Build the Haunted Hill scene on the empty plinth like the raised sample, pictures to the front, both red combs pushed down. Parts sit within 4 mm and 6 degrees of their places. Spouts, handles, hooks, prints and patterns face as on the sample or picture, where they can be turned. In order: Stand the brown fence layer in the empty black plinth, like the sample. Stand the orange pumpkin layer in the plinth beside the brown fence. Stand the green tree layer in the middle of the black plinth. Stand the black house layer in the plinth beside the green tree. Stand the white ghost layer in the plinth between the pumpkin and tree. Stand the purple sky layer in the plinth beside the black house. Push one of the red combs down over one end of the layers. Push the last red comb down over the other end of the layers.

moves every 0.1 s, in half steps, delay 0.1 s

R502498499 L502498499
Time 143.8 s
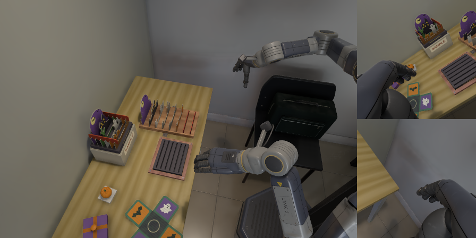C552 R569689458489599495476502597096t515488623i521606624m504606625r487607622l472604602e651650468 L528674337493599514595511472096t515512623i521394624m504394625r487393622l472396602e576681269

E508503
E526509
E543514
E543514
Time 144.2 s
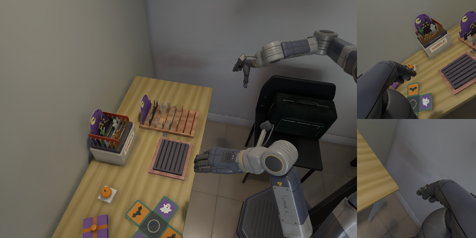C552 R569689458489599495476502597096t515488623i521606624m504606625r487607622l472604602e651650468 L528674337493599514595511472096t515512623i521394624m504394625r487393622l472396602e576681269

hold
hold
hold
hold
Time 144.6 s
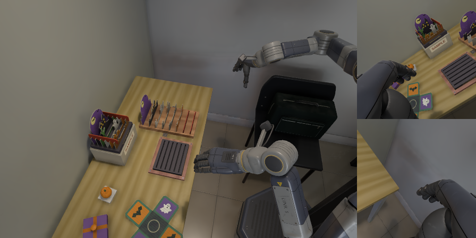C552 R569689458489599495476502597096t515488623i521606624m504606625r487607622l472604602e651650468 L528674337493599514595511472096t515512623i521394624m504394625r487393622l472396602e576681269

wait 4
Ri501500500r500494501l500499500
Ri502500500m501500500r500467498l502482507
Rm502500500r502439474l505451500
Rm502500500r502446453l507438474
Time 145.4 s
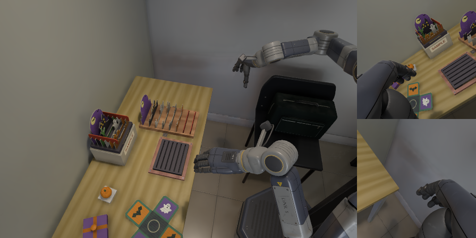C552 R569689458489599495476502597096t515488623i523605624m505606625r487583622l473592607e651650468 L528674337493599514595511472096t515512623i521394624m504394625r487393622l472396602e576681269

Ri501500500r504471452l505458454
Rr502494474l503485462
Rr500499492l500501482
Rr500500495l501501493
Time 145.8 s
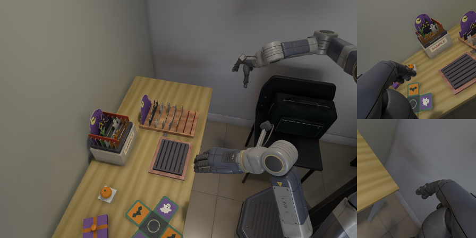C552 R569689458489599495476502597096t515488623i524605624m506606625r490540571l478538564e651650468 L528674337493599514595511472096t515512623i521394624m504394625r487393622l472396602e576681269

R504500499501498502500t500507501i500490501m500493500 L502504495502502499500
R510504498500492504500t500512501i500485501m500488500r500501497 L505512490504504494500
R518510497499484509500t500512501i500487500m500488500 L509526479508510488500
R528516494500472515500t500512500i500489500m500488500 L515544466515518483500
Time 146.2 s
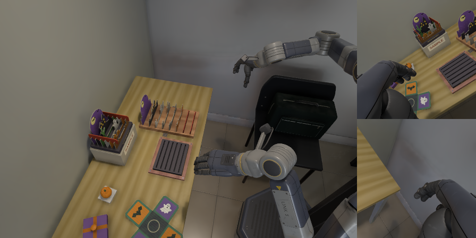C552 R570690458487599494472502596083t515497624i524593626m506597625r490540566l479539560e654650468 L529676335496599516595509470096t515512623i521394624m504394625r487393622l472396602e578682268

R535520491499460520500t500513500i500488500m500488500e613522482 L520562453519524477500
R540522487495450519500t500513500i500488500m500488500e628516469 L524574446524532473500
R540524482490446519500t500512500i500488500m500488500e626506459 L527582442527536475500
R534526478487444516500t500511500i500488500m500488500e609490461 L529586442527536476500
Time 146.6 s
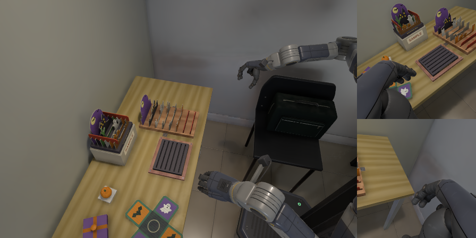C552 R577695455477596486443499582053t515512624i524578625m506582625r490540566l479539560e676655464 L534690326518593530587499451096t515512623i521394624m504394625r487393622l472396602e596691267

R530526478484446515500t500509500i500488500m500488500e583472470 L528582446526536479500
R526522479481450512500t500509500i500487500m500488500e556460484 L525574454521534483500
R523518482482456509500t500510500i500494500m500488500e533458496 L521558462516528487500
R518514485484464508500t500510500i500494500m500494500e514476499 L516538474510520492500
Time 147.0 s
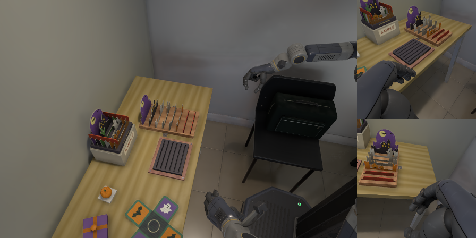C552 R583700450478591465416500554026t515524625i524563626m506567626r490540566l479539560e695650458 L540707315541582539572498430096t515512623i521394624m504394625r487393622l472396602e607696270

R515510488488472507500t500506500m500494500e507494497 L509520486505510496500
R510506492491480504500t500504500
R506504493494488502500t500502499i500498499m500498499
Rt501508498i499496499m500496498r500500498l500500499
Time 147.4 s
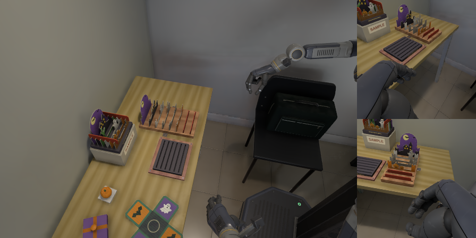C552 R586702447482587454407500537012t515532625i524559626m506559626r490540566l479539560e698647457 L542711313546580540567499426096t515512623i521394624m504394625r487393622l472396602e607695269

Rt500502500i500501500m501500500r500500499l499500500
Rm500501501r500499500l500500501
Rr500500501l500500501
hold
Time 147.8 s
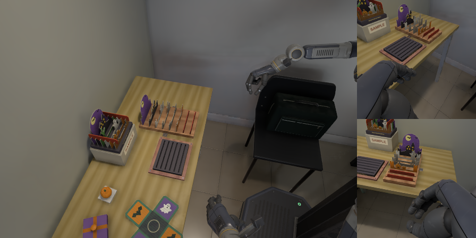C552 R586702447482586453407500536009t515535624i524559625m506559625r490540566l479539560e698649457 L542711313546580539567498426096t515512623i521394624m504394625r487393622l472396602e607695269

hold
R504498499 L503500497500502500500
hold
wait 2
B502500501
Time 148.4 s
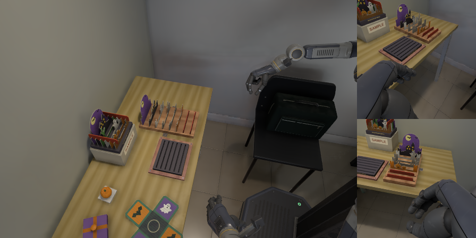C552 R586702447482587453407500536010t515535624i524559625m506559626r490540566l478539560e698648456 L542711313546580539566498425096t515512623i521394624m504394625r487393622l472396602e607695269

B508500502
B518499505
B529499508
B538498510
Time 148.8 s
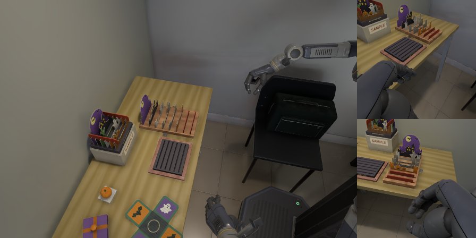C552 R583701447482587453407499536010t515535624i524559625m506559626r490540566l478539560e693648458 L540710313545580539567499426096t515512623i521394624m504394625r487393622l472396602e604695270

B545498511
B551498513
B556498515
R501498497 B558498516
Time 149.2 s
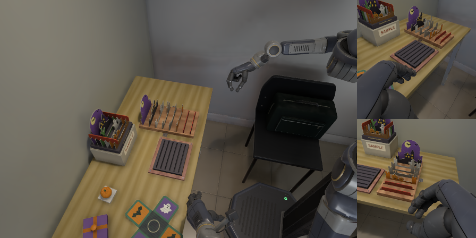C552 R561702453484586453405500532010t515535624i524559625m506559626r490540566l478539560e672649467 L523711317544580541569498428096t515512623i521394624m504394625r487393622l472396602e589695276

B558498516
B556498515
B553498514
B549499513
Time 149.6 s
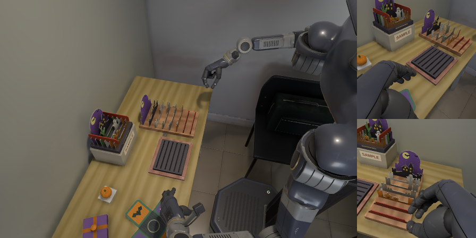C552 R532702458486587452404500528010t515535624i524559625m506559626r490540566l478539560e642648478 L500711320543580543573498431096t515512623i521394624m504394625r487393622l472396602e568695283

B543499511
B534498509
B525498507
B515499504
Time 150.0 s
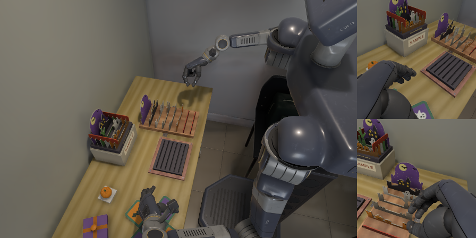C552 R510702461488587451403500524010t515535624i524559625m506559626r490540566l478539560e620648484 L483711322541580544575498434096t515512623i521394624m504394625r487393622l472396602e553695287

hold
hold
hold
hold
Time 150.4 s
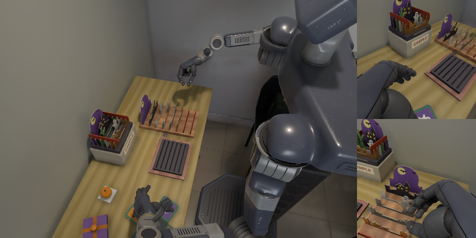C552 R507702461488587451403500524010t515535624i524559625m506559626r490540566l478539560e616648485 L481711323541580545576498434096t515512623i521394624m504394625r487393622l472396602e550695288

hold
hold
hold
hold
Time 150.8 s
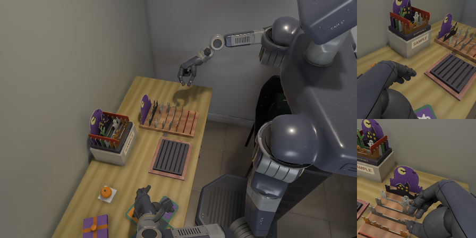C552 R506702461488587451403500524010t515535624i524559625m506559626r490540566l478539560e615648486 L480711323541580545576498435096t515512623i521394624m504394625r487393622l472396602e550695288

R503500497
R500508490504500499500
R495518481510500498500
R491536463518502498500
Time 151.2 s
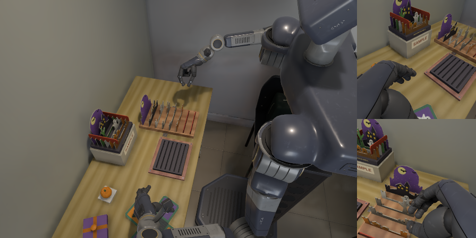C552 R506703461488587452403500524010t515535624i524559625m506559626r490540566l478539560e615648486 L481711323540580545576498435096t515512623i521394624m504394625r487393622l472396602e550695288

R489552447524502498500
R481558441528500497500
R474560445530502497500
R465564449534504496500
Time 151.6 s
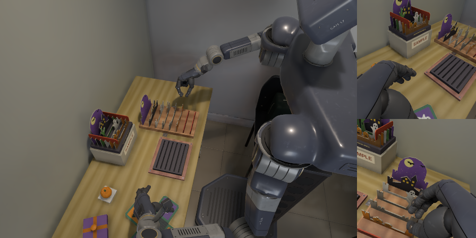C552 R503713451490594467403498524010t515535624i524559625m506559626r490540566l478539560e607654487 L480711323541580545576498435096t515512623i521394624m504394625r487393622l472396602e550695288

R454572454536504497500
R450576463534502498500
R456574472528502497500
R471566482520502497500
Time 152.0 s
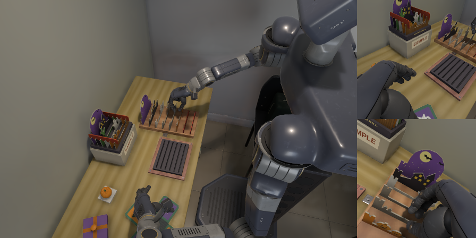C552 R494729442493599491403495525010t515535624i524559625m506559626r490540566l478539560e593676478 L480711323541580545576498435096t515512623i521394624m504394625r487393622l472396602e550695288

R485556491
R495542497504500501500
R500528500
R502514501
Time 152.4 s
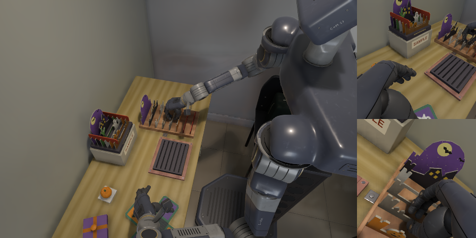C552 R489742439494600500404495526010t515535624i524559625m506559626r490540566l478539560e587684471 L480711322541580545576498435096t515512623i521394624m504394625r487393622l472396602e550695288

hold
hold
hold
R500500502
R501502504
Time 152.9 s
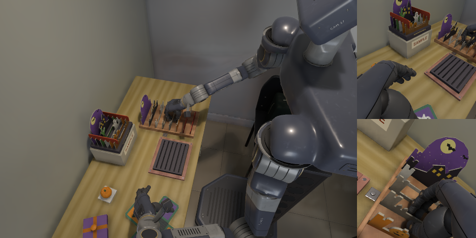C552 R489744440494600501404494526010t515535624i524559625m506559626r490540566l478539560e587684470 L480711322541580545576498435096t515512623i521394624m504394625r487393622l472396602e550695288

hold
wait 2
Rt500505500i500495500m500495500
hold
Rt500505500i500494500m500494500
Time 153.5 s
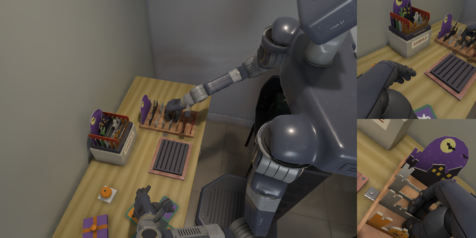C552 R489744440494600501404494526008t515535624i524558626m506558626r490540566l478539560e587684470 L480711322541580545576498435096t515512623i521394624m504394625r487393622l472396602e550695288

Rt500505500i500494500m500495500
Rt500502499i500499499m500499499
Rt500506497i499498498m500498497r500500499l500500499
Rt501511496i498497498m500496497r500500497l501500497
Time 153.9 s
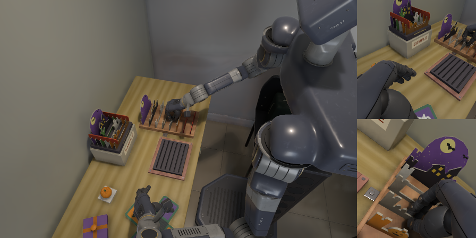C552 R489744440494600501404494526000t515539625i524553626m506554626r490540566l478539560e587684470 L480711322541580545576498435096t515512623i521394624m504394625r487393622l472396602e550695288

Rt501511496i499495498m500495497
Ri499495498r500500497l501501497
R502496500m499494498r500500497l501500497
R502488500r500500497l501500498
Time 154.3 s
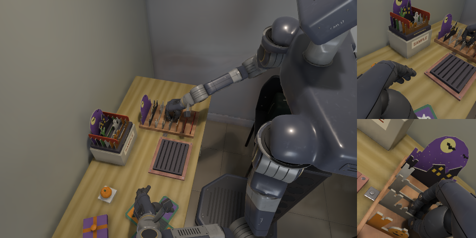C552 R489744440494600501403494526000t515541624i524553625m507554625r490540563l479539557e587684470 L480711322541580545576498435096t515512623i521394624m504394625r487393622l472396602e550695288

R502476501r500500497l500500498
R502462501e493488514
R502450500r500501497l500500498e490484517
R502442500e490484517
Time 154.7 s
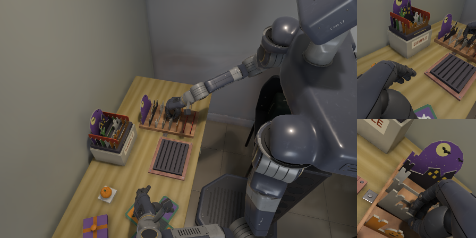C552 R489740440494600501404494526000t515540624i524553625m506554625r490540560l479540554e587683472 L480711322541580545576498435096t515512623i521394624m504394625r487393622l472396602e550695288

R501444494502496500500l500501498e487484515
R501452485506492499500r499501498e481486513
R501468471510484498500e472488513
R501484454514474499500
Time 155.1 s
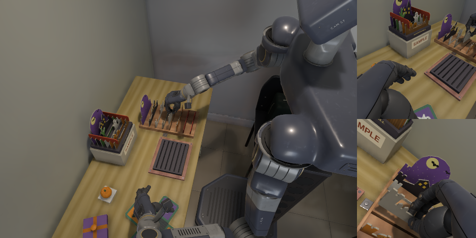C552 R489728439494600502403494523000t515540624i524553625m506554625r490541557l479540552e584679475 L480711323541580545576498435096t515512623i521394624m504394625r487393622l472396602e550695288

R502498442516466498500r500502499l500501499
R504508433520460499500
R505514429521458503500
R505516429521458503500
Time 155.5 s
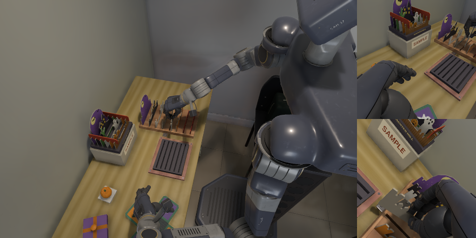C552 R489727427494599514400494498000t515540624i524553625m506554625r490543556l478541551e575678476 L480711323541580545576498435096t515512623i521394624m504394625r487393622l472396602e550695288

R507514436517456504500
R507510447514456505500e463478509
R508508459507456504500
R509506471500454500500
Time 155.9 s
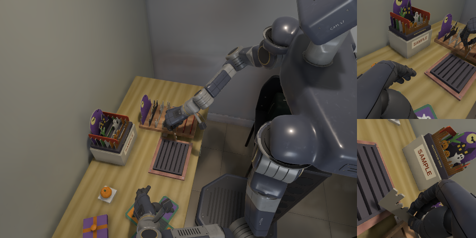C552 R490730414485596524407494465000t515540624i524553625m506554625r490543556l478542551e566676476 L480711322541580545576498435096t515512623i521394624m504394625r487393622l472396602e550695288

R510504481496454499500
R511504485495454497500
R511504485495452497500
R511502485495452495500
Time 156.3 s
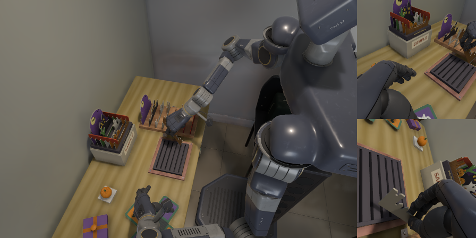C552 R491731408478596517425494435000t515540624i524553625m506553625r490543556l478542551e561664483 L480711322541580545576498435096t515512623i521394624m504394625r487393622l472396602e550695288

R511502487495454495500
R509502485497454495500
R509504485497452495500
R509502485497452495500
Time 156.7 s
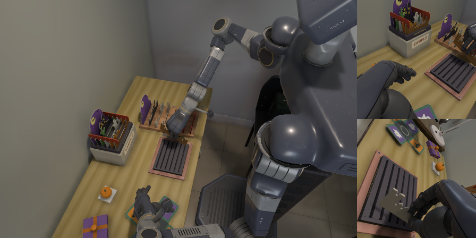C552 R493732404477597506452494412000t515540624i524553625m506553625r490543556l478542551e546643484 L480711323541580545576498435096t515512623i521394624m504394625r487393622l472396602e550695288

R506500484497454497500
R506498482497456497500e433436428
R508500484499454494500e458474448
R513504486500452492500e470496460
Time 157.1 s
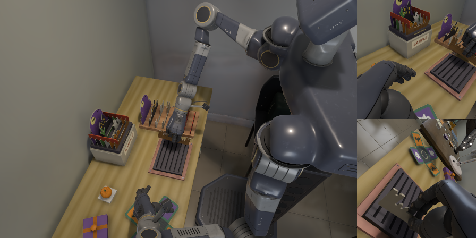C552 R494733401479598496486493401000t515540624i524553625m506553625r490543556l478542551e526622470 L480711322541580545576498435096t515512623i521394624m504394625r487393622l472396602e550695288

R513506486501454494500e475504467
R511506487501454494500e474508463
R509504485501452494500e473508459
R508502484503452495500e476512461
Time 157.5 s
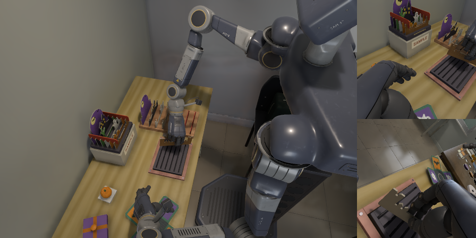C552 R496734397487599490521493402000t515540624i524553625m506553625r490543556l478542551e520621462 L480711322541580545576498435096t515512623i521394624m504394625r487393622l472396602e550695288

R508502482503454495500e482522469
R510502483503454495500e482530469
R510502483503452495500e484532469 Le498498500
R508502484503452495500e486536466
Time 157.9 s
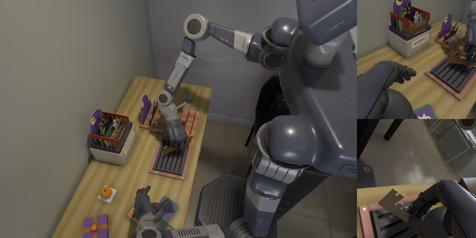C552 R498735394495599489554494416000t515540624i524553625m506553625r490543556l478542551e516626454 L480711322541580545576498435096t515512623i521394624m504394625r487393622l472396602e550695288

R508504484503454495500e488538466
R508502484503454497500e486536460
R510504483505454497500e490538461
R510504483506454499500e489542457
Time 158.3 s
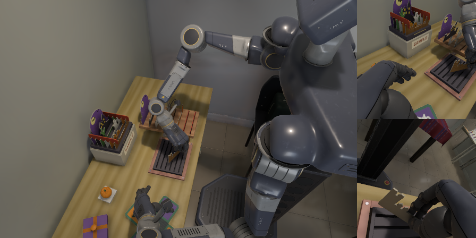C552 R500735390502600491580493440000t515540624i524553625m506553625r490543556l478542551e513633447 L480711322541580545576498435096t515512623i521394624m504394625r487393622l472396602e550695288

R508506484504458499500e494534460
R507510488504466499500e494530458
R506512492504476499500
R505510495502486500500
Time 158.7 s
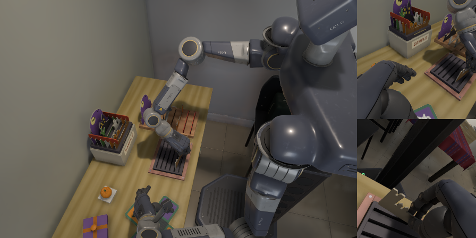C552 R501737387505600496594494468000t515540624i524553625m506553625r490543556l478542551e511641438 L480711322541580545576498435096t515512623i521394624m504394625r487393622l472396602e550695288

R504508499500494500500
hold
hold
R502498501500500502500
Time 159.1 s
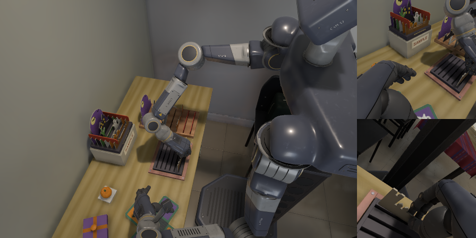C552 R502739386506600497596494474000t515540624i524553625m506553625r490543556l478542551e511642435 L480711322541580545576498435096t515512623i521394624m504394625r487393622l472396602e550695288

hold
R502498501500500500500
hold
hold
hold
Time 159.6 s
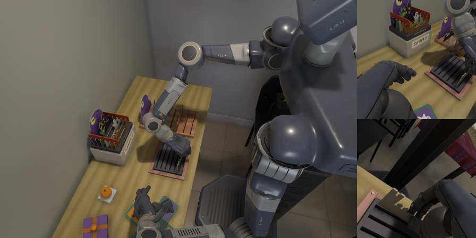C552 R502739386506600497596494474000t515540624i524553625m506553625r490543556l478542551e511642435 L480711322541580545576498435096t515512623i521394624m504394625r487393622l472396602e550695288

hold
hold
Rm500494497
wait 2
R503500503498498500500
R503504505494494499500
R503508505491492498500
R503506503
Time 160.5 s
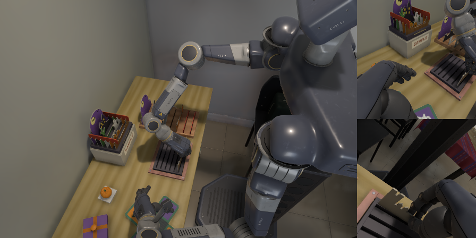C552 R502739386506600495597493476000t515540624i524553625m506553625r490543556l478542551e511643435 L480711322541580545576498435096t515512623i521394624m504394625r487393622l472396602e550695288

R502506501
R502508500
R502508500
R500508500502500500500
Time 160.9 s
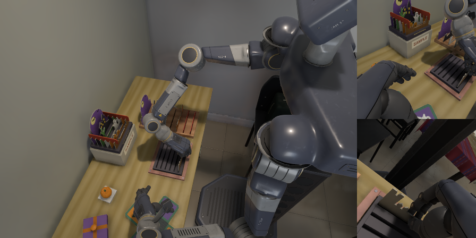C552 R502741386507600493597492478000t515540624i524553625m506553625r490543556l478542551e511645435 L480711322541580545576498435096t515512623i521394624m504394625r487393622l472396602e550695288

R502510501
R504512501
R502510501502500501500e503516497
R500506500e504516499
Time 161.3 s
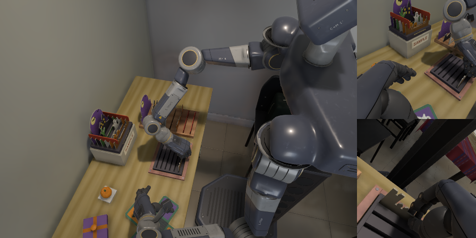C552 R502744386507600494597492478000t515540624i524553625m506553625r490543556l478542551e512647433 L480711322541580545576498435096t515512623i521394624m504394625r487393622l472396602e550695288

R502502501500500500500e502514500
R502500501e502508501
hold
hold
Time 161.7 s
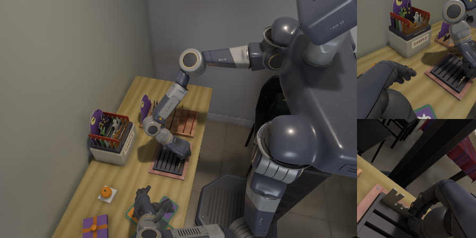C552 R502745386507600495597492478000t515540624i524553625m506553625r490543556l478542551e512649433 L480711322541580545576498435096t515512623i521394624m504394625r487393622l472396602e550695288

hold
Rt501505498i499498499m500497498
Rt500501500i500499500m500499500
Rt500499500i500501500m500501500
Rt500497500i500503500m500503500
Rt500497500i500504500m500504500
Rt500497500
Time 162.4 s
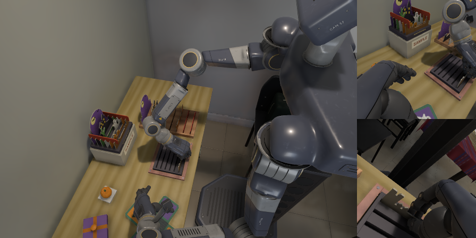C552 R502745386507600495597492478001t515539624i524555625m507555625r490543556l478542551e512649434 L480711322541580545576498435096t515512623i521394624m504394625r487393622l472396602e550696288

Rt500497500
hold
R502496501
R502490501t500498501
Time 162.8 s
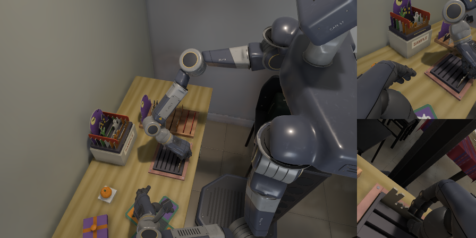C552 R502745386507600495597492478007t515537623i524558625m507558626r490543556l478542551e512649434 L480711322541580545576498435096t515512623i521394624m504394625r487393622l472396602e550696288

R502480501500502500500t500499501m500501500r500498502l500499502
R503468503r500499504l500499503
R501462506502508500500r500497504l501497504
R499462511504520499500r500499506l501499505
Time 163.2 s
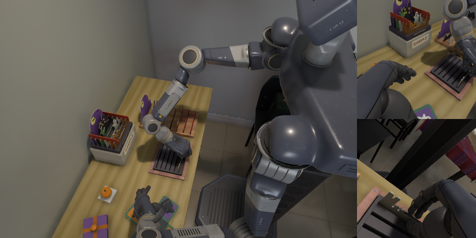C552 R502741386507600495597492478009t515535624i524558625m507559626r490542558l478541552e512646436 L480711322541580545576498435096t515512623i521394624m504394625r487393622l472396602e550696288

R496470517506534499500i500501500r500499503
R494482524507546496500r500500502l500500503
R491490529509556496500r500500502
R489494531509560494500l500500502
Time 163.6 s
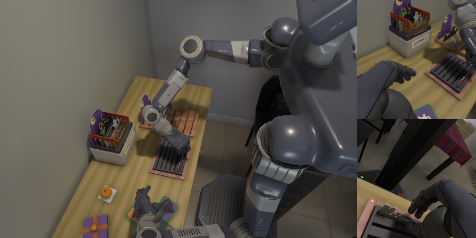C552 R500734390508600498589492455009t515535625i524559625m507559626r490540563l479539557e513641445 L480711322541580545576498435096t515512623i521394624m504394625r487393622l472396602e550696288

R490494533508560492500r500500502
R490494533508560492500r500500502
R490494533508562492500
R490494533506562490500
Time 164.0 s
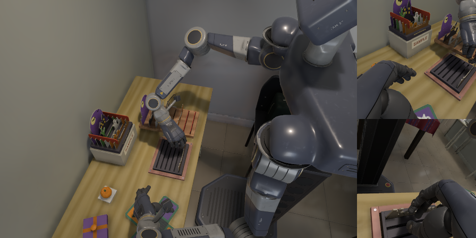C552 R498733397513599500559493420009t515535625i524559625m507559626r490540565l478539559e518640457 L480711322541580545576498435096t515512623i521394624m504394625r487393622l472396602e550696288

R490496533504560491500
R490496533503560489500
R490494533503560489500
R490494533501560489500
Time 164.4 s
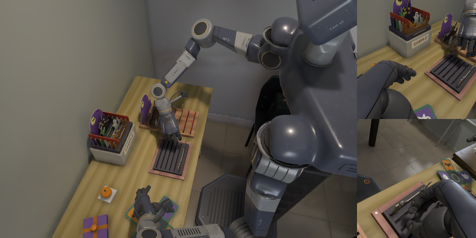C552 R495732404520598496515493401009t515535625i524559625m507559626r490540566l478539559e526638468 L480711322541580545576498435096t515512623i521394624m504394625r487393622l472396602e550696288

R494496534499562488500
R498496535497562488500
R501496537498560490500
R505494536496560491500
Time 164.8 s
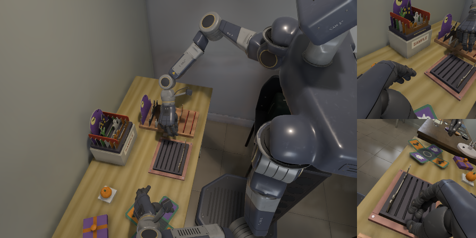C552 R494731411525596485468494405009t515535625i524559625m507559626r490540566l478539559e535636478 L480711322541580545576498435096t515512623i521394624m504394625r487393622l472396602e550696288

R507494535493560489500
R509496535493560489500
R509496537492560492500
R509496537492560494500
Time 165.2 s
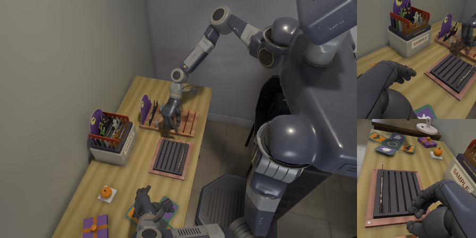C552 R494730418523593470429495430009t515535625i524559625m507559626r490540566l478539559e547634487 L480711323541580545576498435096t515512623i521394624m504394625r487393622l472396602e550696288

R511496534490562494500
R511496534490562494500
R511496534489560497500
R511496534489560497500
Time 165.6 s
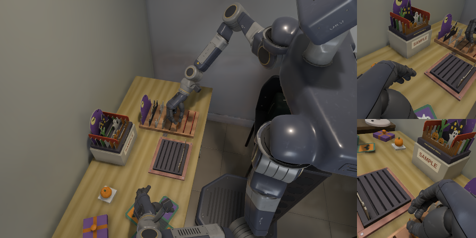C552 R496729426509589456405495470009t515535625i524559625m507559626r490540566l478539559e562635493 L480711323541580545576498435096t515512623i521394624m504394625r487393622l472396602e550696288

R512498532489558499500
R511504528490552500500
R508516523492542500500
R506530515496528499500
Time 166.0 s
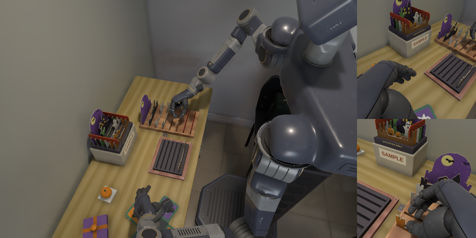C552 R497729433489585448401496514009t515535625i524559625m507559626r490540566l478539559e579643495 L480711323541580545576498435096t515512623i521394624m504394625r487393622l472396602e550696288

R504540507498516500500
R500542502
R502538500
R502526500500500500500
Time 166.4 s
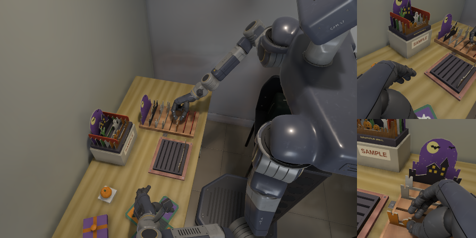C552 R497737435482584448404496528009t515535625i524559625m507559626r490540566l478539559e586654491 L480711323541580545576498435096t515512623i521394624m504394625r487393622l472396602e550696288

R502514500
hold
hold
hold
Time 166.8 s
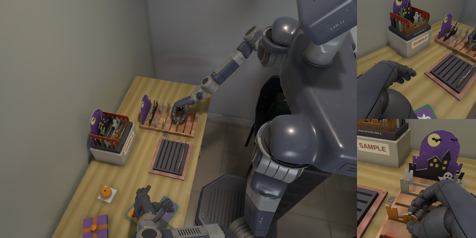C552 R497741435482584448404497528009t515535625i524559625m507559626r490540566l478539559e587658490 L480711323541580545576498435096t515512623i521394624m504394625r487393622l472396602e550695288

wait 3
R500500498
hold
hold
R502498500
hold
R503498497
hold
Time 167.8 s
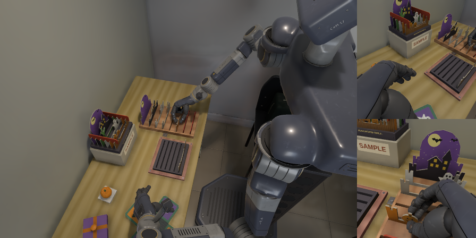C552 R497741435482584448404497528009t515535625i524559625m507559626r490540566l478539559e587658490 L480711323541580545576498435096t515512623i521394624m504394625r487393622l472396602e550696288

R503498497
hold
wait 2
Rt500506500i500495500m500494500
hold
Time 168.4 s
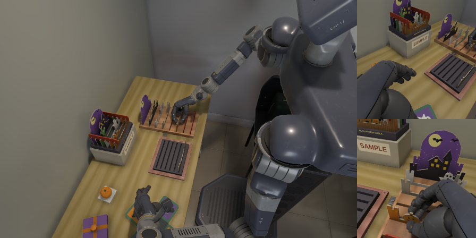C552 R497741434482584448404497528009t515535625i524559625m507559626r490540566l478539559e587658490 L480711323541580545576498435096t515512623i521394624m504394625r487393622l472396602e550696288

Rt500506500i500494500m500494500
Rt500502500i500496500m499498500
Rt500506498i499498499m499497498
Rt501510496i499497498m499495497r500500497l501500498
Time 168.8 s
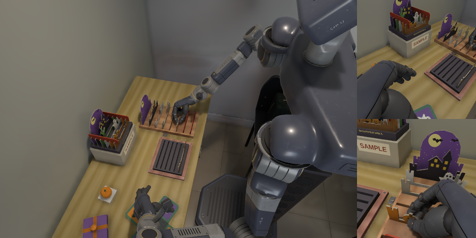C552 R497741435482584448404497528000t515539625i524554626m507554627r490540566l478539559e587658490 L480711323541580545576498435096t515512623i521394624m504394625r487393622l472396602e550696288

Rt501513495i499496498m500494496
Ri499496498r500500497l501501497
Ri499495498m499493497r500500497
Rm499493497r500500497l500500498
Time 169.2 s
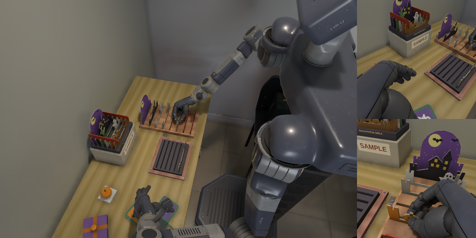C552 R497741434482584448404497528000t515541624i524554625m507554625r490540563l479540557e587658490 L480711323541580545576498435096t515512623i521394624m504394625r487393622l472396602e550696288

Rr500500497l500500498
hold
Rr500501497l500501498
R502496500
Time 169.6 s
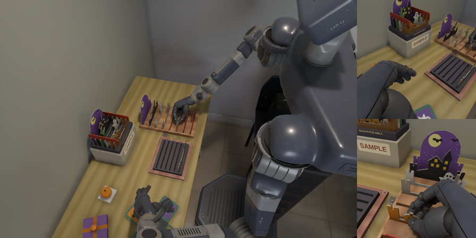C552 R497741434482584448404497528000t515541624i524554625m506554626r490540559l479540554e587658490 L480711323541580545576498435096t515512623i521394624m504394625r487393622l472396602e550696288

R502490500l500501498
R501482498r499501498l500501498
R501470496
R499464488
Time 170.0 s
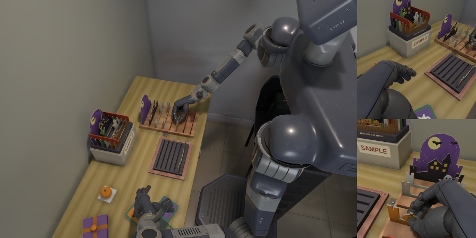C552 R497738434482584448404497528000t515541624i524554625m506554626r490541557l478542552e587656491 L480711323541580545576498435096t515512623i521394624m504394625r487393622l472396602e550696288

R493466473r500502499e467472510
R488474451e453488503
R482486428502500500500
R480494412
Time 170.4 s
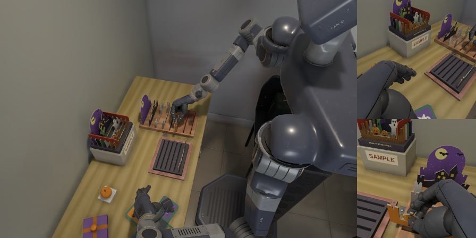C552 R495732427482584448404497528000t515541624i524554625m506554626r490543556l478542551e580651492 L480711323541580545576498435096t515512623i521394624m504394625r487393622l472396602e550695288

R482500403
R488502400e438552464
R498502400502500501500e442554457
R507504402e453558452
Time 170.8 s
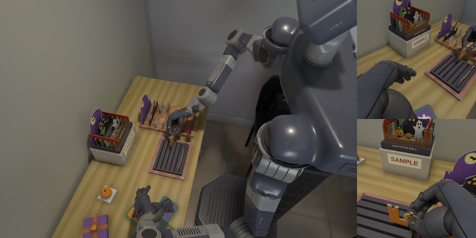C552 R491732405482584449404497528000t515541624i524554625m506554626r490543556l478542551e567660487 L480711323541580545576498435096t515512623i521394624m504394625r487393622l472396602e550695288

R515506402e462560446
R517506411502500500500
R518508430
R513510452
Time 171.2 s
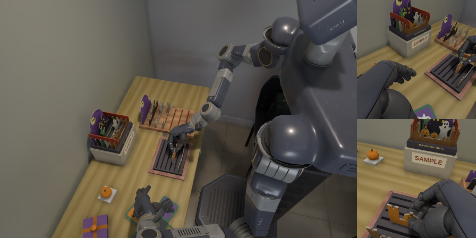C552 R494734385482585451404496528000t515541624i524554625m506554626r490543556l478542551e558673475 L480711322541580545576498435096t515512623i521394624m504394625r487393622l472396602e550695288

R508510473
R503508489
hold
hold
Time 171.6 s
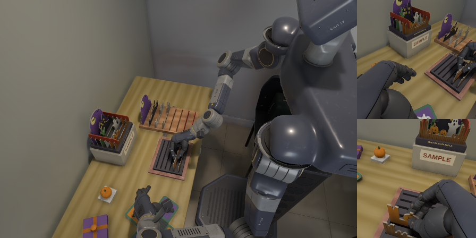C552 R495736380482585451404496528000t515541624i524554625m506554626r490543556l478542551e557678470 L480711322541580545576498435096t515512623i521394624m504394625r487393622l472396602e550695288

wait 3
R502502500500500502500
R503504497503498503500
R503504497503498503500
R502504500
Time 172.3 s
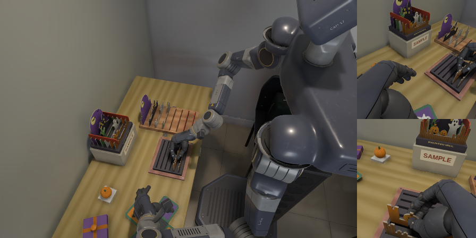C552 R495736380481585451404495528000t515541624i524554625m506554626r490543556l478542551e557679469 L480711322541580545576498435096t515512623i521394624m504394625r487393622l472396602e550695288

R502506501
R502508501
R502510501498500500500
R502510501
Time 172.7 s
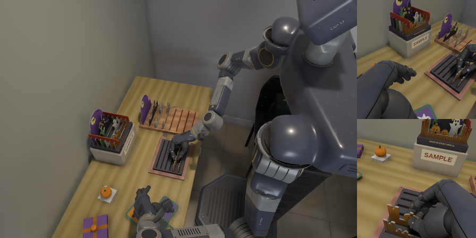C552 R495738379481585452404494527000t515541624i524554625m506554626r490543556l478542551e557680469 L480711322541580545576498435096t515512623i521394624m504394625r487393622l472396602e550695288

R502510501498500500500
R502510501
R502508501
R502504501
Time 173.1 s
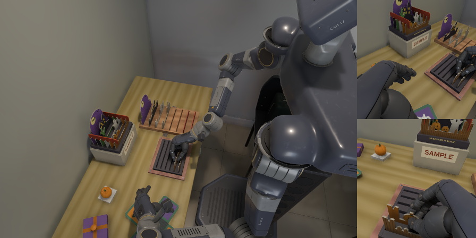C552 R495740379481585450404494527000t515541624i524554625m506554626r490543556l478542551e559680469 L480711322541580545576498435096t515512623i521394624m504394625r487393622l472396602e550695288

R500502500
hold
hold
hold
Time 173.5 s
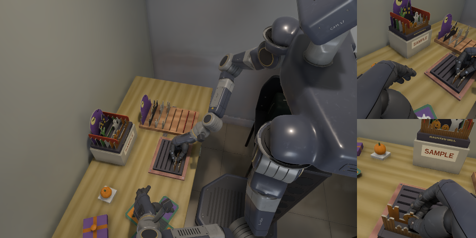C552 R495741379481585450404494527000t515541624i524554625m506554626r490543556l478542551e559681468 L480711322541580545576498435096t515512623i521394624m504394625r487393622l472396602e550695288

Rt500506498i499497499m500496498
Rt500501500i500499500m500499500
Rt500499500i500502500m500502500
Rt500498500i500503500m500503500
R502500501t500497500i500504500m500504500
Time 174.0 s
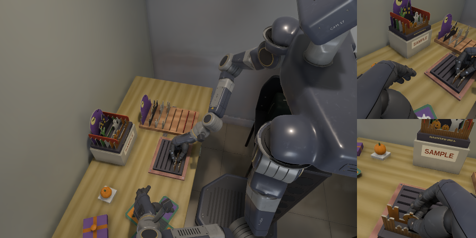C552 R495741379481585450404494527001t515539625i524555625m507555626r490543556l478542551e559681468 L480711322541580545576498435096t515512623i521394624m504394625r487393622l472396602e550695288

Rt500497500i500503500m500503500
Rt500497500r500498504l501498502
Rl500499503
Rr500498507l500498506
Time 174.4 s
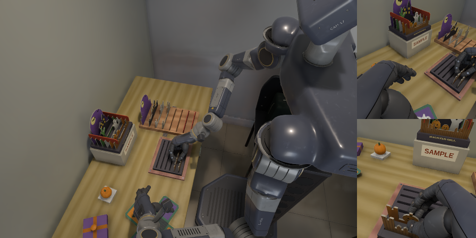C552 R495741380481585450404494527008t515536624i524558625m507559626r490542558l478541552e559681468 L480711322541580545576498435096t515512623i521394624m504394625r487393622l472396602e550695288

Rt500499500
R502496501r500500504l500500503
R503490505r500500502l501500502
R504482516r500500502e494482516
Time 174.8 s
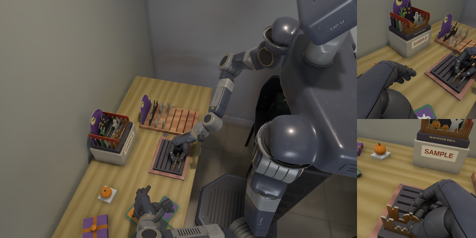C552 R495741380481585450404494527009t515535624i524559625m507559626r490541564l478540558e559681468 L480711322541580545576498435096t515512623i521394624m504394625r487393622l472396602e550695288

R504474526504500499500
R499468539512500497500r500500501l500500501
R494468553519500495500
R489472564525500494500e468442528
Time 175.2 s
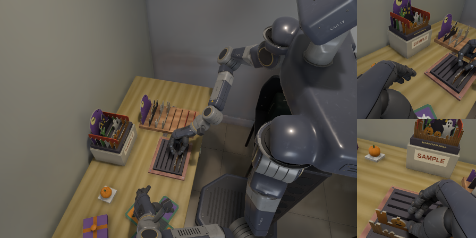C552 R495735387482588456404494527009t515535624i524559625m507559626r490541565l479539559e557675473 L480711322541580545576498435096t515512623i521394624m504394625r487393622l472396602e550695288

R485476572531500490500e461436526
R482478577534500489500e460436520
R482480577537500491500e463438515
R482480577537500491500e466440511
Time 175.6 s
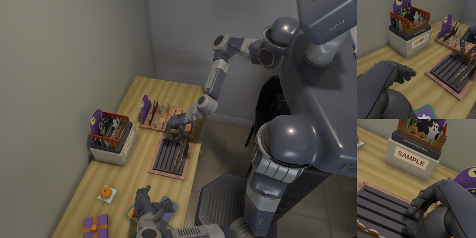C552 R491730404488597478404494526009t515535624i524559625m507559626r490541566l478539559e550662479 L480711322541580545576498435096t515512623i521394624m504394625r487393622l472396602e550695288

R482480579537502491500e469442508
R482482579537502491500e472446505
R482482577537500491500e473448500
R482482577537500491500e477452499
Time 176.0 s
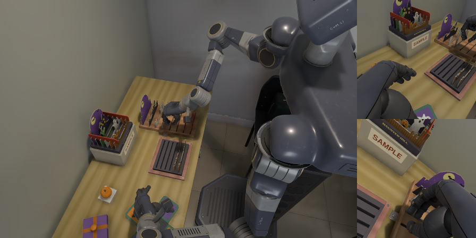C552 R487727422495600505403494525009t515535624i524559625m507559626r490541566l478539559e543649481 L480711322541580545576498435096t515512623i521394624m504394625r487393622l472396602e550695288

R480482579535500493500e481458497
R482486577533500494500e483462496
R487494571531502492500e482470492
R491506562525502494500
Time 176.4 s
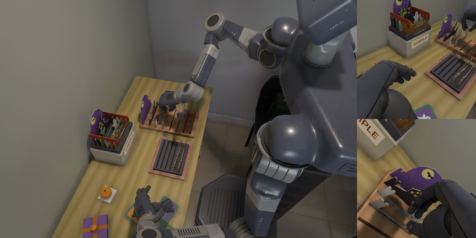C552 R483723440501595531403493523009t515535624i524559625m507559626r490541566l478539559e539640481 L480711322541580545576498435096t515512623i521394624m504394625r487393622l472396602e550696288

R495520548517500496500
R501532537512500499500
R505538528
R506534517500500500500
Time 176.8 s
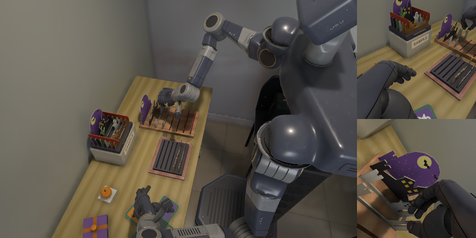C552 R482728450504590543403493523009t515535624i524559625m507559626r490541566l478539559e538639480 L480711322541580545576498435096t515512623i521394624m504394625r487393622l472396602e550695288

R505524511
R503512505
R502504501
Re495496497
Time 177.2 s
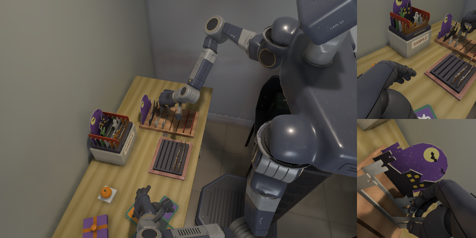C552 R483733452504591542403493523009t515535624i524559625m507559626r490541566l478539559e540642481 L480711323541580545576498435096t515512623i521394624m504394625r487393622l472396602e550695288

hold
hold
hold
hold
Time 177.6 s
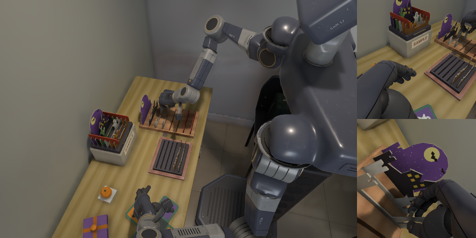C552 R483733452504591542403493523009t515535624i524559625m507559626r490541566l478539559e539642480 L480711322541580545576498435096t515512623i521394624m504394625r487393622l472396602e550695288

hold
hold
hold
hold
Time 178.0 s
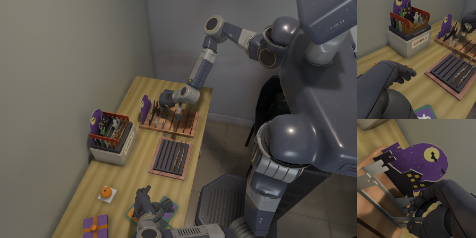C552 R483733452504591542403493523009t515535624i524559625m507559626r490541566l478539559e539642480 L480711322541580545576498435096t515512623i521394624m504394625r487393622l472396602e550695288

R502498501
hold
R500500502
hold
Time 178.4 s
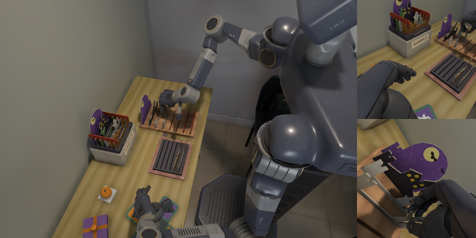C552 R483733453504591542403493523009t515535624i524559625m507559626r490541566l478539559e539642480 L480711322541580545576498435096t515512623i521394624m504394625r487393622l472396602e550695288

hold
hold
hold
hold
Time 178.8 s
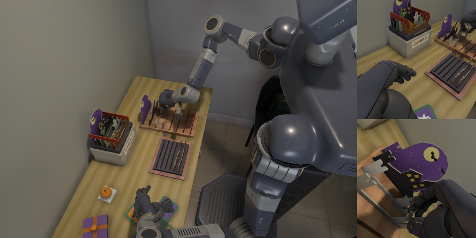C552 R483733453504591542403493523009t515535624i524559625m507559626r490541566l478539559e539642480 L480711322541580545576498435096t515512623i521394624m504394625r487393622l472396602e550695288

Rt500505500i500496500m500494499
hold
Rt500505500i499495500m500494500
Rt500504500i499495500m500496500
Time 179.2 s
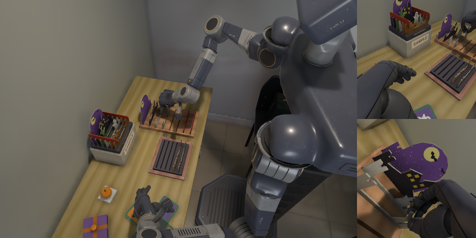C552 R483733453504591542403493523001t515538625i524555625m507554625r490541566l478539559e539642480 L480711322541580545576498435096t515512623i521394624m504394625r487393622l472396602e550695288

Rt501503499i499500500m499499499
Rt501507497i500499499m499498498r500500499l501500499
Rt501511496i499497498m499496497r500500497l501500497
Rt501512496i499495498m500494497
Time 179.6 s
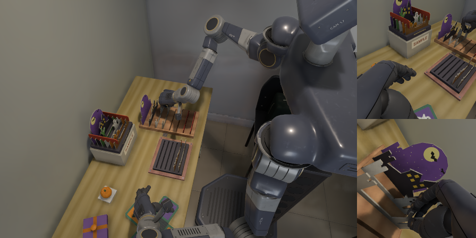C552 R483733453504591542403493523000t515540624i524554625m506554625r490541565l479539559e539642480 L480711322541580545576498435096t515512623i521394624m504394625r487393622l472396602e550695288

Rt501511496r500500497l501500497
Rr500500497
Rl500500498
Rr500500497l500500498
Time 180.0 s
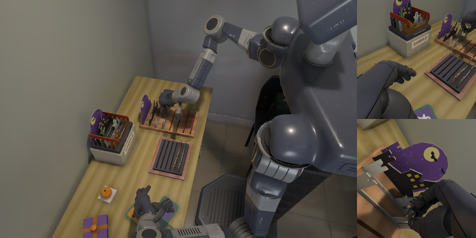C552 R483733453504591542403493523000t515540624i523553625m507554625r490540561l479539555e539642480 L480711322541580545576498435096t515512623i521394624m504394625r487393622l472396602e550695288

hold
Rm499494497r500501497l500501498
R502494501
R502486501
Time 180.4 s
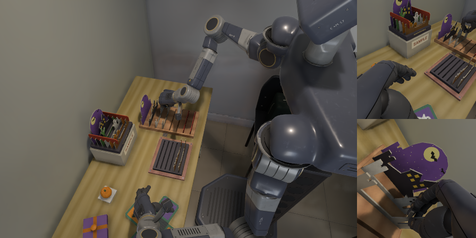C552 R483733453504591542403493523000t515540624i523553625m507554625r490541558l479540553e539642480 L480711322541580545576498435096t515512623i521394624m504394625r487393622l472396602e550695288

R502472500r499501498l500501499
R502460500
R503456495500494500500e502464508
R505456486500486500500
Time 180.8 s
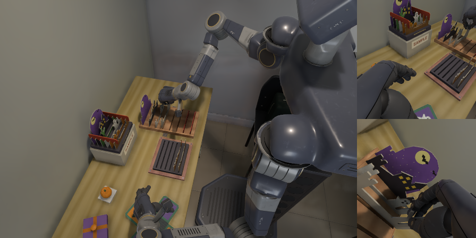C552 R483726453503591542403493523000t515540624i523554625m506553625r490542556l478541552e540639482 L480711322541580545576498435096t515512623i521394624m504394625r487393622l472396602e550695288

R504464476500472500500
R504476466500458500500
R506486459500448500500
R509492452498442500500e527486516
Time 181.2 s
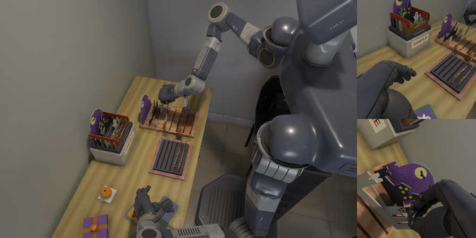C552 R483720447493591542400493498000t515540624i523554625m506553625r490542556l478541552e542631484 L480711322541580545576498435096t515512623i521394624m504394625r487393622l472396602e550695288

R508496451498438500500e531488519
R506496451498436500500
R505496452498436500500
R505496452498438500500
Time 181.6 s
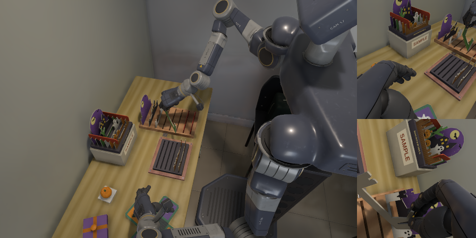C552 R483719436475591534412493452000t515540624i523554625m506553625r490542556l478541552e547627487 L480711323541580545576498435096t515512623i521394624m504394625r487393622l472396602e550695288

R505496452500438500500
R505494453500438500500
R505494452498438499500t501509497r500501500l500501499
R505496452498438499500
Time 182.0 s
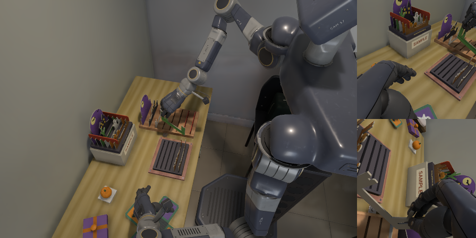C552 R483718425462591519444493418000t515540624i523554625m506553625r490542556l478541552e548622487 L480711322541580545576498435096t515512623i521394624m504394625r487393622l472396602e550695288

R505496452498436499500
R503494452500436498500
R503494452500438500500e471508482
R503496452500438500500e471518482
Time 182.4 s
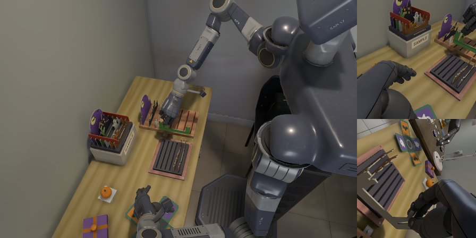C552 R483717413459591499488494401000t515540624i523554625m506553625r490543556l478542551e543619484 L480711323541580545576498435096t515512623i521394624m504394625r487393622l472396602e550695288

R505496452500438498500e460518473
R503494452500438498500e449516461
R503496452500438498500
R500496451500436498500
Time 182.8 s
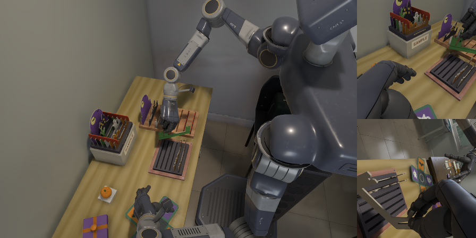C552 R484716402464591481535494407000t515540624i523554625m506553625r490543556l478542551e535622478 L480711323541580545576498435096t515512623i521394624m504394625r487393622l472396602e550695288

R500496451500436498500
R500494451500438500500
R502496450500438500500
R500496451502438500500
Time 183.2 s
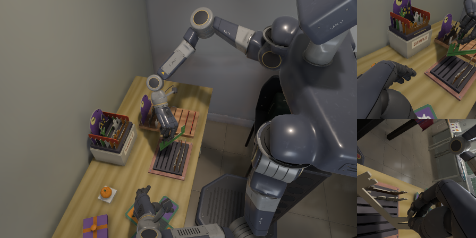C552 R484716391478591466574494433000t515540624i523554625m506553625r490543556l478542551e523626466 L480711322541580545576498435096t515512623i521394624m504394625r487393622l472396602e550695288

R501500454502444500500
R500506459502450500500
R503520468500462500500
R502534481500474500500
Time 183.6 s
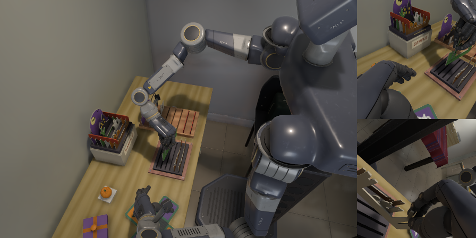C552 R484717381493592461595494469000t515540624i523554625m506553625r490543556l478542551e513631447 L480711322541580545576498435096t515512623i521394624m504394625r487393622l472396602e550695288

R502542493500488500500
R502542500t500509497
R502534501
R502522501
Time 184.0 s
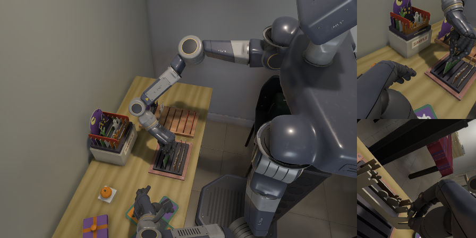C552 R484726379497592461597493477000t515540624i523554625m506553625r490543556l478542551e511639439 L480711322541580545576498435096t515512623i521394624m504394625r487393622l472396602e550695288

R502510501
hold
hold
hold
hold
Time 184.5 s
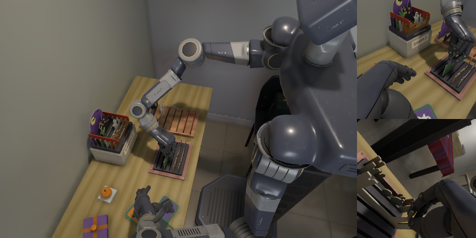C552 R484728379497592461597494476000t515540624i523553625m506553625r490543556l478542551e511641438 L480711322541580545576498435096t515512623i521394624m504394625r487393622l472396602e550695288

R502498501500498500500
R505498503
R505498503500500500500
hold
hold
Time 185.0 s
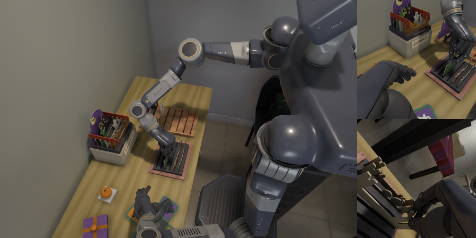C552 R484728379497592461597493477000t515540624i523553625m506553625r490543556l478542551e511641438 L480711322541580545576498435096t515512623i521394624m504394625r487393622l472396602e550695288

hold
R502498500500496500500
R501498498500492502500
R501502498
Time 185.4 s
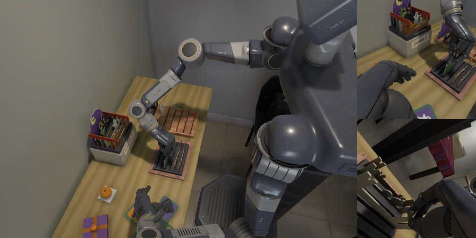C552 R484728379498592461598493479000t515540624i523553625m506553625r490543556l478542551e511641437 L480711322541580545576498435096t515512623i521394624m504394625r487393622l472396602e550695288

R502506501
R502506501
R502504501
R502506501
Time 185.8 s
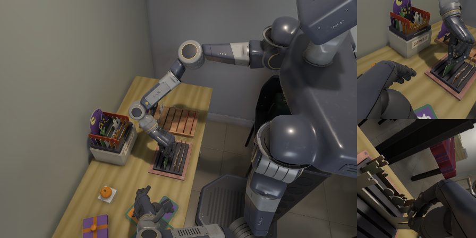C552 R484729379498592461598494480000t515540624i523553625m506553625r490543556l478542551e511642436 L480711322541580545576498435096t515512623i521394624m504394625r487393622l472396602e550695288

R502508501
R502508501
R503510503
R505510503498500500500
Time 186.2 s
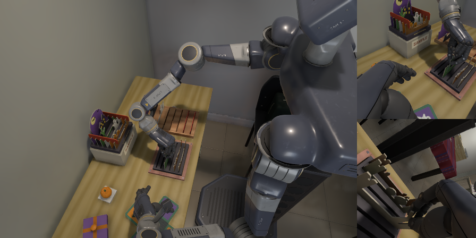C552 R484731379498592461598494480000t514540624i523553625m506553625r490543556l478542551e511643435 L480711322541580545576498435096t515512623i521394624m504394625r487393622l472396602e550695288

R505510503
R503508503
hold
R502500501
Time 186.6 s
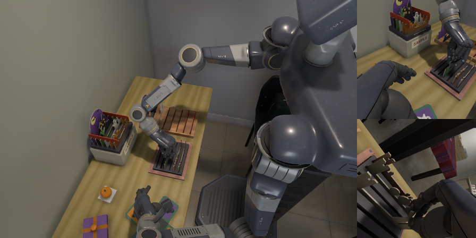C552 R484733379498592460598494480000t514540624i523553625m506553625r490543556l478542551e512645435 L480711322541580545576498435096t515512623i521394624m504394625r487393622l472396602e550695288

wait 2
Rt500507498i499497499m500495498
Rt500502499i500499499m500498499
Rt500499500i500501500m500501500
Rt500498500i500502500m500503500
Rt500497500i500504500m500504500
hold
Rt500498500m500503500r500499502l501499502
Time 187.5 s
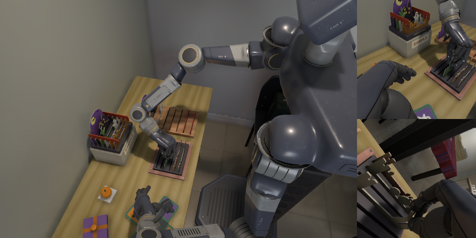C552 R484733379498592460598494480003t514537624i523556625m507556625r490543556l478542551e512645435 L480711322541580545576498435096t515512623i521394624m504394625r487393622l472396602e550695288

Rr500497504l500499502
R502498501t501499500i500501500r500498506l501498505
R503492503r500499504l500499503
R504484507l501499505
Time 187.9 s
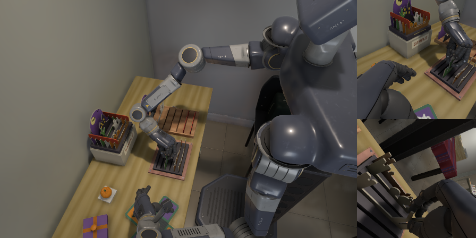C552 R484733379498592460598494480008t514535624i523558625m507559625r490540560l478541554e512645434 L480711322541580545576498435096t515512623i521394624m504394625r487393622l472396602e550695288

R505474513500502500500r500500502l501499504e498474517
R507466521500506500500r500500502
R507464529504516499500r500500502
R509468537507528496500r500500502l500500501
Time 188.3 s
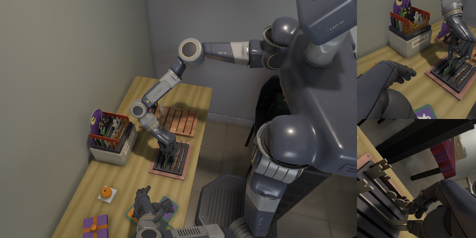C552 R485728381497592460597494478009t515535624i523559625m507559625r490540564l479539559e511640439 L480711322541580545576498435096t515512623i521394624m504394625r487393622l472396602e550695288

R511478543509544494500r500500502
R509486545511554493500
R508490548512560489500
R508494550511562487500
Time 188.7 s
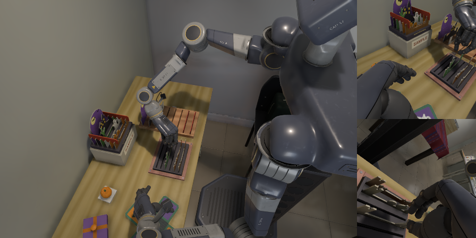C552 R486723390489595469586493449009t515535624i523559625m507559625r490540566l479539560e516632454 L480711322541580545576498435096t515512623i521394624m504394625r487393622l472396602e550695288

R508494550509562487500e541490566
R506494550509562485500e544490561 Le500500498
R506494550506562484500
R506492550504560484500
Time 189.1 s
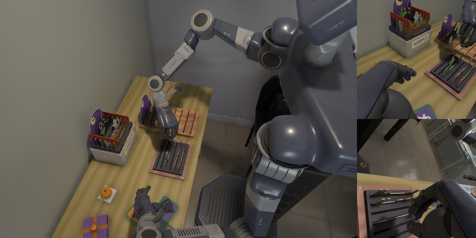C552 R487722402488598482552491415009t515535624i523559625m507559625r490540566l479539560e525628468 L480711322541580545576498435096t515512623i521394624m504394625r487393622l472396602e550696288

R506494550502560483500
R504494549500562484500
R502494549498562484500
R497494548496560484500
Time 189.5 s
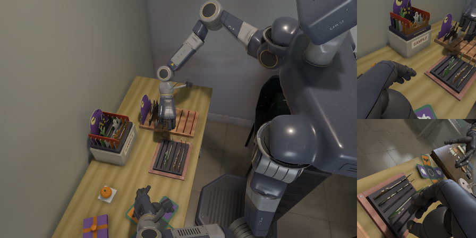C552 R488721413494599489507489401009t515535624i523559625m507559625r490540566l479539560e534624478 L480711322541580545576498435096t515512623i521394624m504394625r487393622l472396602e550695288

R491494548494562485500
R482494546492562485500
R476496545490562486500
R472496544489562488500
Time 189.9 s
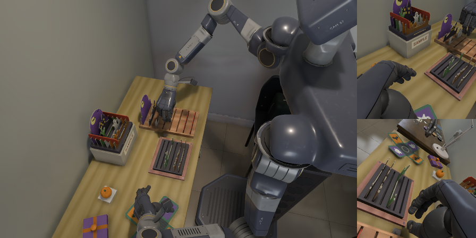C552 R485720423500599486459487410009t515535624i523559625m507559625r490540566l479539560e542621484 L480711323541580545576498435096t515512623i521394624m504394625r487393622l472396602e550695288

R469496543487560491500
R471494542485560491500
R472494544486562493500
R471494542486562495500
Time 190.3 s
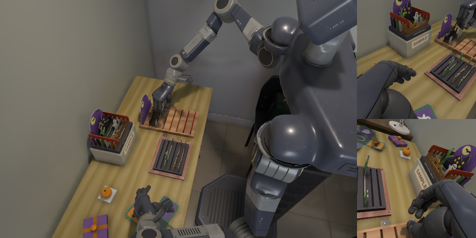C552 R479719433500597476422485440009t515535624i523559625m507559625r490540566l479539560e549622488 L480711323541580545576498435096t515512623i521394624m504394625r487393622l472396602e550695288

R471494542484562496500
R473496542483562498500
R475496541484560502500
R475500539484556504500
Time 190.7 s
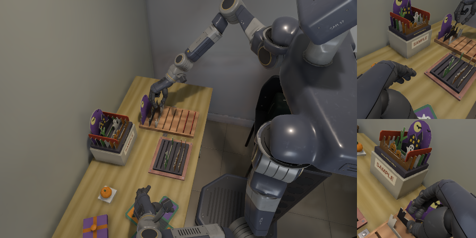C552 R472718442489594466403483484009t515535624i523559625m507559625r490540566l479539560e556626491 L480711323541580545576498435096t515512623i521394624m504394625r487393622l472396602e550695288

R479510532486548503500
R483522525491538504500
R489536515495524503500
R496546507499512502500
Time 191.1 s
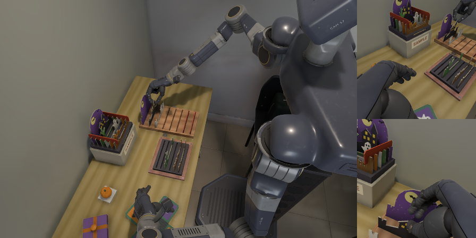C552 R466720449474589464404481522009t515535624i523559625m507559625r490540566l479539560e564639493 L480711323541580545576498435096t515512623i521394624m504394625r487393622l472396602e550695288

R499548502
R500546500
R500532500
R500518500
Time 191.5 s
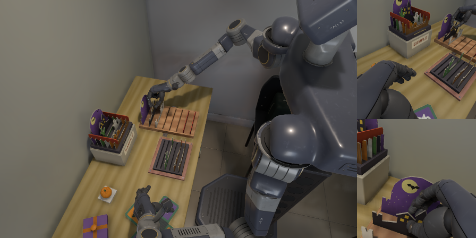C552 R465731450472589464406481528009t515535624i523559625m507559625r490540566l479539560e566652490 L480711323541580545576498435096t515512623i521394624m504394625r487393622l472396602e550695288

R501508498
hold
hold
hold
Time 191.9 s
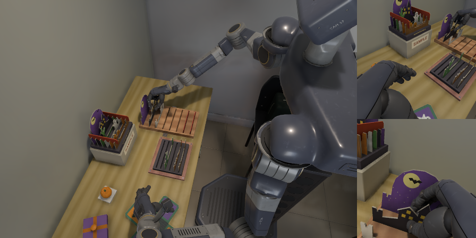C552 R465734450471589464406481527009t515535624i523559625m507559625r490540566l479539560e566655489 L480711323541580545576498435096t515512623i521394624m504394625r487393622l472396602e550695288

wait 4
Rt500505500i500497500m500496500
hold
Ri500497500m500496500
Rt500504500i500496500m500496500
Rt500499500m500495500
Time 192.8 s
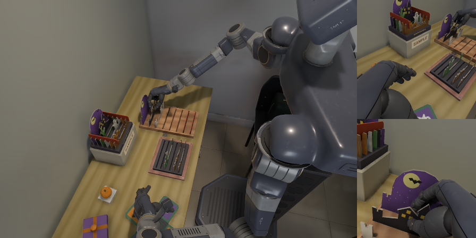C552 R465734450471589464406481527001t515539624i523556625m507555625r490540566l479539560e566655489 L480711323541580545576498435096t515512623i521394624m504394625r487393622l472396602e550695288

Ri500496500m500501500
R501500498t500506498i500500499m499499499
Rt501512496i499500499m499498498r500500498l500500498
Rt501515495i499498498m499494497r500500497l501500497
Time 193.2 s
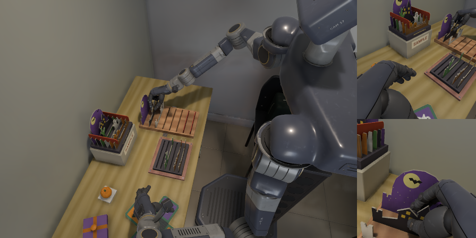C552 R465734450471589464406481527000t515539624i524554625m506554625r490540566l479539560e566655489 L480711323541580545576498435096t515512623i521394624m504394625r487393622l472396602e550695288

Rt501512496i499495498r500500497
Rt501510497r500500497l501501497
Rr500500497
Rr500500497l500500498
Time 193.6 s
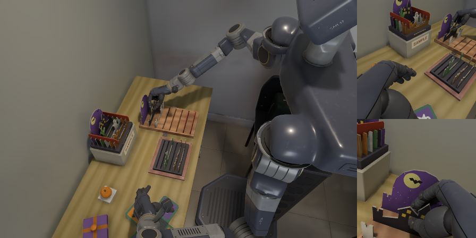C552 R465734450471589464406481527000t515541624i524555625m506554625r490540562l479540556e566655489 L480711323541580545576498435096t515512623i521394624m504394625r487393622l472396602e550695288

Rr500500497l500500498
hold
R502494500r500501497l500501498
R502488500
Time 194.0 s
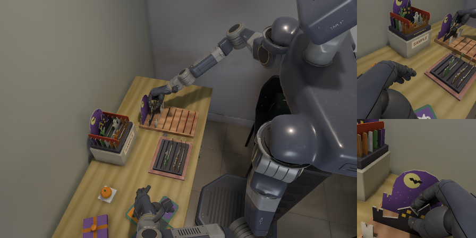C552 R465734450471589464406481527000t515541624i524555625m506554625r490540559l479540553e566655489 L480711323541580545576498435096t515512623i521394624m504394625r487393622l472396602e550695288

R502478500
R504466499r500501499l500501498
R504454499
R504446499
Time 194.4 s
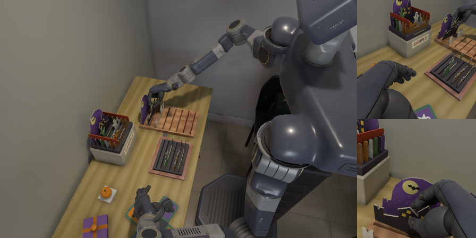C552 R465728450471589464406481527000t515541624i524555625m506554625r490541557l478541551e566651490 L480711323541580545576498435096t515512623i521394624m504394625r487393622l472396602e550695288

R504442499r499502499
R504440499
R503442497
R505446495
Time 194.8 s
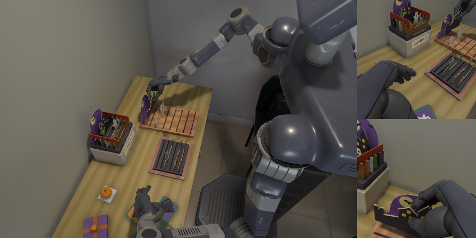C552 R465715450471589465406481528000t515541624i524555625m506554625r490543556l478542551e565639493 L480711323541580545576498435096t515512623i521394624m504394625r487393622l472396602e550695288

R508458484500500498500
R512474466
R517496442500500498500e482506494
R522516422497500497500e477530491
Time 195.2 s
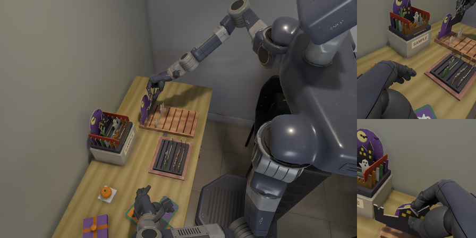C552 R467708444472589464406482528000t515541624i524555625m506554625r490543556l478542551e564631494 L480711323541580545576498435096t515512623i521394624m504394625r487393622l472396602e550695288

R525530409497500495500e476556487
R526536405499500494500e475570481
R528538403499498496500e471572474
R529538402499498496500e467572467
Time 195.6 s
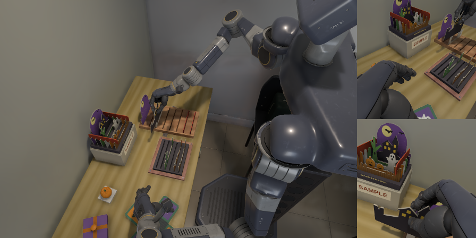C552 R472715425476590463405486528000t515541624i524555625m506554625r490543556l478542551e560642491 L480711323541580545576498435096t515512623i521394624m504394625r487393622l472396602e550695288

R529538402499500496500e464570462
R528536403499500496500e462568454
R525536409499500496500e465564451
R522532421499500496500e470554452
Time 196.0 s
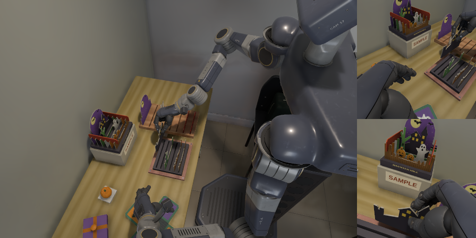C552 R478723403479590462404489528000t515541624i524555625m506554625r490543556l478542551e552657483 L480711322541580545576498435096t515512623i521394624m504394625r487393622l472396602e550695288

R518524438499500496500e476540461
R515514459e485526473
R509508479e492514485
R504502493
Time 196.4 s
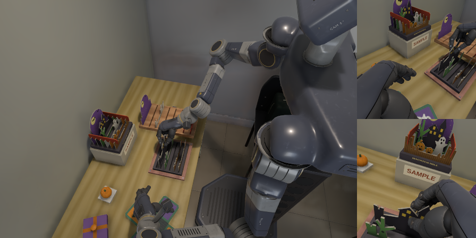C552 R482728391481590462404491528000t515541624i524555625m506554625r490543556l478542551e547667474 L480711322541580545576498435096t515512623i521394624m504394625r487393622l472396602e550695288

hold
hold
hold
R502500501499494502500
R503502503499490502500
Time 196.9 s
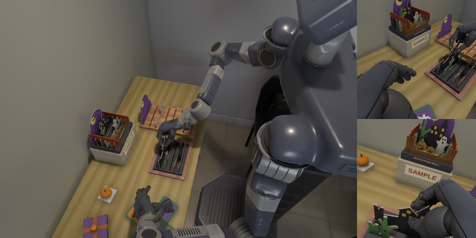C552 R482728391481590461404491527000t515541624i524555625m506554625r490543556l478542551e547667474 L480711322541580545576498435096t515512623i521394624m504394625r487393622l472396602e550695288

R503504503500492502500
R502504501
R502506501
R502508501
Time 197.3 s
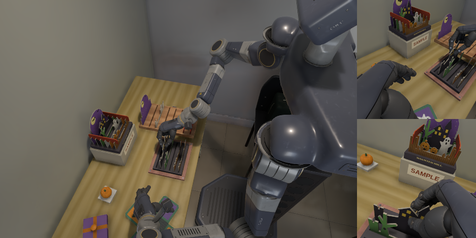C552 R482730391482590460403490523000t515541624i524555625m506554625r490543556l478542551e548666475 L480711322541580545576498435096t515512623i521394624m504394625r487393622l472396602e550695288

R502510500
R502510500
R501510498502500500500
R501510498
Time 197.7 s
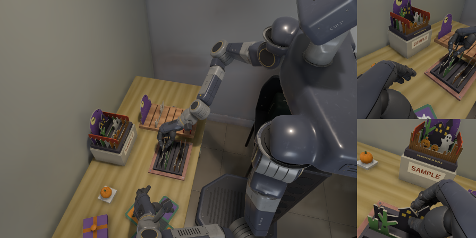C552 R482732391482590461403490523000t515541624i524555625m506554625r490543556l478542551e548668474 L480711322541580545576498435096t515512623i521394624m504394625r487393622l472396602e550695288

R502508500
hold
hold
hold
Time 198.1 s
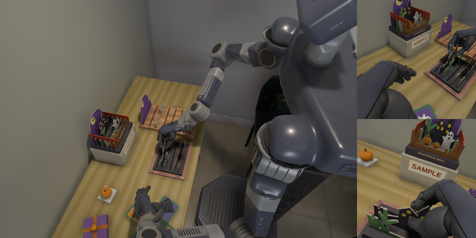C552 R482733391482590461403490523000t515541624i524555625m506554625r490543556l478542551e548669474 L480711322541580545576498435096t515512623i521394624m504394625r487393622l472396602e550695288

R502500500
Rt500508498i499496499m500495498
Rt500503499i500498499m500498499
Rt500499500i500501500m500501500
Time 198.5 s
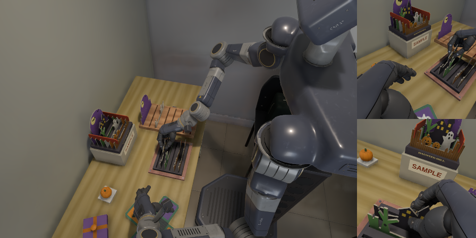C552 R482734391482590461403490523000t515541625i524555625m506554625r490543556l478542551e548669473 L480711322541580545576498435096t515512623i521394624m504394625r487393622l472396602e550695288

Rt500498500i500502500m500502500
Rt500497500i500504500m500503500
Rm500503500
Rt500497500i500502500r500499502l500499501
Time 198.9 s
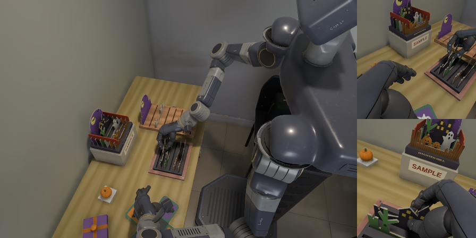C552 R482734391482590461403490523004t515538625i524558625m506557625r490543556l478542551e548669473 L480711322541580545576498435096t515512623i521394624m504394625r487393622l472396602e550695288

Rt500497500m500502500r500498504l500499503
R502498501r501497505l501498506
R503492503r500499506l500499504
R504486507l500500502
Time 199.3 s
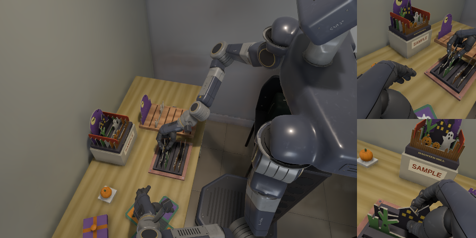C552 R482733391482590461403490523009t515535625i524559625m506559625r490540560l478540555e548669473 L480711322541580545576498435096t515512623i521394624m504394625r487393622l472396602e550695288

R505474511i500500501r500500504l500500502e495478514
R506464517r500500502e497470519
R506460532502502500500r500500502e505462528
R506460548504502499500l501500502e514456534
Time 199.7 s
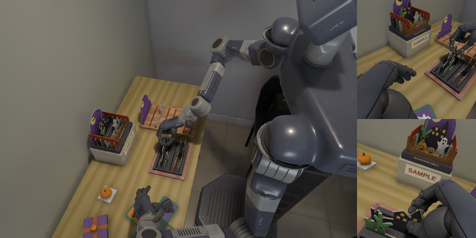C552 R482727394482590461403490523009t515535625i524559626m506559625r490540565l478540557e548665476 L480711322541580545576498435096t515512623i521394624m504394625r487393622l472396602e550696288

R508470568504500499500e527446543
R509482586505502497500e534438545
R504492602507502494500l500499501e537434542
R500496607507502494500e538432538
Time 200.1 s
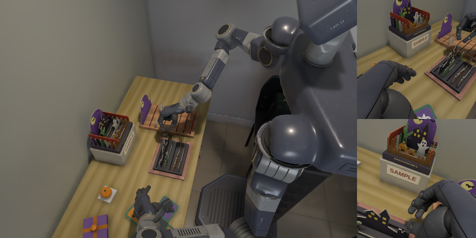C552 R484722410483592465403491524009t515535625i524559626m506559625r490540566l479540559e554653485 L480711322541580545576498435096t515512623i521394624m504394625r487393622l472396602e550695288

R492498609507504496500e528430528
R482500610509504496500
R472500606509502494500
R465502599509502494500
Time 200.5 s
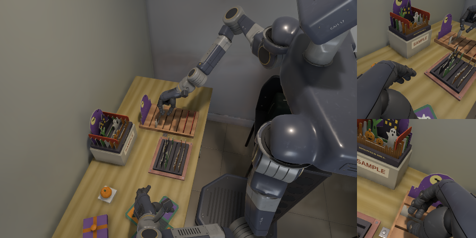C552 R481722435486595471404493526009t515535625i524559626m506559625r490540566l478539560e560638492 L480711323541580545576498435096t515512623i521394624m504394625r487393622l472396602e550695288

R467510584507502496500
R475522564505502497500
R485536541
R495548520502502500500e490538494
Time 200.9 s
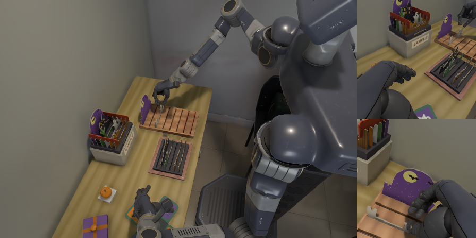C552 R474726452489596476404495527009t515535625i524559626m506559625r490540566l478539560e557629492 L480711323541580545576498435096t515512623i521394624m504394625r487393622l472396602e550695288

R501550506
R502546500
R502534500
R502520500
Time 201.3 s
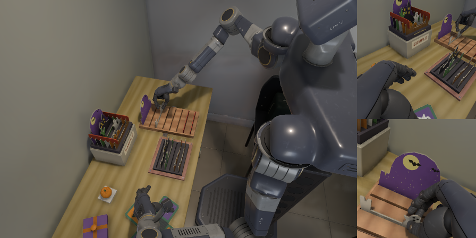C552 R474736453489596476404496527009t515535625i524559626m506559625r490540566l478539560e557638491 L480711323541580545576498435096t515512623i521394624m504394625r487393622l472396602e550696288

R502508500
hold
hold
Rt500504500i500495500m500497500
Rt500505500i500494500m500495500
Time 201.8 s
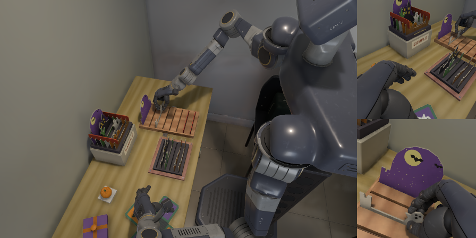C552 R474738453489596476404495527009t515535625i524559626m506559625r490540566l478539560e557641490 L480711323541580545576498435096t515512623i521394624m504394625r487393622l472396602e550696288

Rt500506500i500493500m500495500
Rt500505500i500495499m500495500
Rt500502499i499497499m500499500
Rt501507497i499496498m500498498r500500499l501500499
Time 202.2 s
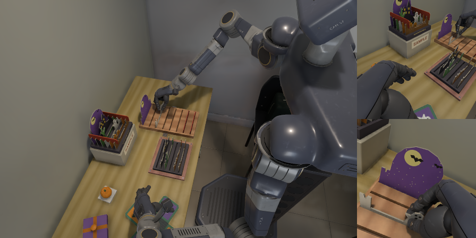C552 R474738453489596476404495527000t515539625i524553626m506554626r490540566l478539560e557641490 L480711323541580545576498435096t515512623i521394624m504394625r487393622l472396602e550696288

Rt501511495i498495497m500497497r500500497l501500497
Rt502512495i498494497m500496497
Rt501511496r500500497l501500497
Rr500500497l501501497
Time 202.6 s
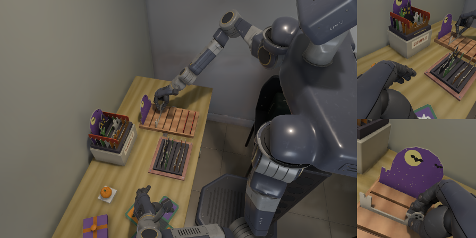C552 R474738453489596476404495527000t515540624i524553625m507554624r490540563l479539557e557641490 L480711323541580545576498435096t515512623i521394624m504394625r487393622l472396602e550696288

hold
Rr500500497l500500498
Rl500500498
Rr500501497l500500498
R502492500
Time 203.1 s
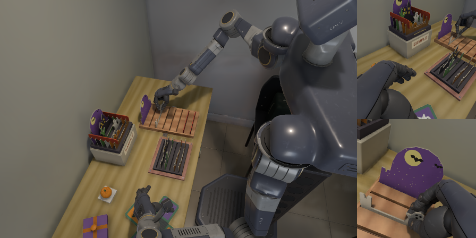C552 R474738453489596476404495527000t515540624i523553625m507554624r490540559l479539554e557641490 L480711323541580545576498435096t515512623i521394624m504394625r487393622l472396602e550696288

R502484500
R502472500r500501498l500501499
R502460500
R502448500
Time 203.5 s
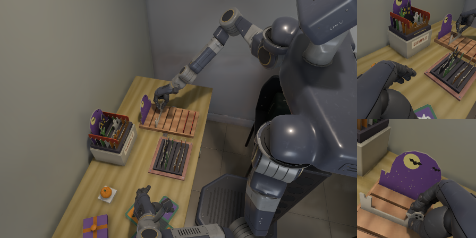C552 R474735453489596476404495527000t515540624i523553625m507554624r490541557l479540552e557638491 L480711323541580545576498435096t515512623i521394624m504394625r487393622l472396602e550696288

R502442500t502510497r499502499l500501499
R508446492e498442499
R518452481e500452500
R534464463
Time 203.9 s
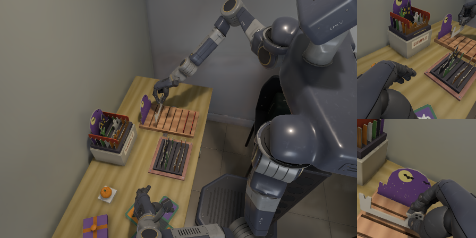C552 R474724453489596476404495527000t515540624i523553625m507554624r490543556l478541551e557627492 L480711323541580545576498435096t515512623i521394624m504394625r487393622l472396602e550695288

R550476444498500500500 L502500500
R565490428
R571494421e522542505
R563496412498498500500e506548499
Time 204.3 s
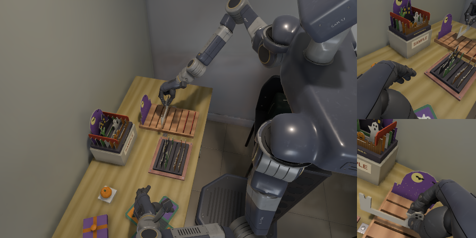C552 R484718441488596476404495528000t515540624i523553625m507554624r490543556l478541551e562628493 L480711323541580545576498435096t515512623i521394624m504394625r487393622l472396602e550694288

R549496408e487556491
R529496400498500500500e460560481
R512498396e434562465
R500500393e420564452
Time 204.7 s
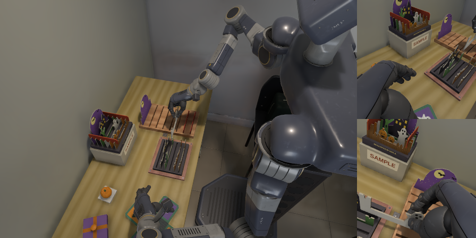C552 R495717421488596475404495527000t515540624i523553625m507554624r490543556l478541551e560640492 L480711323541580545576498435096t515512623i521394624m504394625r487393622l472396602e550695288

R495502396498500500500e417558440
R493512413
R496522433
R498536459
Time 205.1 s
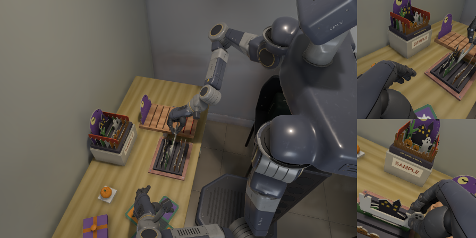C552 R494718399488596474404495527000t515540624i523553625m507554624r490543556l478541551e544652480 L480711322541580545576498434096t515512623i521394624m504394625r487393622l472396602e550695288

R500546482e492530477
R501550496e501522487
R502544500e504520491
R502532501e505514495
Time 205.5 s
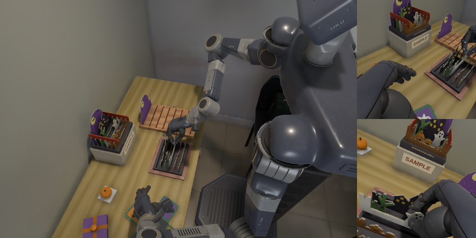C552 R493728393488596474404495527000t515540624i523553625m507554624r490543556l478541551e541660474 L480711322541580545576498435096t515512623i521394624m504394625r487393622l472396602e550695288

R502520501
R502510501
hold
hold
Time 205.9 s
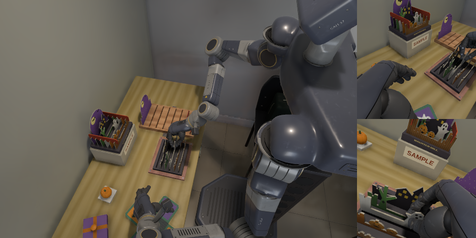C552 R493733393488596473404495527000t515540624i523553625m507554624r490543556l478541551e542663473 L480711322541580545576498435096t515512623i521394624m504394625r487393622l472396602e550695288

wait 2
R500502502502502500500
R500506502501504498500
R502506500
R502506500
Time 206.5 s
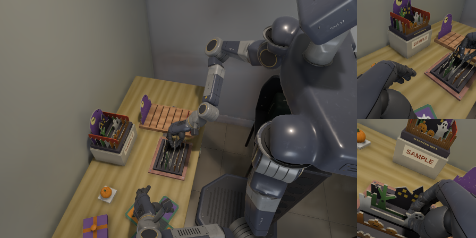C552 R493734394488596474404496529000t515540624i523553625m507554624r490543556l478541551e542663472 L480711322541580545576498435096t515512623i521394624m504394625r487393622l472396602e550695288

R502506500
R502508500
R502510500
R502510500502500500500
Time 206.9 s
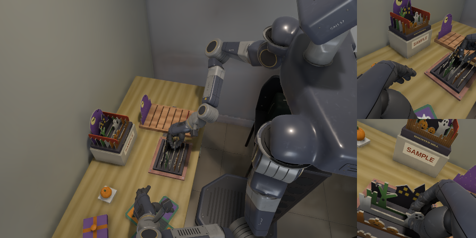C552 R493736394488596474404496529000t515540624i523553625m507554624r490543556l478541551e542664472 L480711322541580545576498435096t515512623i521394624m504394625r487393622l472396602e550695288

R502510500t502511496i499495498
R502510500502500501500
hold
R502502500
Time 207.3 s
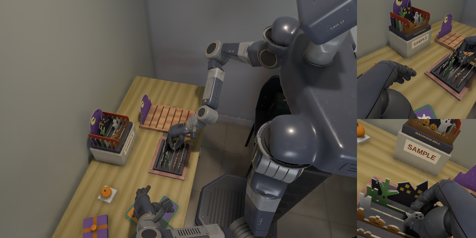C552 R493738393488596476404496529000t515541624i524553625m507554624r490543556l478541551e542666471 L480711322541580545576498435096t515512623i521394624m504394625r487393622l472396602e550695288

hold
hold
Rt501510497m499496499
Rt501505498i500497499m499498499
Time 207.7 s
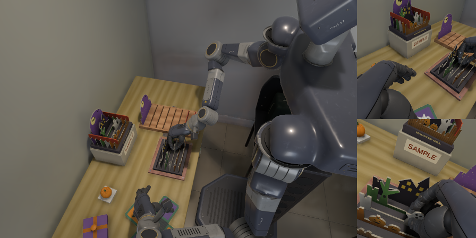C552 R493738393488596476404495529000t515541624i524553625m507554624r490543556l478541551e542666470 L480711322541580545576498435096t515512623i521394624m504394625r487393622l472396602e550695288

Rt500499500i500501500m500500499
Rt500498500i500502500m501502500
Rt500498500i500503500m501503500
Rt500498500i500503500m500503500
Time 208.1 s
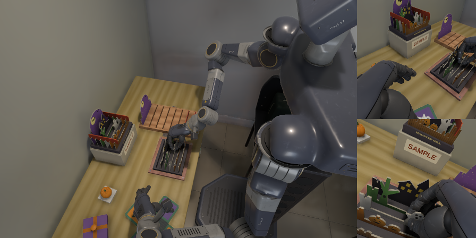C552 R493738393488596476404495529001t515539624i524555626m507555624r490543556l478541551e542666470 L480711322541580545576498435096t515512623i521394624m504394625r487393622l472396602e550695288

R502500501t500498500i500504500r500499501l500500501
Rt500498500r500498504l500499503
Rt500498500m500501501r500499503l501497504
R502494501r500499506l501498505
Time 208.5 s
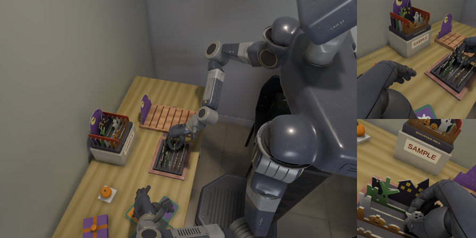C552 R493739393488596476404495529007t515537624i524559625m507558624r490542557l478541552e542666471 L480711322541580545576498435096t515512623i521394624m504394625r487393622l472396602e550695288

R503488503l501500503
R504478507l501500502e494482510
R504466509r500500502l500500502
R503456520r500500502
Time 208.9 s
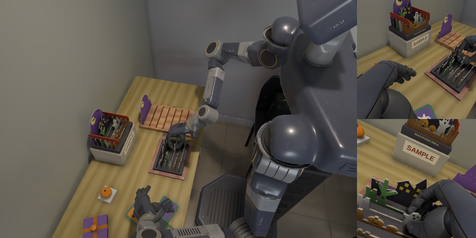C552 R493736394488596476404495529009t515535624i524559625m507559625r490541563l479539557e542664472 L480711322541580545576498435096t515512623i521394624m504394625r487393622l472396602e550695288

R500454533498500499500r500500502l500500502
R496460552e526450545
R493470574496500499500r500499501e540440554
R490480593494500499500r500499501e556432560
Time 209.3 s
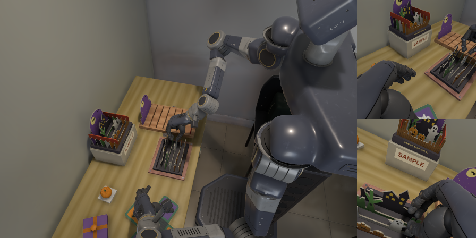C552 R493727401489596475404496529009t515535624i524559625m507559625r490541565l478539559e545656479 L480711322541580545576498435096t515512623i521394624m504394625r487393622l472396602e550695288

R487486606494498499500e565428556
R486486609494498499500e563424546
R482488610494500499500e553430532
R474490605494500499500e534428521
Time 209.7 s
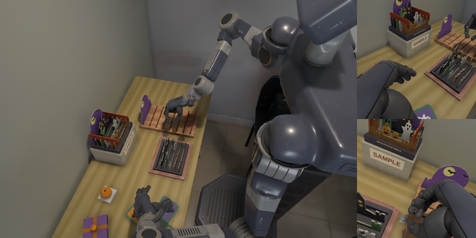C552 R490723423489595470404498528009t515535624i524559625m507559625r490540566l478539559e558641491 L480711323541580545576498435096t515512623i521394624m504394625r487393622l472396602e550695288

R462490598494500499500
R448488591494500499500
R434488584492498500500
R425488578492498500500
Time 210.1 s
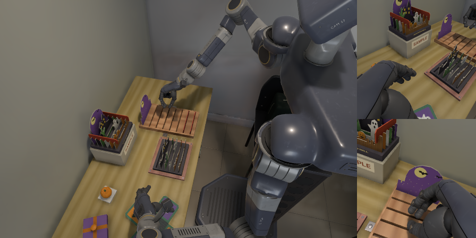C552 R481721445490593466404500529009t515535624i524559625m507559625r490540566l478539559e561626493 L480711323541580545576498435096t515512623i521394624m504394625r487393622l472396602e550695288

R422486577494500499500
R426490568494500499500
R434496557494500501500e442498465
R451510537496500501500e469530485
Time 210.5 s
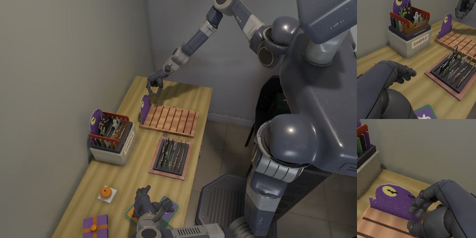C552 R464719462491591460404502528009t515535624i524559625m507559625r490540566l478539559e545614484 L480711323541580545576498435096t515512623i521394624m504394625r487393622l472396602e550695288

R473528517e480542493
R484540496e482548494
R494548483
R498548476
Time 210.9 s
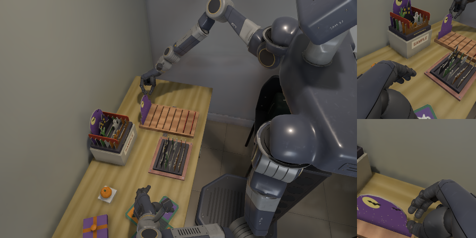C552 R456724466491591458404503527009t515535624i524559625m507559625r490540566l478539559e539621482 L480711323541580545576498435096t515512623i521394624m504394625r487393622l472396602e550695288

R501544477
R502532481500500500500
R503522489
R503510495
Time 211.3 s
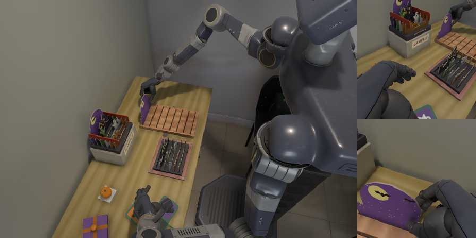C552 R456734462491590458404503527009t515535624i524559625m507559625r490540566l478539559e538630481 L480711323541580545576498435096t515512623i521394624m504394625r487393622l472396602e550695288

R501502498
hold
hold
hold
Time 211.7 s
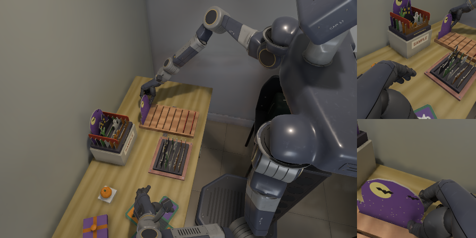C552 R456735461491591458404503528009t515535624i524559625m507559625r490540566l478539559e538632481 L480711323541580545576498435096t515512623i521394624m504394625r487393622l472396602e550695288

hold
Rt500504500i500495500m499495500
hold
Ri500494500m500495500
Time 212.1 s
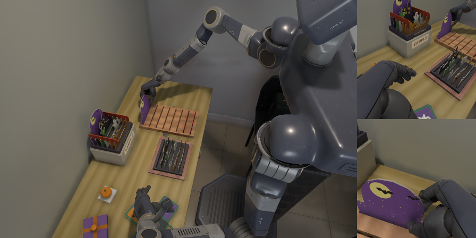C552 R456735461491591458404503528007t515536624i524558626m507558625r490540566l478539559e538632481 L480711323541580545576498435096t515512623i521394624m504394625r487393622l472396602e550695288

Rt500503501i500494500m500495500
Rt501500500i499499500m500499500
Rt501505498i499498498m500498498r500500499
Rt501510496i498496497m500497497r500500497l501501498
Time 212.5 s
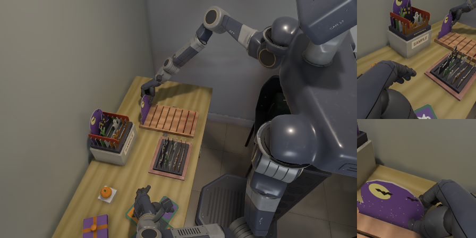C552 R456735461491591459404503528000t515538625i524553627m506553626r490540566l478539559e538632481 L480711323541580545576498435096t515512623i521394624m504394625r487393622l472396602e550695288

Rt501512495m500496497
Rt501510496r500500497l501501497
R502496500i499494498m499495498r500500497
R502490500t501509497l500500498
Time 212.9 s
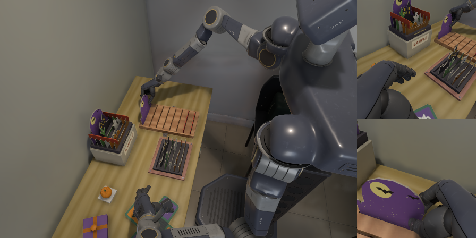C552 R456735461491591458404503528000t515540623i523553625m507554625r490540563l479540557e538632481 L480711323541580545576498435096t515512623i521394624m504394625r487393622l472396602e550695288

R500478500r500500497l500500498
R500464500
R503458495i499495498r500501497l500501498
R507456486
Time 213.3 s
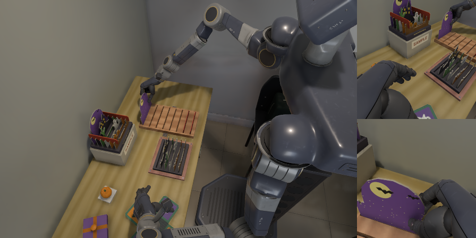C552 R455731461491591459404503528000t515540624i524553625m506553625r490540560l479540554e538628481 L480711323541580545576498435096t515512623i521394624m504394625r487393622l472396602e550695288

R513464468t501510497r500501498l500501498
R520476446499500502500
R529492427499500504500
R538504410499500504500r500501499l500501499
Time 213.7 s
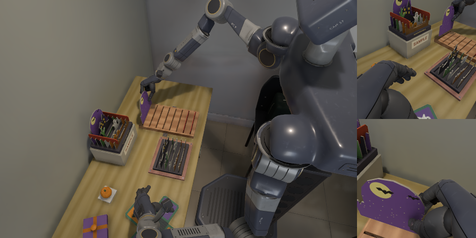C552 R458724454490590458404502528000t515540624i524553625m506553625r490541557l478541552e540621482 L480711323541580545576498435096t515512623i521394624m504394625r487393622l472396602e550695288

R542508403
R542508401497500503500e517552510
R539506400497500505500r500501499e511560503
R539506400499500504500
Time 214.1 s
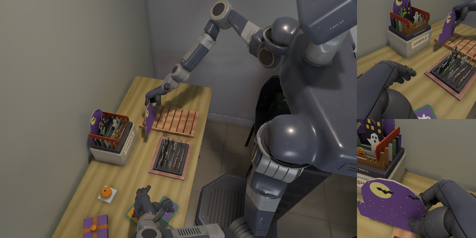C552 R466725434488590458404500528000t515540624i524553625m506553625r490542556l478542551e545630486 L480711323541580545576498435096t515512623i521394624m504394625r487393622l472396602e550695288

R540508402499500504500
R540510404499500504500e496570483
R535510415499500504500e490560478
R528514431499500502500e490552476
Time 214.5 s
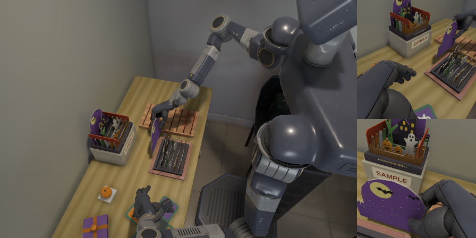C552 R474727412485589457404497528000t515540624i524553625m506553625r490543556l478542551e546645484 L480711323541580545576498435096t515512623i521394624m504394625r487393622l472396602e550695288

R521514452e493540479
R512512474e497526486
R506506490e499512494
R504502499e500504498
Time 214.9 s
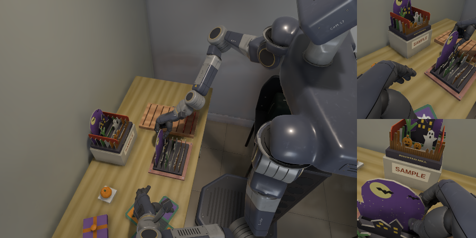C552 R478730401484589457404496528000t515540624i524553625m506553625r490543556l478542551e544654480 L480711322541580545576498435096t515512623i521394624m504394625r487393622l472396602e550695288

hold
hold
hold
R502500500500500502500
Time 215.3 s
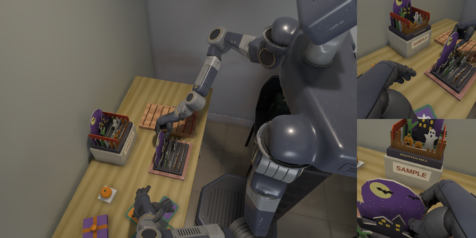C552 R479730401484589457404496528000t515540624i524553625m506553625r490543556l478542551e544654480 L480711322541580545576498435096t515512623i521394624m504394625r487393622l472396602e550695288

R502502500503500503500
R502504501504502501500
R502506501
R500506500
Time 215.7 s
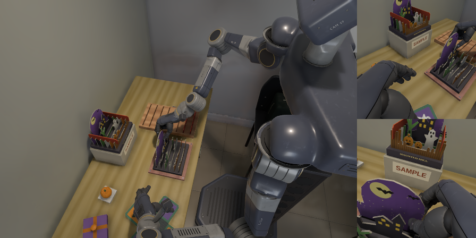C552 R479731401483589458404495529000t515540624i524553625m506553625r490543556l478542551e545656479 L480711322541580545576498435096t515512623i521394624m504394625r487393622l472396602e550695288

R502508500
R502508500
R502510500502500501500e495502495
R502510500
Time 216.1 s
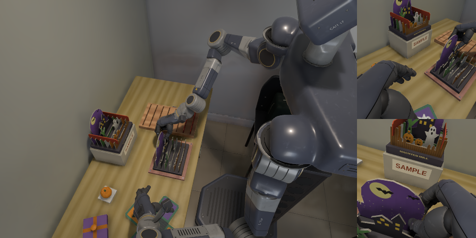C552 R478733401483589459404495529000t515540624i524553625m506553625r490543556l478542551e545657479 L480711322541580545576498435096t515512623i521394624m504394625r487393622l472396602e550695288

R501510498502500500500
R502508500
R502504500
hold
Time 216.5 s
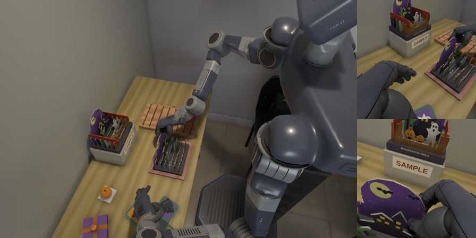C552 R478735401483590460404495529000t515540624i524553625m506553625r490543556l478542551e544658477 L480711322541580545576498435096t515512623i521394624m504394625r487393622l472396602e550695288

hold
hold
Rt500505498i499498499m500498499
Rt501500500i500499500m500499500
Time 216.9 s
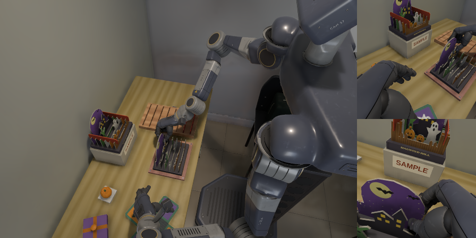C552 R478735401483590460404495529000t515540624i524553625m506553625r490543556l478542551e544658477 L480711322541580545576498435096t515512623i521394624m504394625r487393622l472396602e550695288

Rt500498500i500501500m500501500
Rt500497500i500503500m500503500
Rt500497500i500504500m500504500
Rt500498500i500503500m500503500
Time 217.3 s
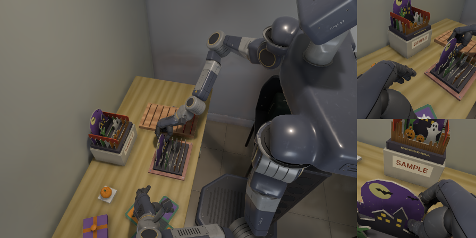C552 R478735401483590460404495529002t515537624i524554625m506555625r490543556l478542551e544658477 L480711322541580545576498435096t515512623i521394624m504394625r487393622l472396602e550695288

Ri500503500m500502500r500500503l501498503
Rr500499504l501497504
R502496501m500501500r500498507l500499503
R503492505r500499504l501498503
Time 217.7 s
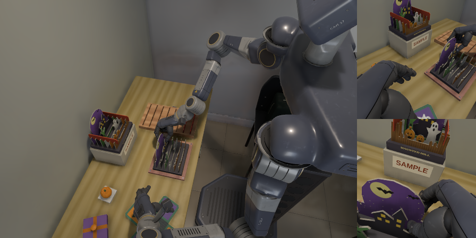C552 R478735401483590460404495529008t515535624i524558625m506558625r490542558l479540553e544658477 L480711322541580545576498435096t515512623i521394624m504394625r487393622l472396602e550695288

R504482509t500499500r499500504l501498503
R505468513r500500502
R508462523502500500500r500500502l500500502
R515464535506500499500r500500502e504450524
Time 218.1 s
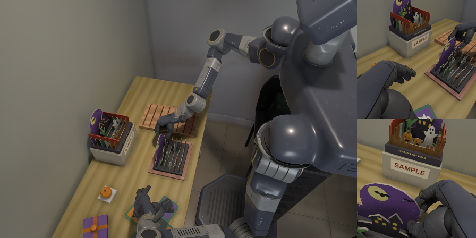C552 R479731402483590460404495529009t515535624i524559625m506559625r490541564l479538557e545655479 L480711322541580545576498435096t515512623i521394624m504394625r487393622l472396602e550695288

R522474548512500497500
R530490563519500495500r500499501l500501501
R542504570525498494500e515456519
R555516573529498491500e514460517
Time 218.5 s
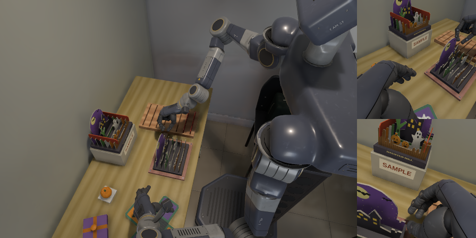C552 R483726413485594468404494528009t515535624i524559625m506559625r490541566l479539559e547645485 L480711322541580545576498435096t515512623i521394624m504394625r487393622l472396602e550696288

R566522568531500490500l500500501e520480514
R574526558531500492500e537510516
R571530544527500493500e547534513
R559536531521500495500e545546507
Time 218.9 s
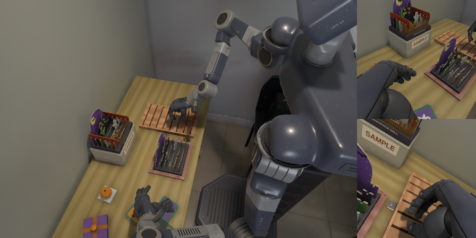C552 R497731429491599490404494526009t515535624i524559625m506559625r490540566l478539560e553641489 L480711322541580545576498435096t515512623i521394624m504394625r487393622l472396602e550695288

R540540519514500497500
R521542509
R509536502502500500500
R502524501502500500500
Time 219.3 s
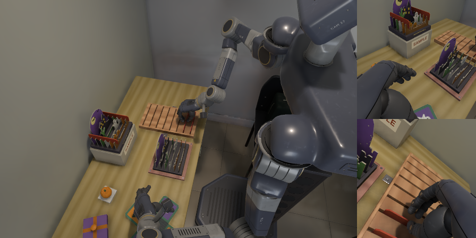C552 R506740434493600501404493526009t515535624i524559625m506559625r490540566l478539560e560650489 L480711323541580545576498435096t515512623i521394624m504394625r487393622l472396602e550695288

R502512501
R502504500
hold
hold
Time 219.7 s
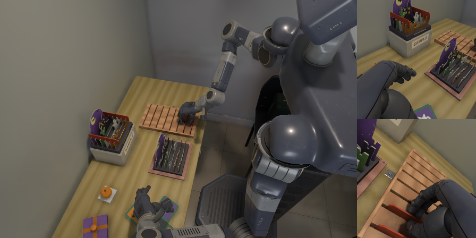C552 R506743434494600502404493526009t515535624i524559625m506559625r490540566l478539560e560652488 L480711323541580545576498435096t515512623i521394624m504394625r487393622l472396602e550695288

hold
Rt500504500i500495500m500495500
hold
Ri500495500m500495500
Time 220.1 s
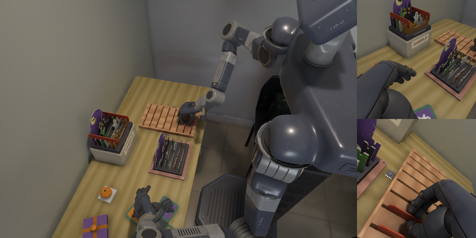C552 R506743434494600502404493526007t515535624i524558626m506558625r490540566l478539560e560652488 L480711323541580545576498435096t515512623i521394624m504394625r487393622l472396602e550695288

Rt500503500i500495500m500495500
Rt501500500i499498500m500499500
Rt501508497i498496498m500497498r500500499l501500499
Rt502516494i498494497m499494496r500500497l501500497
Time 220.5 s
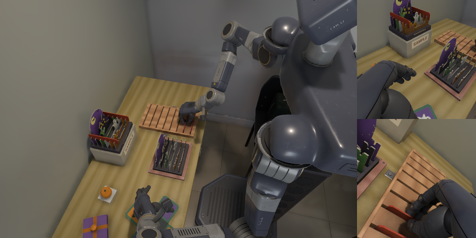C552 R506743434494600502404493526000t515537624i524552626m506553626r490540566l478539560e560652488 L480711323541580545576498435096t515512623i521394624m504394625r487393622l472396602e550695288

Rt502519492i498492496m499492495
Rt502517493r500500497l501500497
Rt502517493i498491496m500491495r500500497l501500497
R502496500r500500497
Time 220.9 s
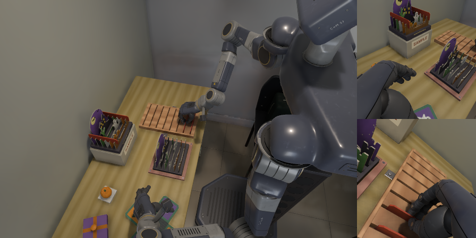C552 R506743434494600502404493526000t515540623i523552625m506553625r490540563l479539557e560652488 L480711323541580545576498435096t515512623i521394624m504394625r487393622l472396602e550695288

R502490500r500500497l500500498
R502478500m499491496r500500497l500500498
R504464499
R506454492500496500500r500501498l500501498e492464508
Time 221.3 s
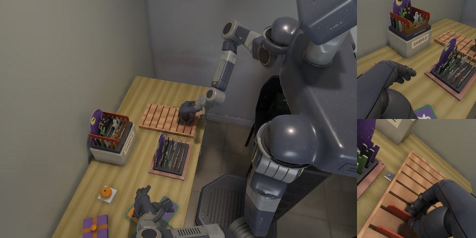C552 R506741434494600501404493525000t515540623i524552625m507553625r490540559l479539554e561651489 L480711323541580545576498435096t515512623i521394624m504394625r487393622l472396602e550695288

R509448479500488500500
R517448459500476500500
R527452436500464500500i498492497r499501499l500501499
R535456417500452500500e463468493
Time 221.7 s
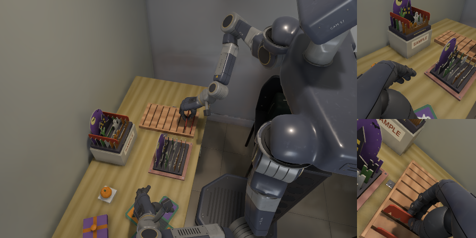C552 R508730429493600501402493516000t515540623i524552625m507553625r491540557l479540552e559643490 L480711323541580545576498435096t515512623i521394624m504394625r487393622l472396602e550695288

R539460406502444500500e446470482
R537462400502440500500m499491495r500502499l500501500e437468476
R531462400500438500500e432466465
R512464406500438500500e424446457
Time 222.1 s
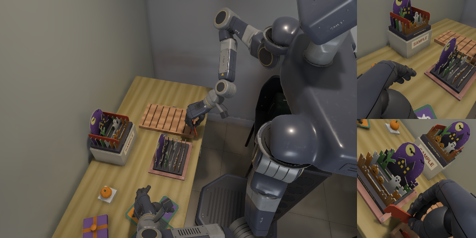C552 R516721409494600499403494476000t515540623i524552625m507553625r490542556l478541551e548637487 L480711323541580545576498435096t515512623i521394624m504394625r487393622l472396602e550695288

R485464413500440500500e420424443 Le498500500
R458462420500440500500e426402434
R434462426498440500500e434380417
R419462431498440500500e447378400
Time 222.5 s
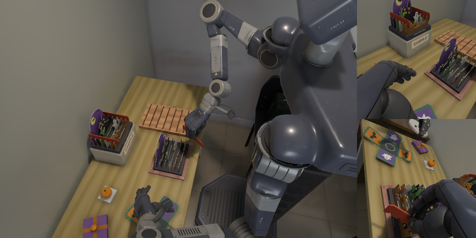C552 R513713390495600498424494435000t515540623i524552625m507552625r490543556l478542551e531621475 L480711323541580545576498435096t515512623i521394624m504394625r487393622l472396602e550695288

R414464435500442500500
R420470441498448500500
R437484452498456500500
R457510469498468500500
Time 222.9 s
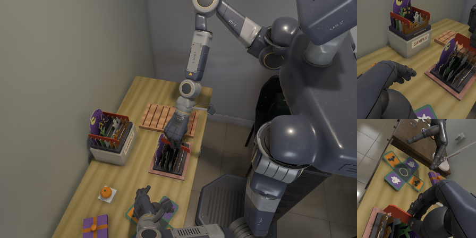C552 R495706375496600495459494409000t515540623i524552625m507552625r490543556l478542551e521598451 L480711322541580545576498434096t515512623i521394624m504394625r487393622l472396602e550695288

R478534485498482500500
R493552496
R500560500
R502558500500500502500
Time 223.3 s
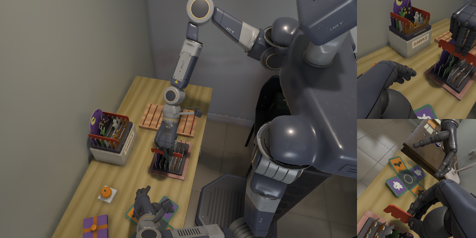C552 R488713370497600494474494404000t515540623i524552625m507552625r490543556l478542551e516604444 L480711322541580545576498435096t515512623i521394624m504394625r487393622l472396602e550696288

R502552501
R502540501
R504526501
R504514501
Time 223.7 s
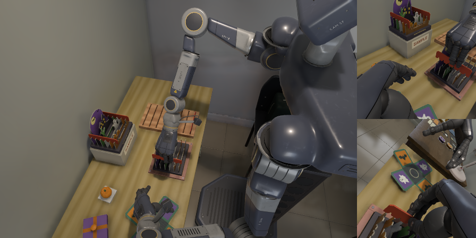C552 R488724370497600494474494404000t515540623i524552625m507552625r490543556l478542551e513615445 L480711322541580545576498435096t515512623i521394624m504394625r487393622l472396602e550696288

R502506501
hold
hold
hold
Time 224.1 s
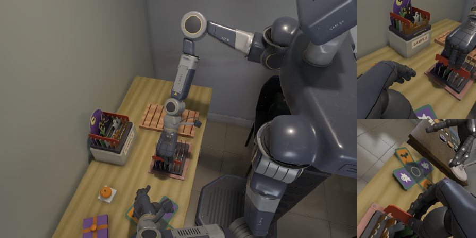C552 R489726370497600494474494404000t515540623i524552625m507552625r490543556l478542551e513618445 L480711322541580545576498435096t515512623i521394624m504394625r487393622l472396602e550696288

hold
R502502501496500501500
R503504503494498501500
R503506503
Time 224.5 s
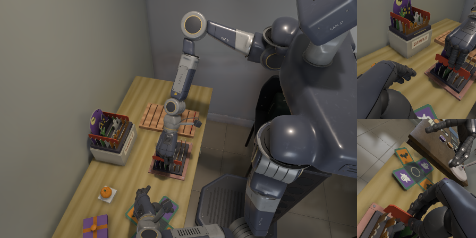C552 R489727370496600493474493404000t515540623i524552625m507552625r490543556l478542551e513619446 L480711322541580545576498435096t515512623i521394624m504394625r487393622l472396602e550695288

R502506501
R502508501
R502510501i498493497m498490495
R502510501
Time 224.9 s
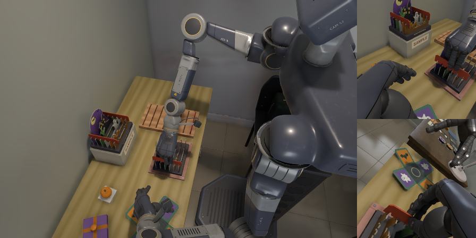C552 R488728370496600492475491404000t515540623i524552625m507552625r490543556l478542551e513621447 L480711322541580545576498435096t515512623i521394624m504394625r487393622l472396602e550695288

R502508501
R502508501
R500510502
R500510502
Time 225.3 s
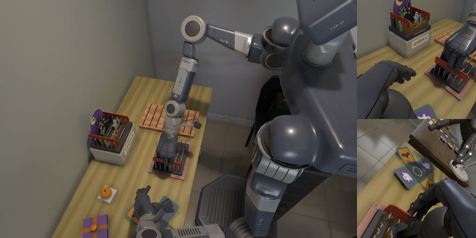C552 R489730370496600492475491404000t515540623i524552625m506552625r490543556l478542551e513623447 L480711322541580545576498435096t515512623i521394624m504394625r487393622l472396602e550695288

R500510502
R500510502
R499510502
hold
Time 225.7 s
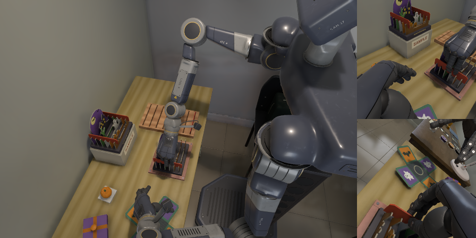C552 R489732370496600492475491404000t515540623i524552625m506552625r490543556l478542551e513625447 L480711322541580545576498435096t515512623i521394624m504394625r487393622l472396602e550695288

hold
R500500502t501511496i498495498m500494496
R502498501t500503499i500499499m500498499
Rt500499500i500501500m500501500
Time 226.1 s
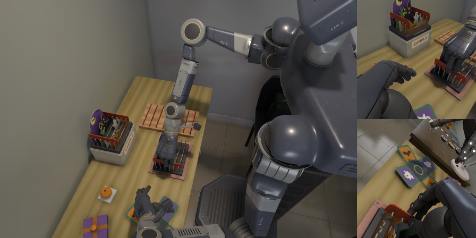C552 R489733370496600492475491404000t515540623i524552625m506552625r490543556l478542551e513626447 L480711322541580545576498435096t515512623i521394624m504394625r487393622l472396602e550695288

Rt500498500i500502500m500502500
Rt500497500i500503500m500503500
hold
Ri500503500m500503500r500500501l500500501
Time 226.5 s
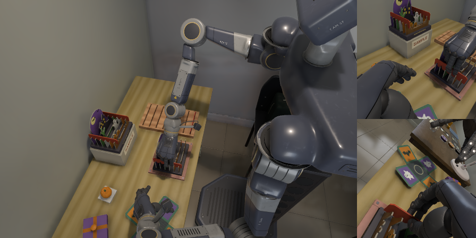C552 R489733370496600492475491404002t515537623i524555625m506555625r490543556l478542551e513626447 L480711322541580545576498435096t515512623i521394624m504394625r487393622l472396602e550695288

Ri500503500m500503500r500500503l501498503
R502492500t500499501r500499503l501497504
R502484501r500498506l500499504
R508476508500506500500i499501500r500499504l500500503
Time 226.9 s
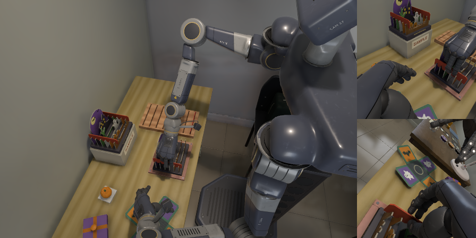C552 R488732370496600492475491404008t515536624i524558625m506559625r490542559l479540554e513625447 L480711322541580545576498435096t515512623i521394624m504394625r487393622l472396602e550696288

R513474518500512498500r500500504l500500503
R522478532500524500500r500500502
R534486547500538500500r500500502l500500502
R545500565500550498500r500500502
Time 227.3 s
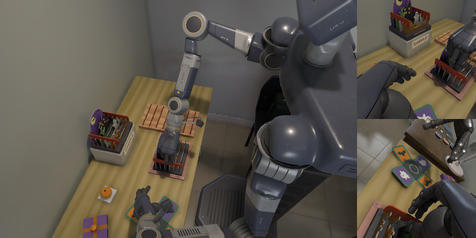C552 R491727374496600493465492407009t515535624i523559625m506559625r490541564l478540558e516622453 L480711322541580545576498435096t515512623i521394624m504394625r487393622l472396602e550695288

R552510576500556498500t500499500
R555514579502560500500r500499501e594586598
R550514578502560500500l501499501e600580578
R544514580502560500500e606572564
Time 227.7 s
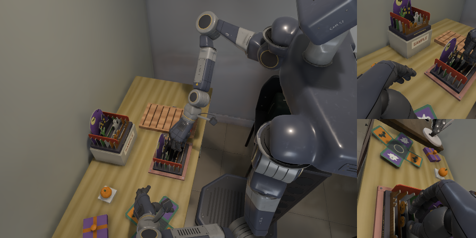C552 R501729389494600495431492429010t515534624i523559625m506559625r490541566l478540559e532636476 L480711323541580545576498435096t515512623i521394624m504394625r487393622l472396602e550695288

R539514583501562498500e609564549
R532514587501562498500e606552536
R526516590501562498500e599542525
R522516591501560498500e593532516
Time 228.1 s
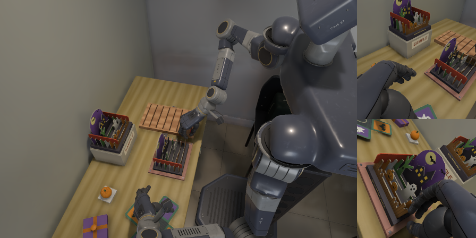C552 R509731408494600498406493468010t515534624i523559625m506559625r490540566l479539560e557651488 L480711322541580545576498435096t515512623i521394624m504394625r487393622l472396602e550695288

R521518587500558498500e582526509
R519522578500552500500e568524502
R516528564502544500500e551524498
R511532543502530500500
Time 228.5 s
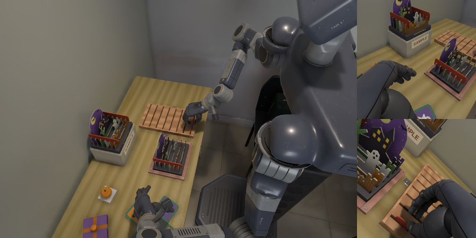C552 R514736427494600500401494511010t515534624i523559625m506559625r490540566l479539560e576657490 L480711323541580545576498435096t515512623i521394624m504394625r487393622l472396602e550695288

R508532523502516500500
R505526511
R503518503500502500500
R502508500
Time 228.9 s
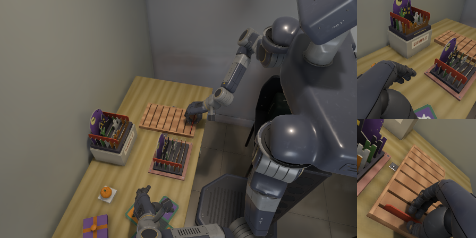C552 R515742433494600502403494526010t515534624i523559625m506559625r490540566l479539560e581661488 L480711323541580545576498435096t515512623i521394624m504394625r487393622l472396602e550695288

hold
hold
Rt500505500i500496500m500495500
hold
Rt500505500i500496500m500495500
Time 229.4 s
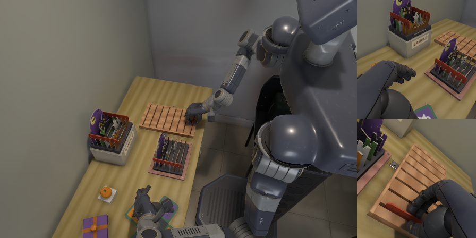C552 R515743433494600501404494526008t515535625i523559625m506558625r490540566l479539560e581662488 L480711323541580545576498435096t515512623i521394624m504394625r487393622l472396602e550695288

Rt500505500i500496500m500495500
Rt500501500i500496500m500499500
Rt500503499i500498500m500499499
Rt501510496i499498498m500496497r500500499l500500499
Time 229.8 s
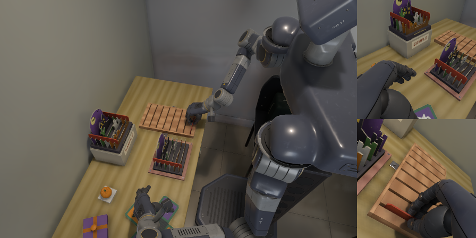C552 R515743433494600501404494526000t515539625i524554626m506554626r490540566l479539560e581662488 L480711323541580545576498435096t515512623i521394624m504394625r487393622l472396602e550695288

Rt502518493i499495497m499492496r500500497l500500497
Rt503521491i498492496m499490495l501500497
R502496500t502520492m499489495r500500497
R502490500r500500497l501501497
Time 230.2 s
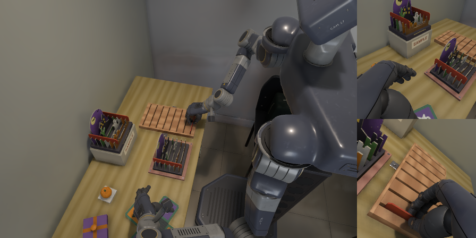C552 R515743433494600501404494526000t515541624i524554625m506554625r490540563l479539557e581662488 L480711323541580545576498435096t515512623i521394624m504394625r487393622l472396602e550695288

R500478500500498500500t502519493
R500466500r500500497l500500498
R499460496500490500500r500500497l500500498
R496462491500478500500
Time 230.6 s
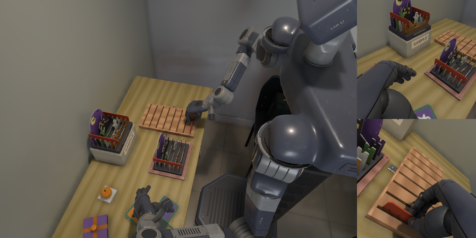C552 R515739433494600501403494525000t515541624i523554625m507553626r490540560l479540554e581660489 L480711323541580545576498435096t515512623i521394624m504394625r487393622l472396602e550695288

R492468483500464500500
R488478478500450500500r499501498l500501498e457430519
R486486477500442500500e448422515
R484488475500440500500e444424508
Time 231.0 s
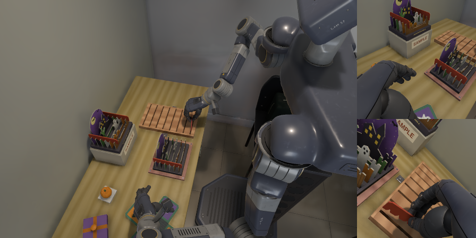C552 R513732430494600500400494499000t515541624i523554625m507553626r490540558l479540552e575648493 L480711323541580545576498435096t515512623i521394624m504394625r487393622l472396602e550695288

R483488473500438500500m499489494r500502499l500501499e440430498
R485488473498436500500e436432489
R485488473499436502500e434434483
R483488473500438502500e435444477
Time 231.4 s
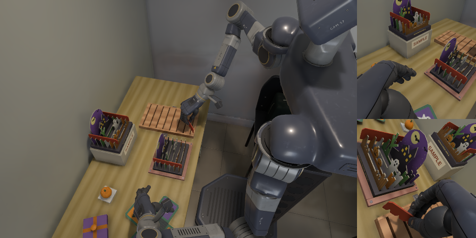C552 R509730424495600498412495454000t515541624i523554625m507553625r490542556l478541551e562632493 L480711323541580545576498435096t515512623i521394624m504394625r487393622l472396602e550695288

R479486466500440500500
R473480455498440500500
R468480444498444500500
R462480437500448500500
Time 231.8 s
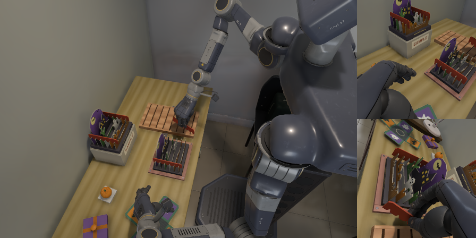C552 R504727417496600496442494419000t515541624i523554625m507553625r490542556l478541551e546620486 L480711323541580545576498435096t515512623i521394624m504394625r487393622l472396602e550695288

R465486441500458500500
R472498451498472500500
R482506469498484500500
R495510489500492500500
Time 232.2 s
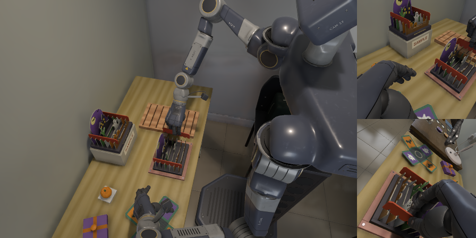C552 R496724404498600494471494405000t515541624i523554625m507553625r490542556l478541551e531617474 L480711322541580545576498435096t515512623i521394624m504394625r487393622l472396602e550695288

R502510500
hold
hold
hold
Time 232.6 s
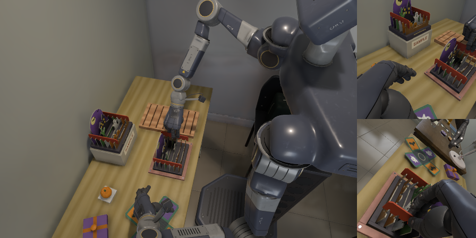C552 R495726402498600494474494404000t515541624i523554625m507553625r490542556l478541551e529618472 L480711322541580545576498435096t515512623i521394624m504394625r487393622l472396602e550696288

R502500500
R501502498501494504500
R500504498501490506500
hold
R502502500499498502500
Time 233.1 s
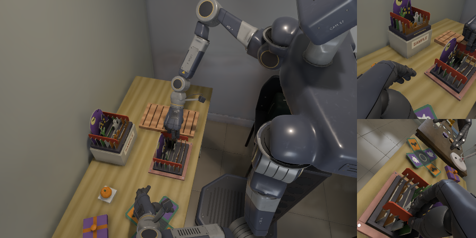C552 R495727402496600495478494403000t515541624i523554625m507553625r490542556l478541551e529619472 L480711322541580545576498435096t515512623i521394624m504394625r487393622l472396602e550695288

R502504500
R502506501
R502506501
R502508500
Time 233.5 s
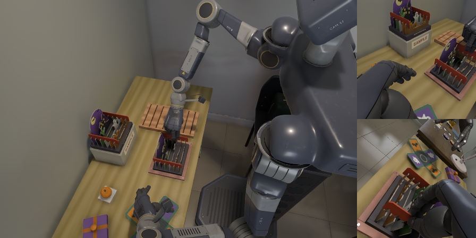C552 R495728402495600494479493402000t515541624i523554625m507553625r490542556l478541551e529621473 L480711322541580545576498435096t515512623i521394624m504394625r487393622l472396602e550695288

R502510500
R502510500
R502508501t503519492i499493497m498488493r500501500
R502508501
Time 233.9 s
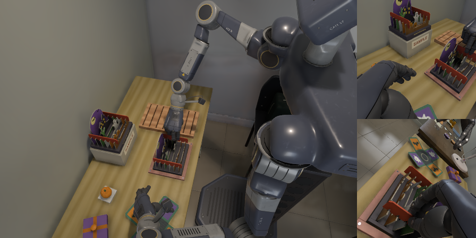C552 R495730402495600494479493402000t515541624i523554625m507553625r490542556l478541551e529623473 L480711322541580545576498435096t515512623i521394624m504394625r487393622l472396602e550695288

R500510502
R500510500
R500510500
R500510500
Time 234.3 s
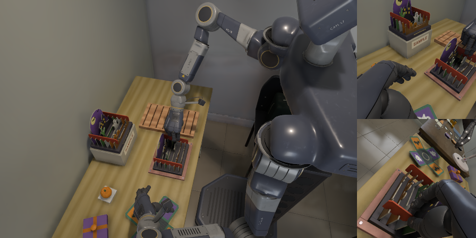C552 R495732402495600494479493402000t516541624i524554625m508553625r490543556l478541551e529624473 L480711322541580545576498435096t515512623i521394624m504394625r487393622l472396602e550695288

R500508502
hold
hold
R500502500t501514494i499495498m497491495
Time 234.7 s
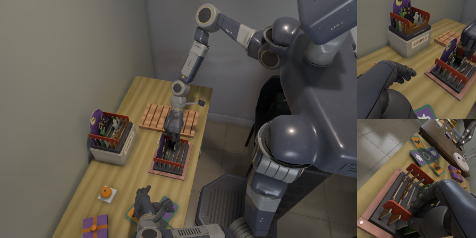C552 R495733402495600494479493402000t516541624i524554625m508553625r490543556l478541551e529625473 L480711322541580545576498435096t515512623i521394624m504394625r487393622l472396602e550695288

Rt500505499i499498500m499497499
R500500500t500499500i500501500m501501500
Rt500498500i500502500m501502500
Rt500497500i500503500m501503500
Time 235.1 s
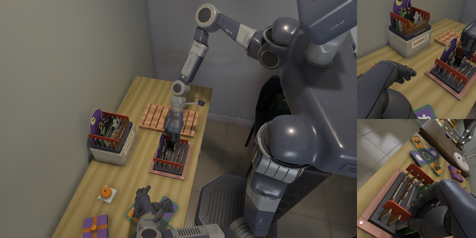C552 R495733402495600494479493402000t516540625i524555625m508554625r490543556l478541551e528625472 L480711322541580545576498435096t515512623i521394624m504394625r487393622l472396602e550695288

Rt500496500i500504500m500504500
Ri500502500
Rt500496500i500499500
R502494501
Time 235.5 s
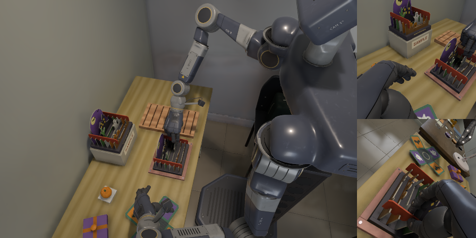C552 R494733402495600494479493402005t516538624i524558625m509558625r490543556l478541551e528625472 L480711322541580545576498435096t515512623i521394624m504394625r487393622l472396602e550695288

R502488501t500496501
R505476503502502500500t499498500i500501500m499501500r500498503l500500502
R505466505501504498500t499500500r500497504l500499503
R508460515501508494500r500499502l501497504
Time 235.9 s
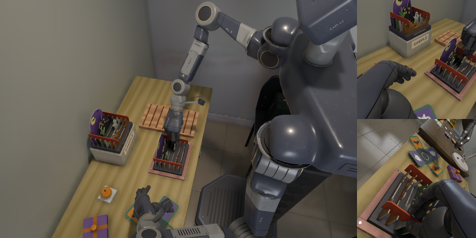C552 R495730402495600495478494403009t516534625i524557625m508559625r490543557l478541551e529622472 L480711322541580545576498435096t515512623i521394624m504394625r487393622l472396602e550696288

R513460526500512490500i500501500m499500500r500499506l501498505
R519462536501518485500l500500503
R523464544500522484500l500500503
R521470542498522484500r500500502
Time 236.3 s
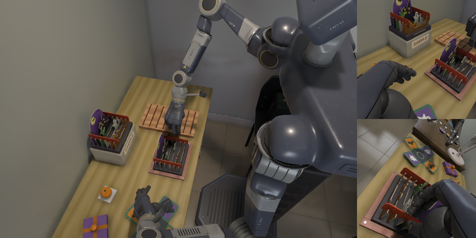C552 R497722407502600495469496405009t515535624i524558625m507559625r490540563l479539557e532612474 L480711322541580545576498435096t515512623i521394624m504394625r487393622l472396602e550695288

R517476537499520486500r500500502l500500502
R513482526500514490500
R510488516501508494500
R506494507l501500501
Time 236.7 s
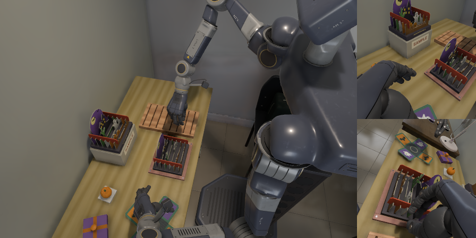C552 R501716415511599494456499410009t515535624i524559625m507559625r490540566l478539559e537605476 L480711323541580545576498435096t515512623i521394624m504394625r487393622l472396602e550695288

hold
hold
Re504510507
Re510516514
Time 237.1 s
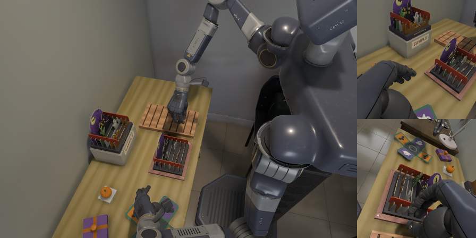C552 R502715416513599494454500411009t515535624i524559625m507559625r490540566l479539560e538604476 L480711322541580545576498435096t515512623i521394624m504394625r487393622l472396602e550695288

Re515522521
Re521528526
Re520530524
Re520532522
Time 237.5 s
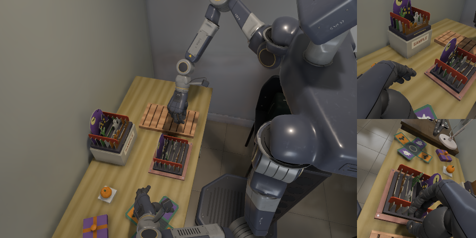C552 R502715416512599494454500411009t515535624i524559625m507559625r490540566l479539560e541608480 L480711322541580545576498435096t515512623i521394624m504394625r487393622l472396602e550695288

Re522534523
Re524538523
Re526542522
Re528546522
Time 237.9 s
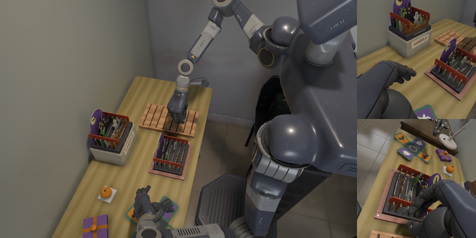C552 R502715416512599494454500411009t515535624i524559625m507559625r490540566l479539560e546615485 L480711322541580545576498435096t515512623i521394624m504394625r487393622l472396602e550695288

Re527552518
Re531558519
R505498503500502498500t500491500i500509500m500508500e531546515
R506496509500504498500t500483500i500517500m500517500e525528510
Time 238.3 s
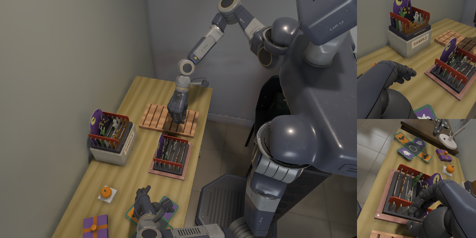C552 R502716416513599493454500411009t515535624i524559625m507559625r490540566l479539560e553626490 L480711323541580545576498435096t515512623i521394624m504394625r487393622l472396602e550696288

R511494518497510495500t500476500i499522500m500522500
R516488531494518493500i500517500m500517500
R520486540493524489500
R525482550491528488500
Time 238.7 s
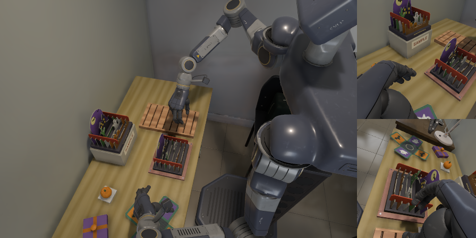C552 R504714420516598490447500415053t515513625i524581625m507581625r490540566l479539560e560629493 L480711322541580545576498435096t515512623i521394624m504394625r487393622l472396602e550695288

R526482553491530488500i500501500
R526482555489530488500
R528482555488530486500
R527482553487530489500
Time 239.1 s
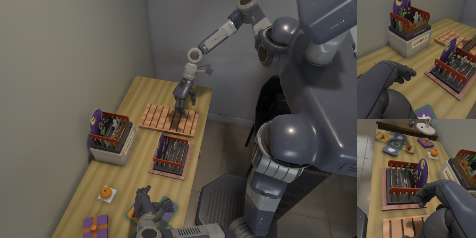C552 R509710431521595479430499429060t515509624i524584625m507584625r490540566l479539560e575627496 L480711323541580545576498435096t515512623i521394624m504394625r487393622l472396602e550695288

R527482553487530489500e572504501
R528482555487532489500
R525482552487530491500
R523484544488526495500
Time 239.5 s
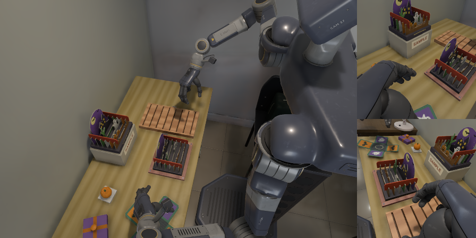C552 R515706443522591464415500448060t515509624i524584625m507584625r490540566l479539560e591627496 L480711323541580545576498435096t515512623i521394624m504394625r487393622l472396602e550695288

R519488535491520496500
R512492524493512498500
R507496513497506497500e506492499
R503498503500502498500e498492500
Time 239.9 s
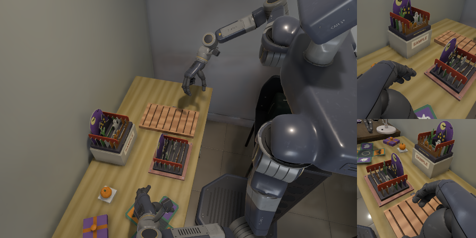C552 R518703450519587454408499462060t515509624i524584625m507584625r490540566l479539560e601627494 L480711323541580545576498435096t515512623i521394624m504394625r487393622l472396602e550695288

Re496496501
hold
hold
hold
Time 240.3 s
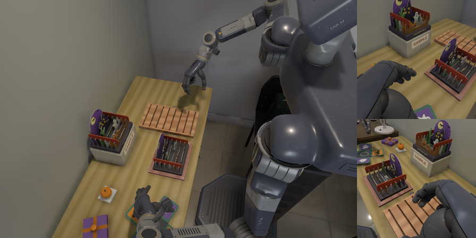C552 R518703451519586453407500463060t515509624i524584625m507584625r490540566l479539560e601626494 L480711323541580545576498435096t515512623i521394624m504394625r487393622l472396602e550695288

hold
hold
hold
hold
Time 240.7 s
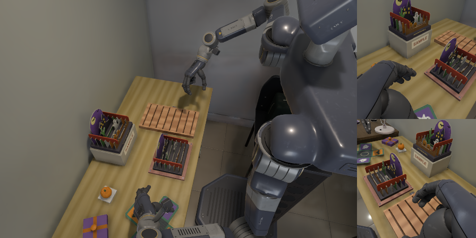C552 R519703451519587454407500463060t515509624i524584625m507584625r490540566l479539560e601626494 L480711323541580545576498435096t515512623i521394624m504394625r487393622l472396602e550695288

hold
hold
hold
hold
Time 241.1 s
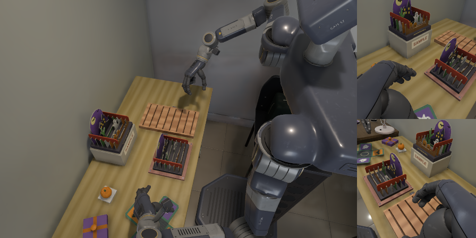C552 R519703451519587454407500463060t515509624i524584625m507584625r490540566l479539560e601626494 L480711323541580545576498435096t515512623i521394624m504394625r487393622l472396602e550695288

done
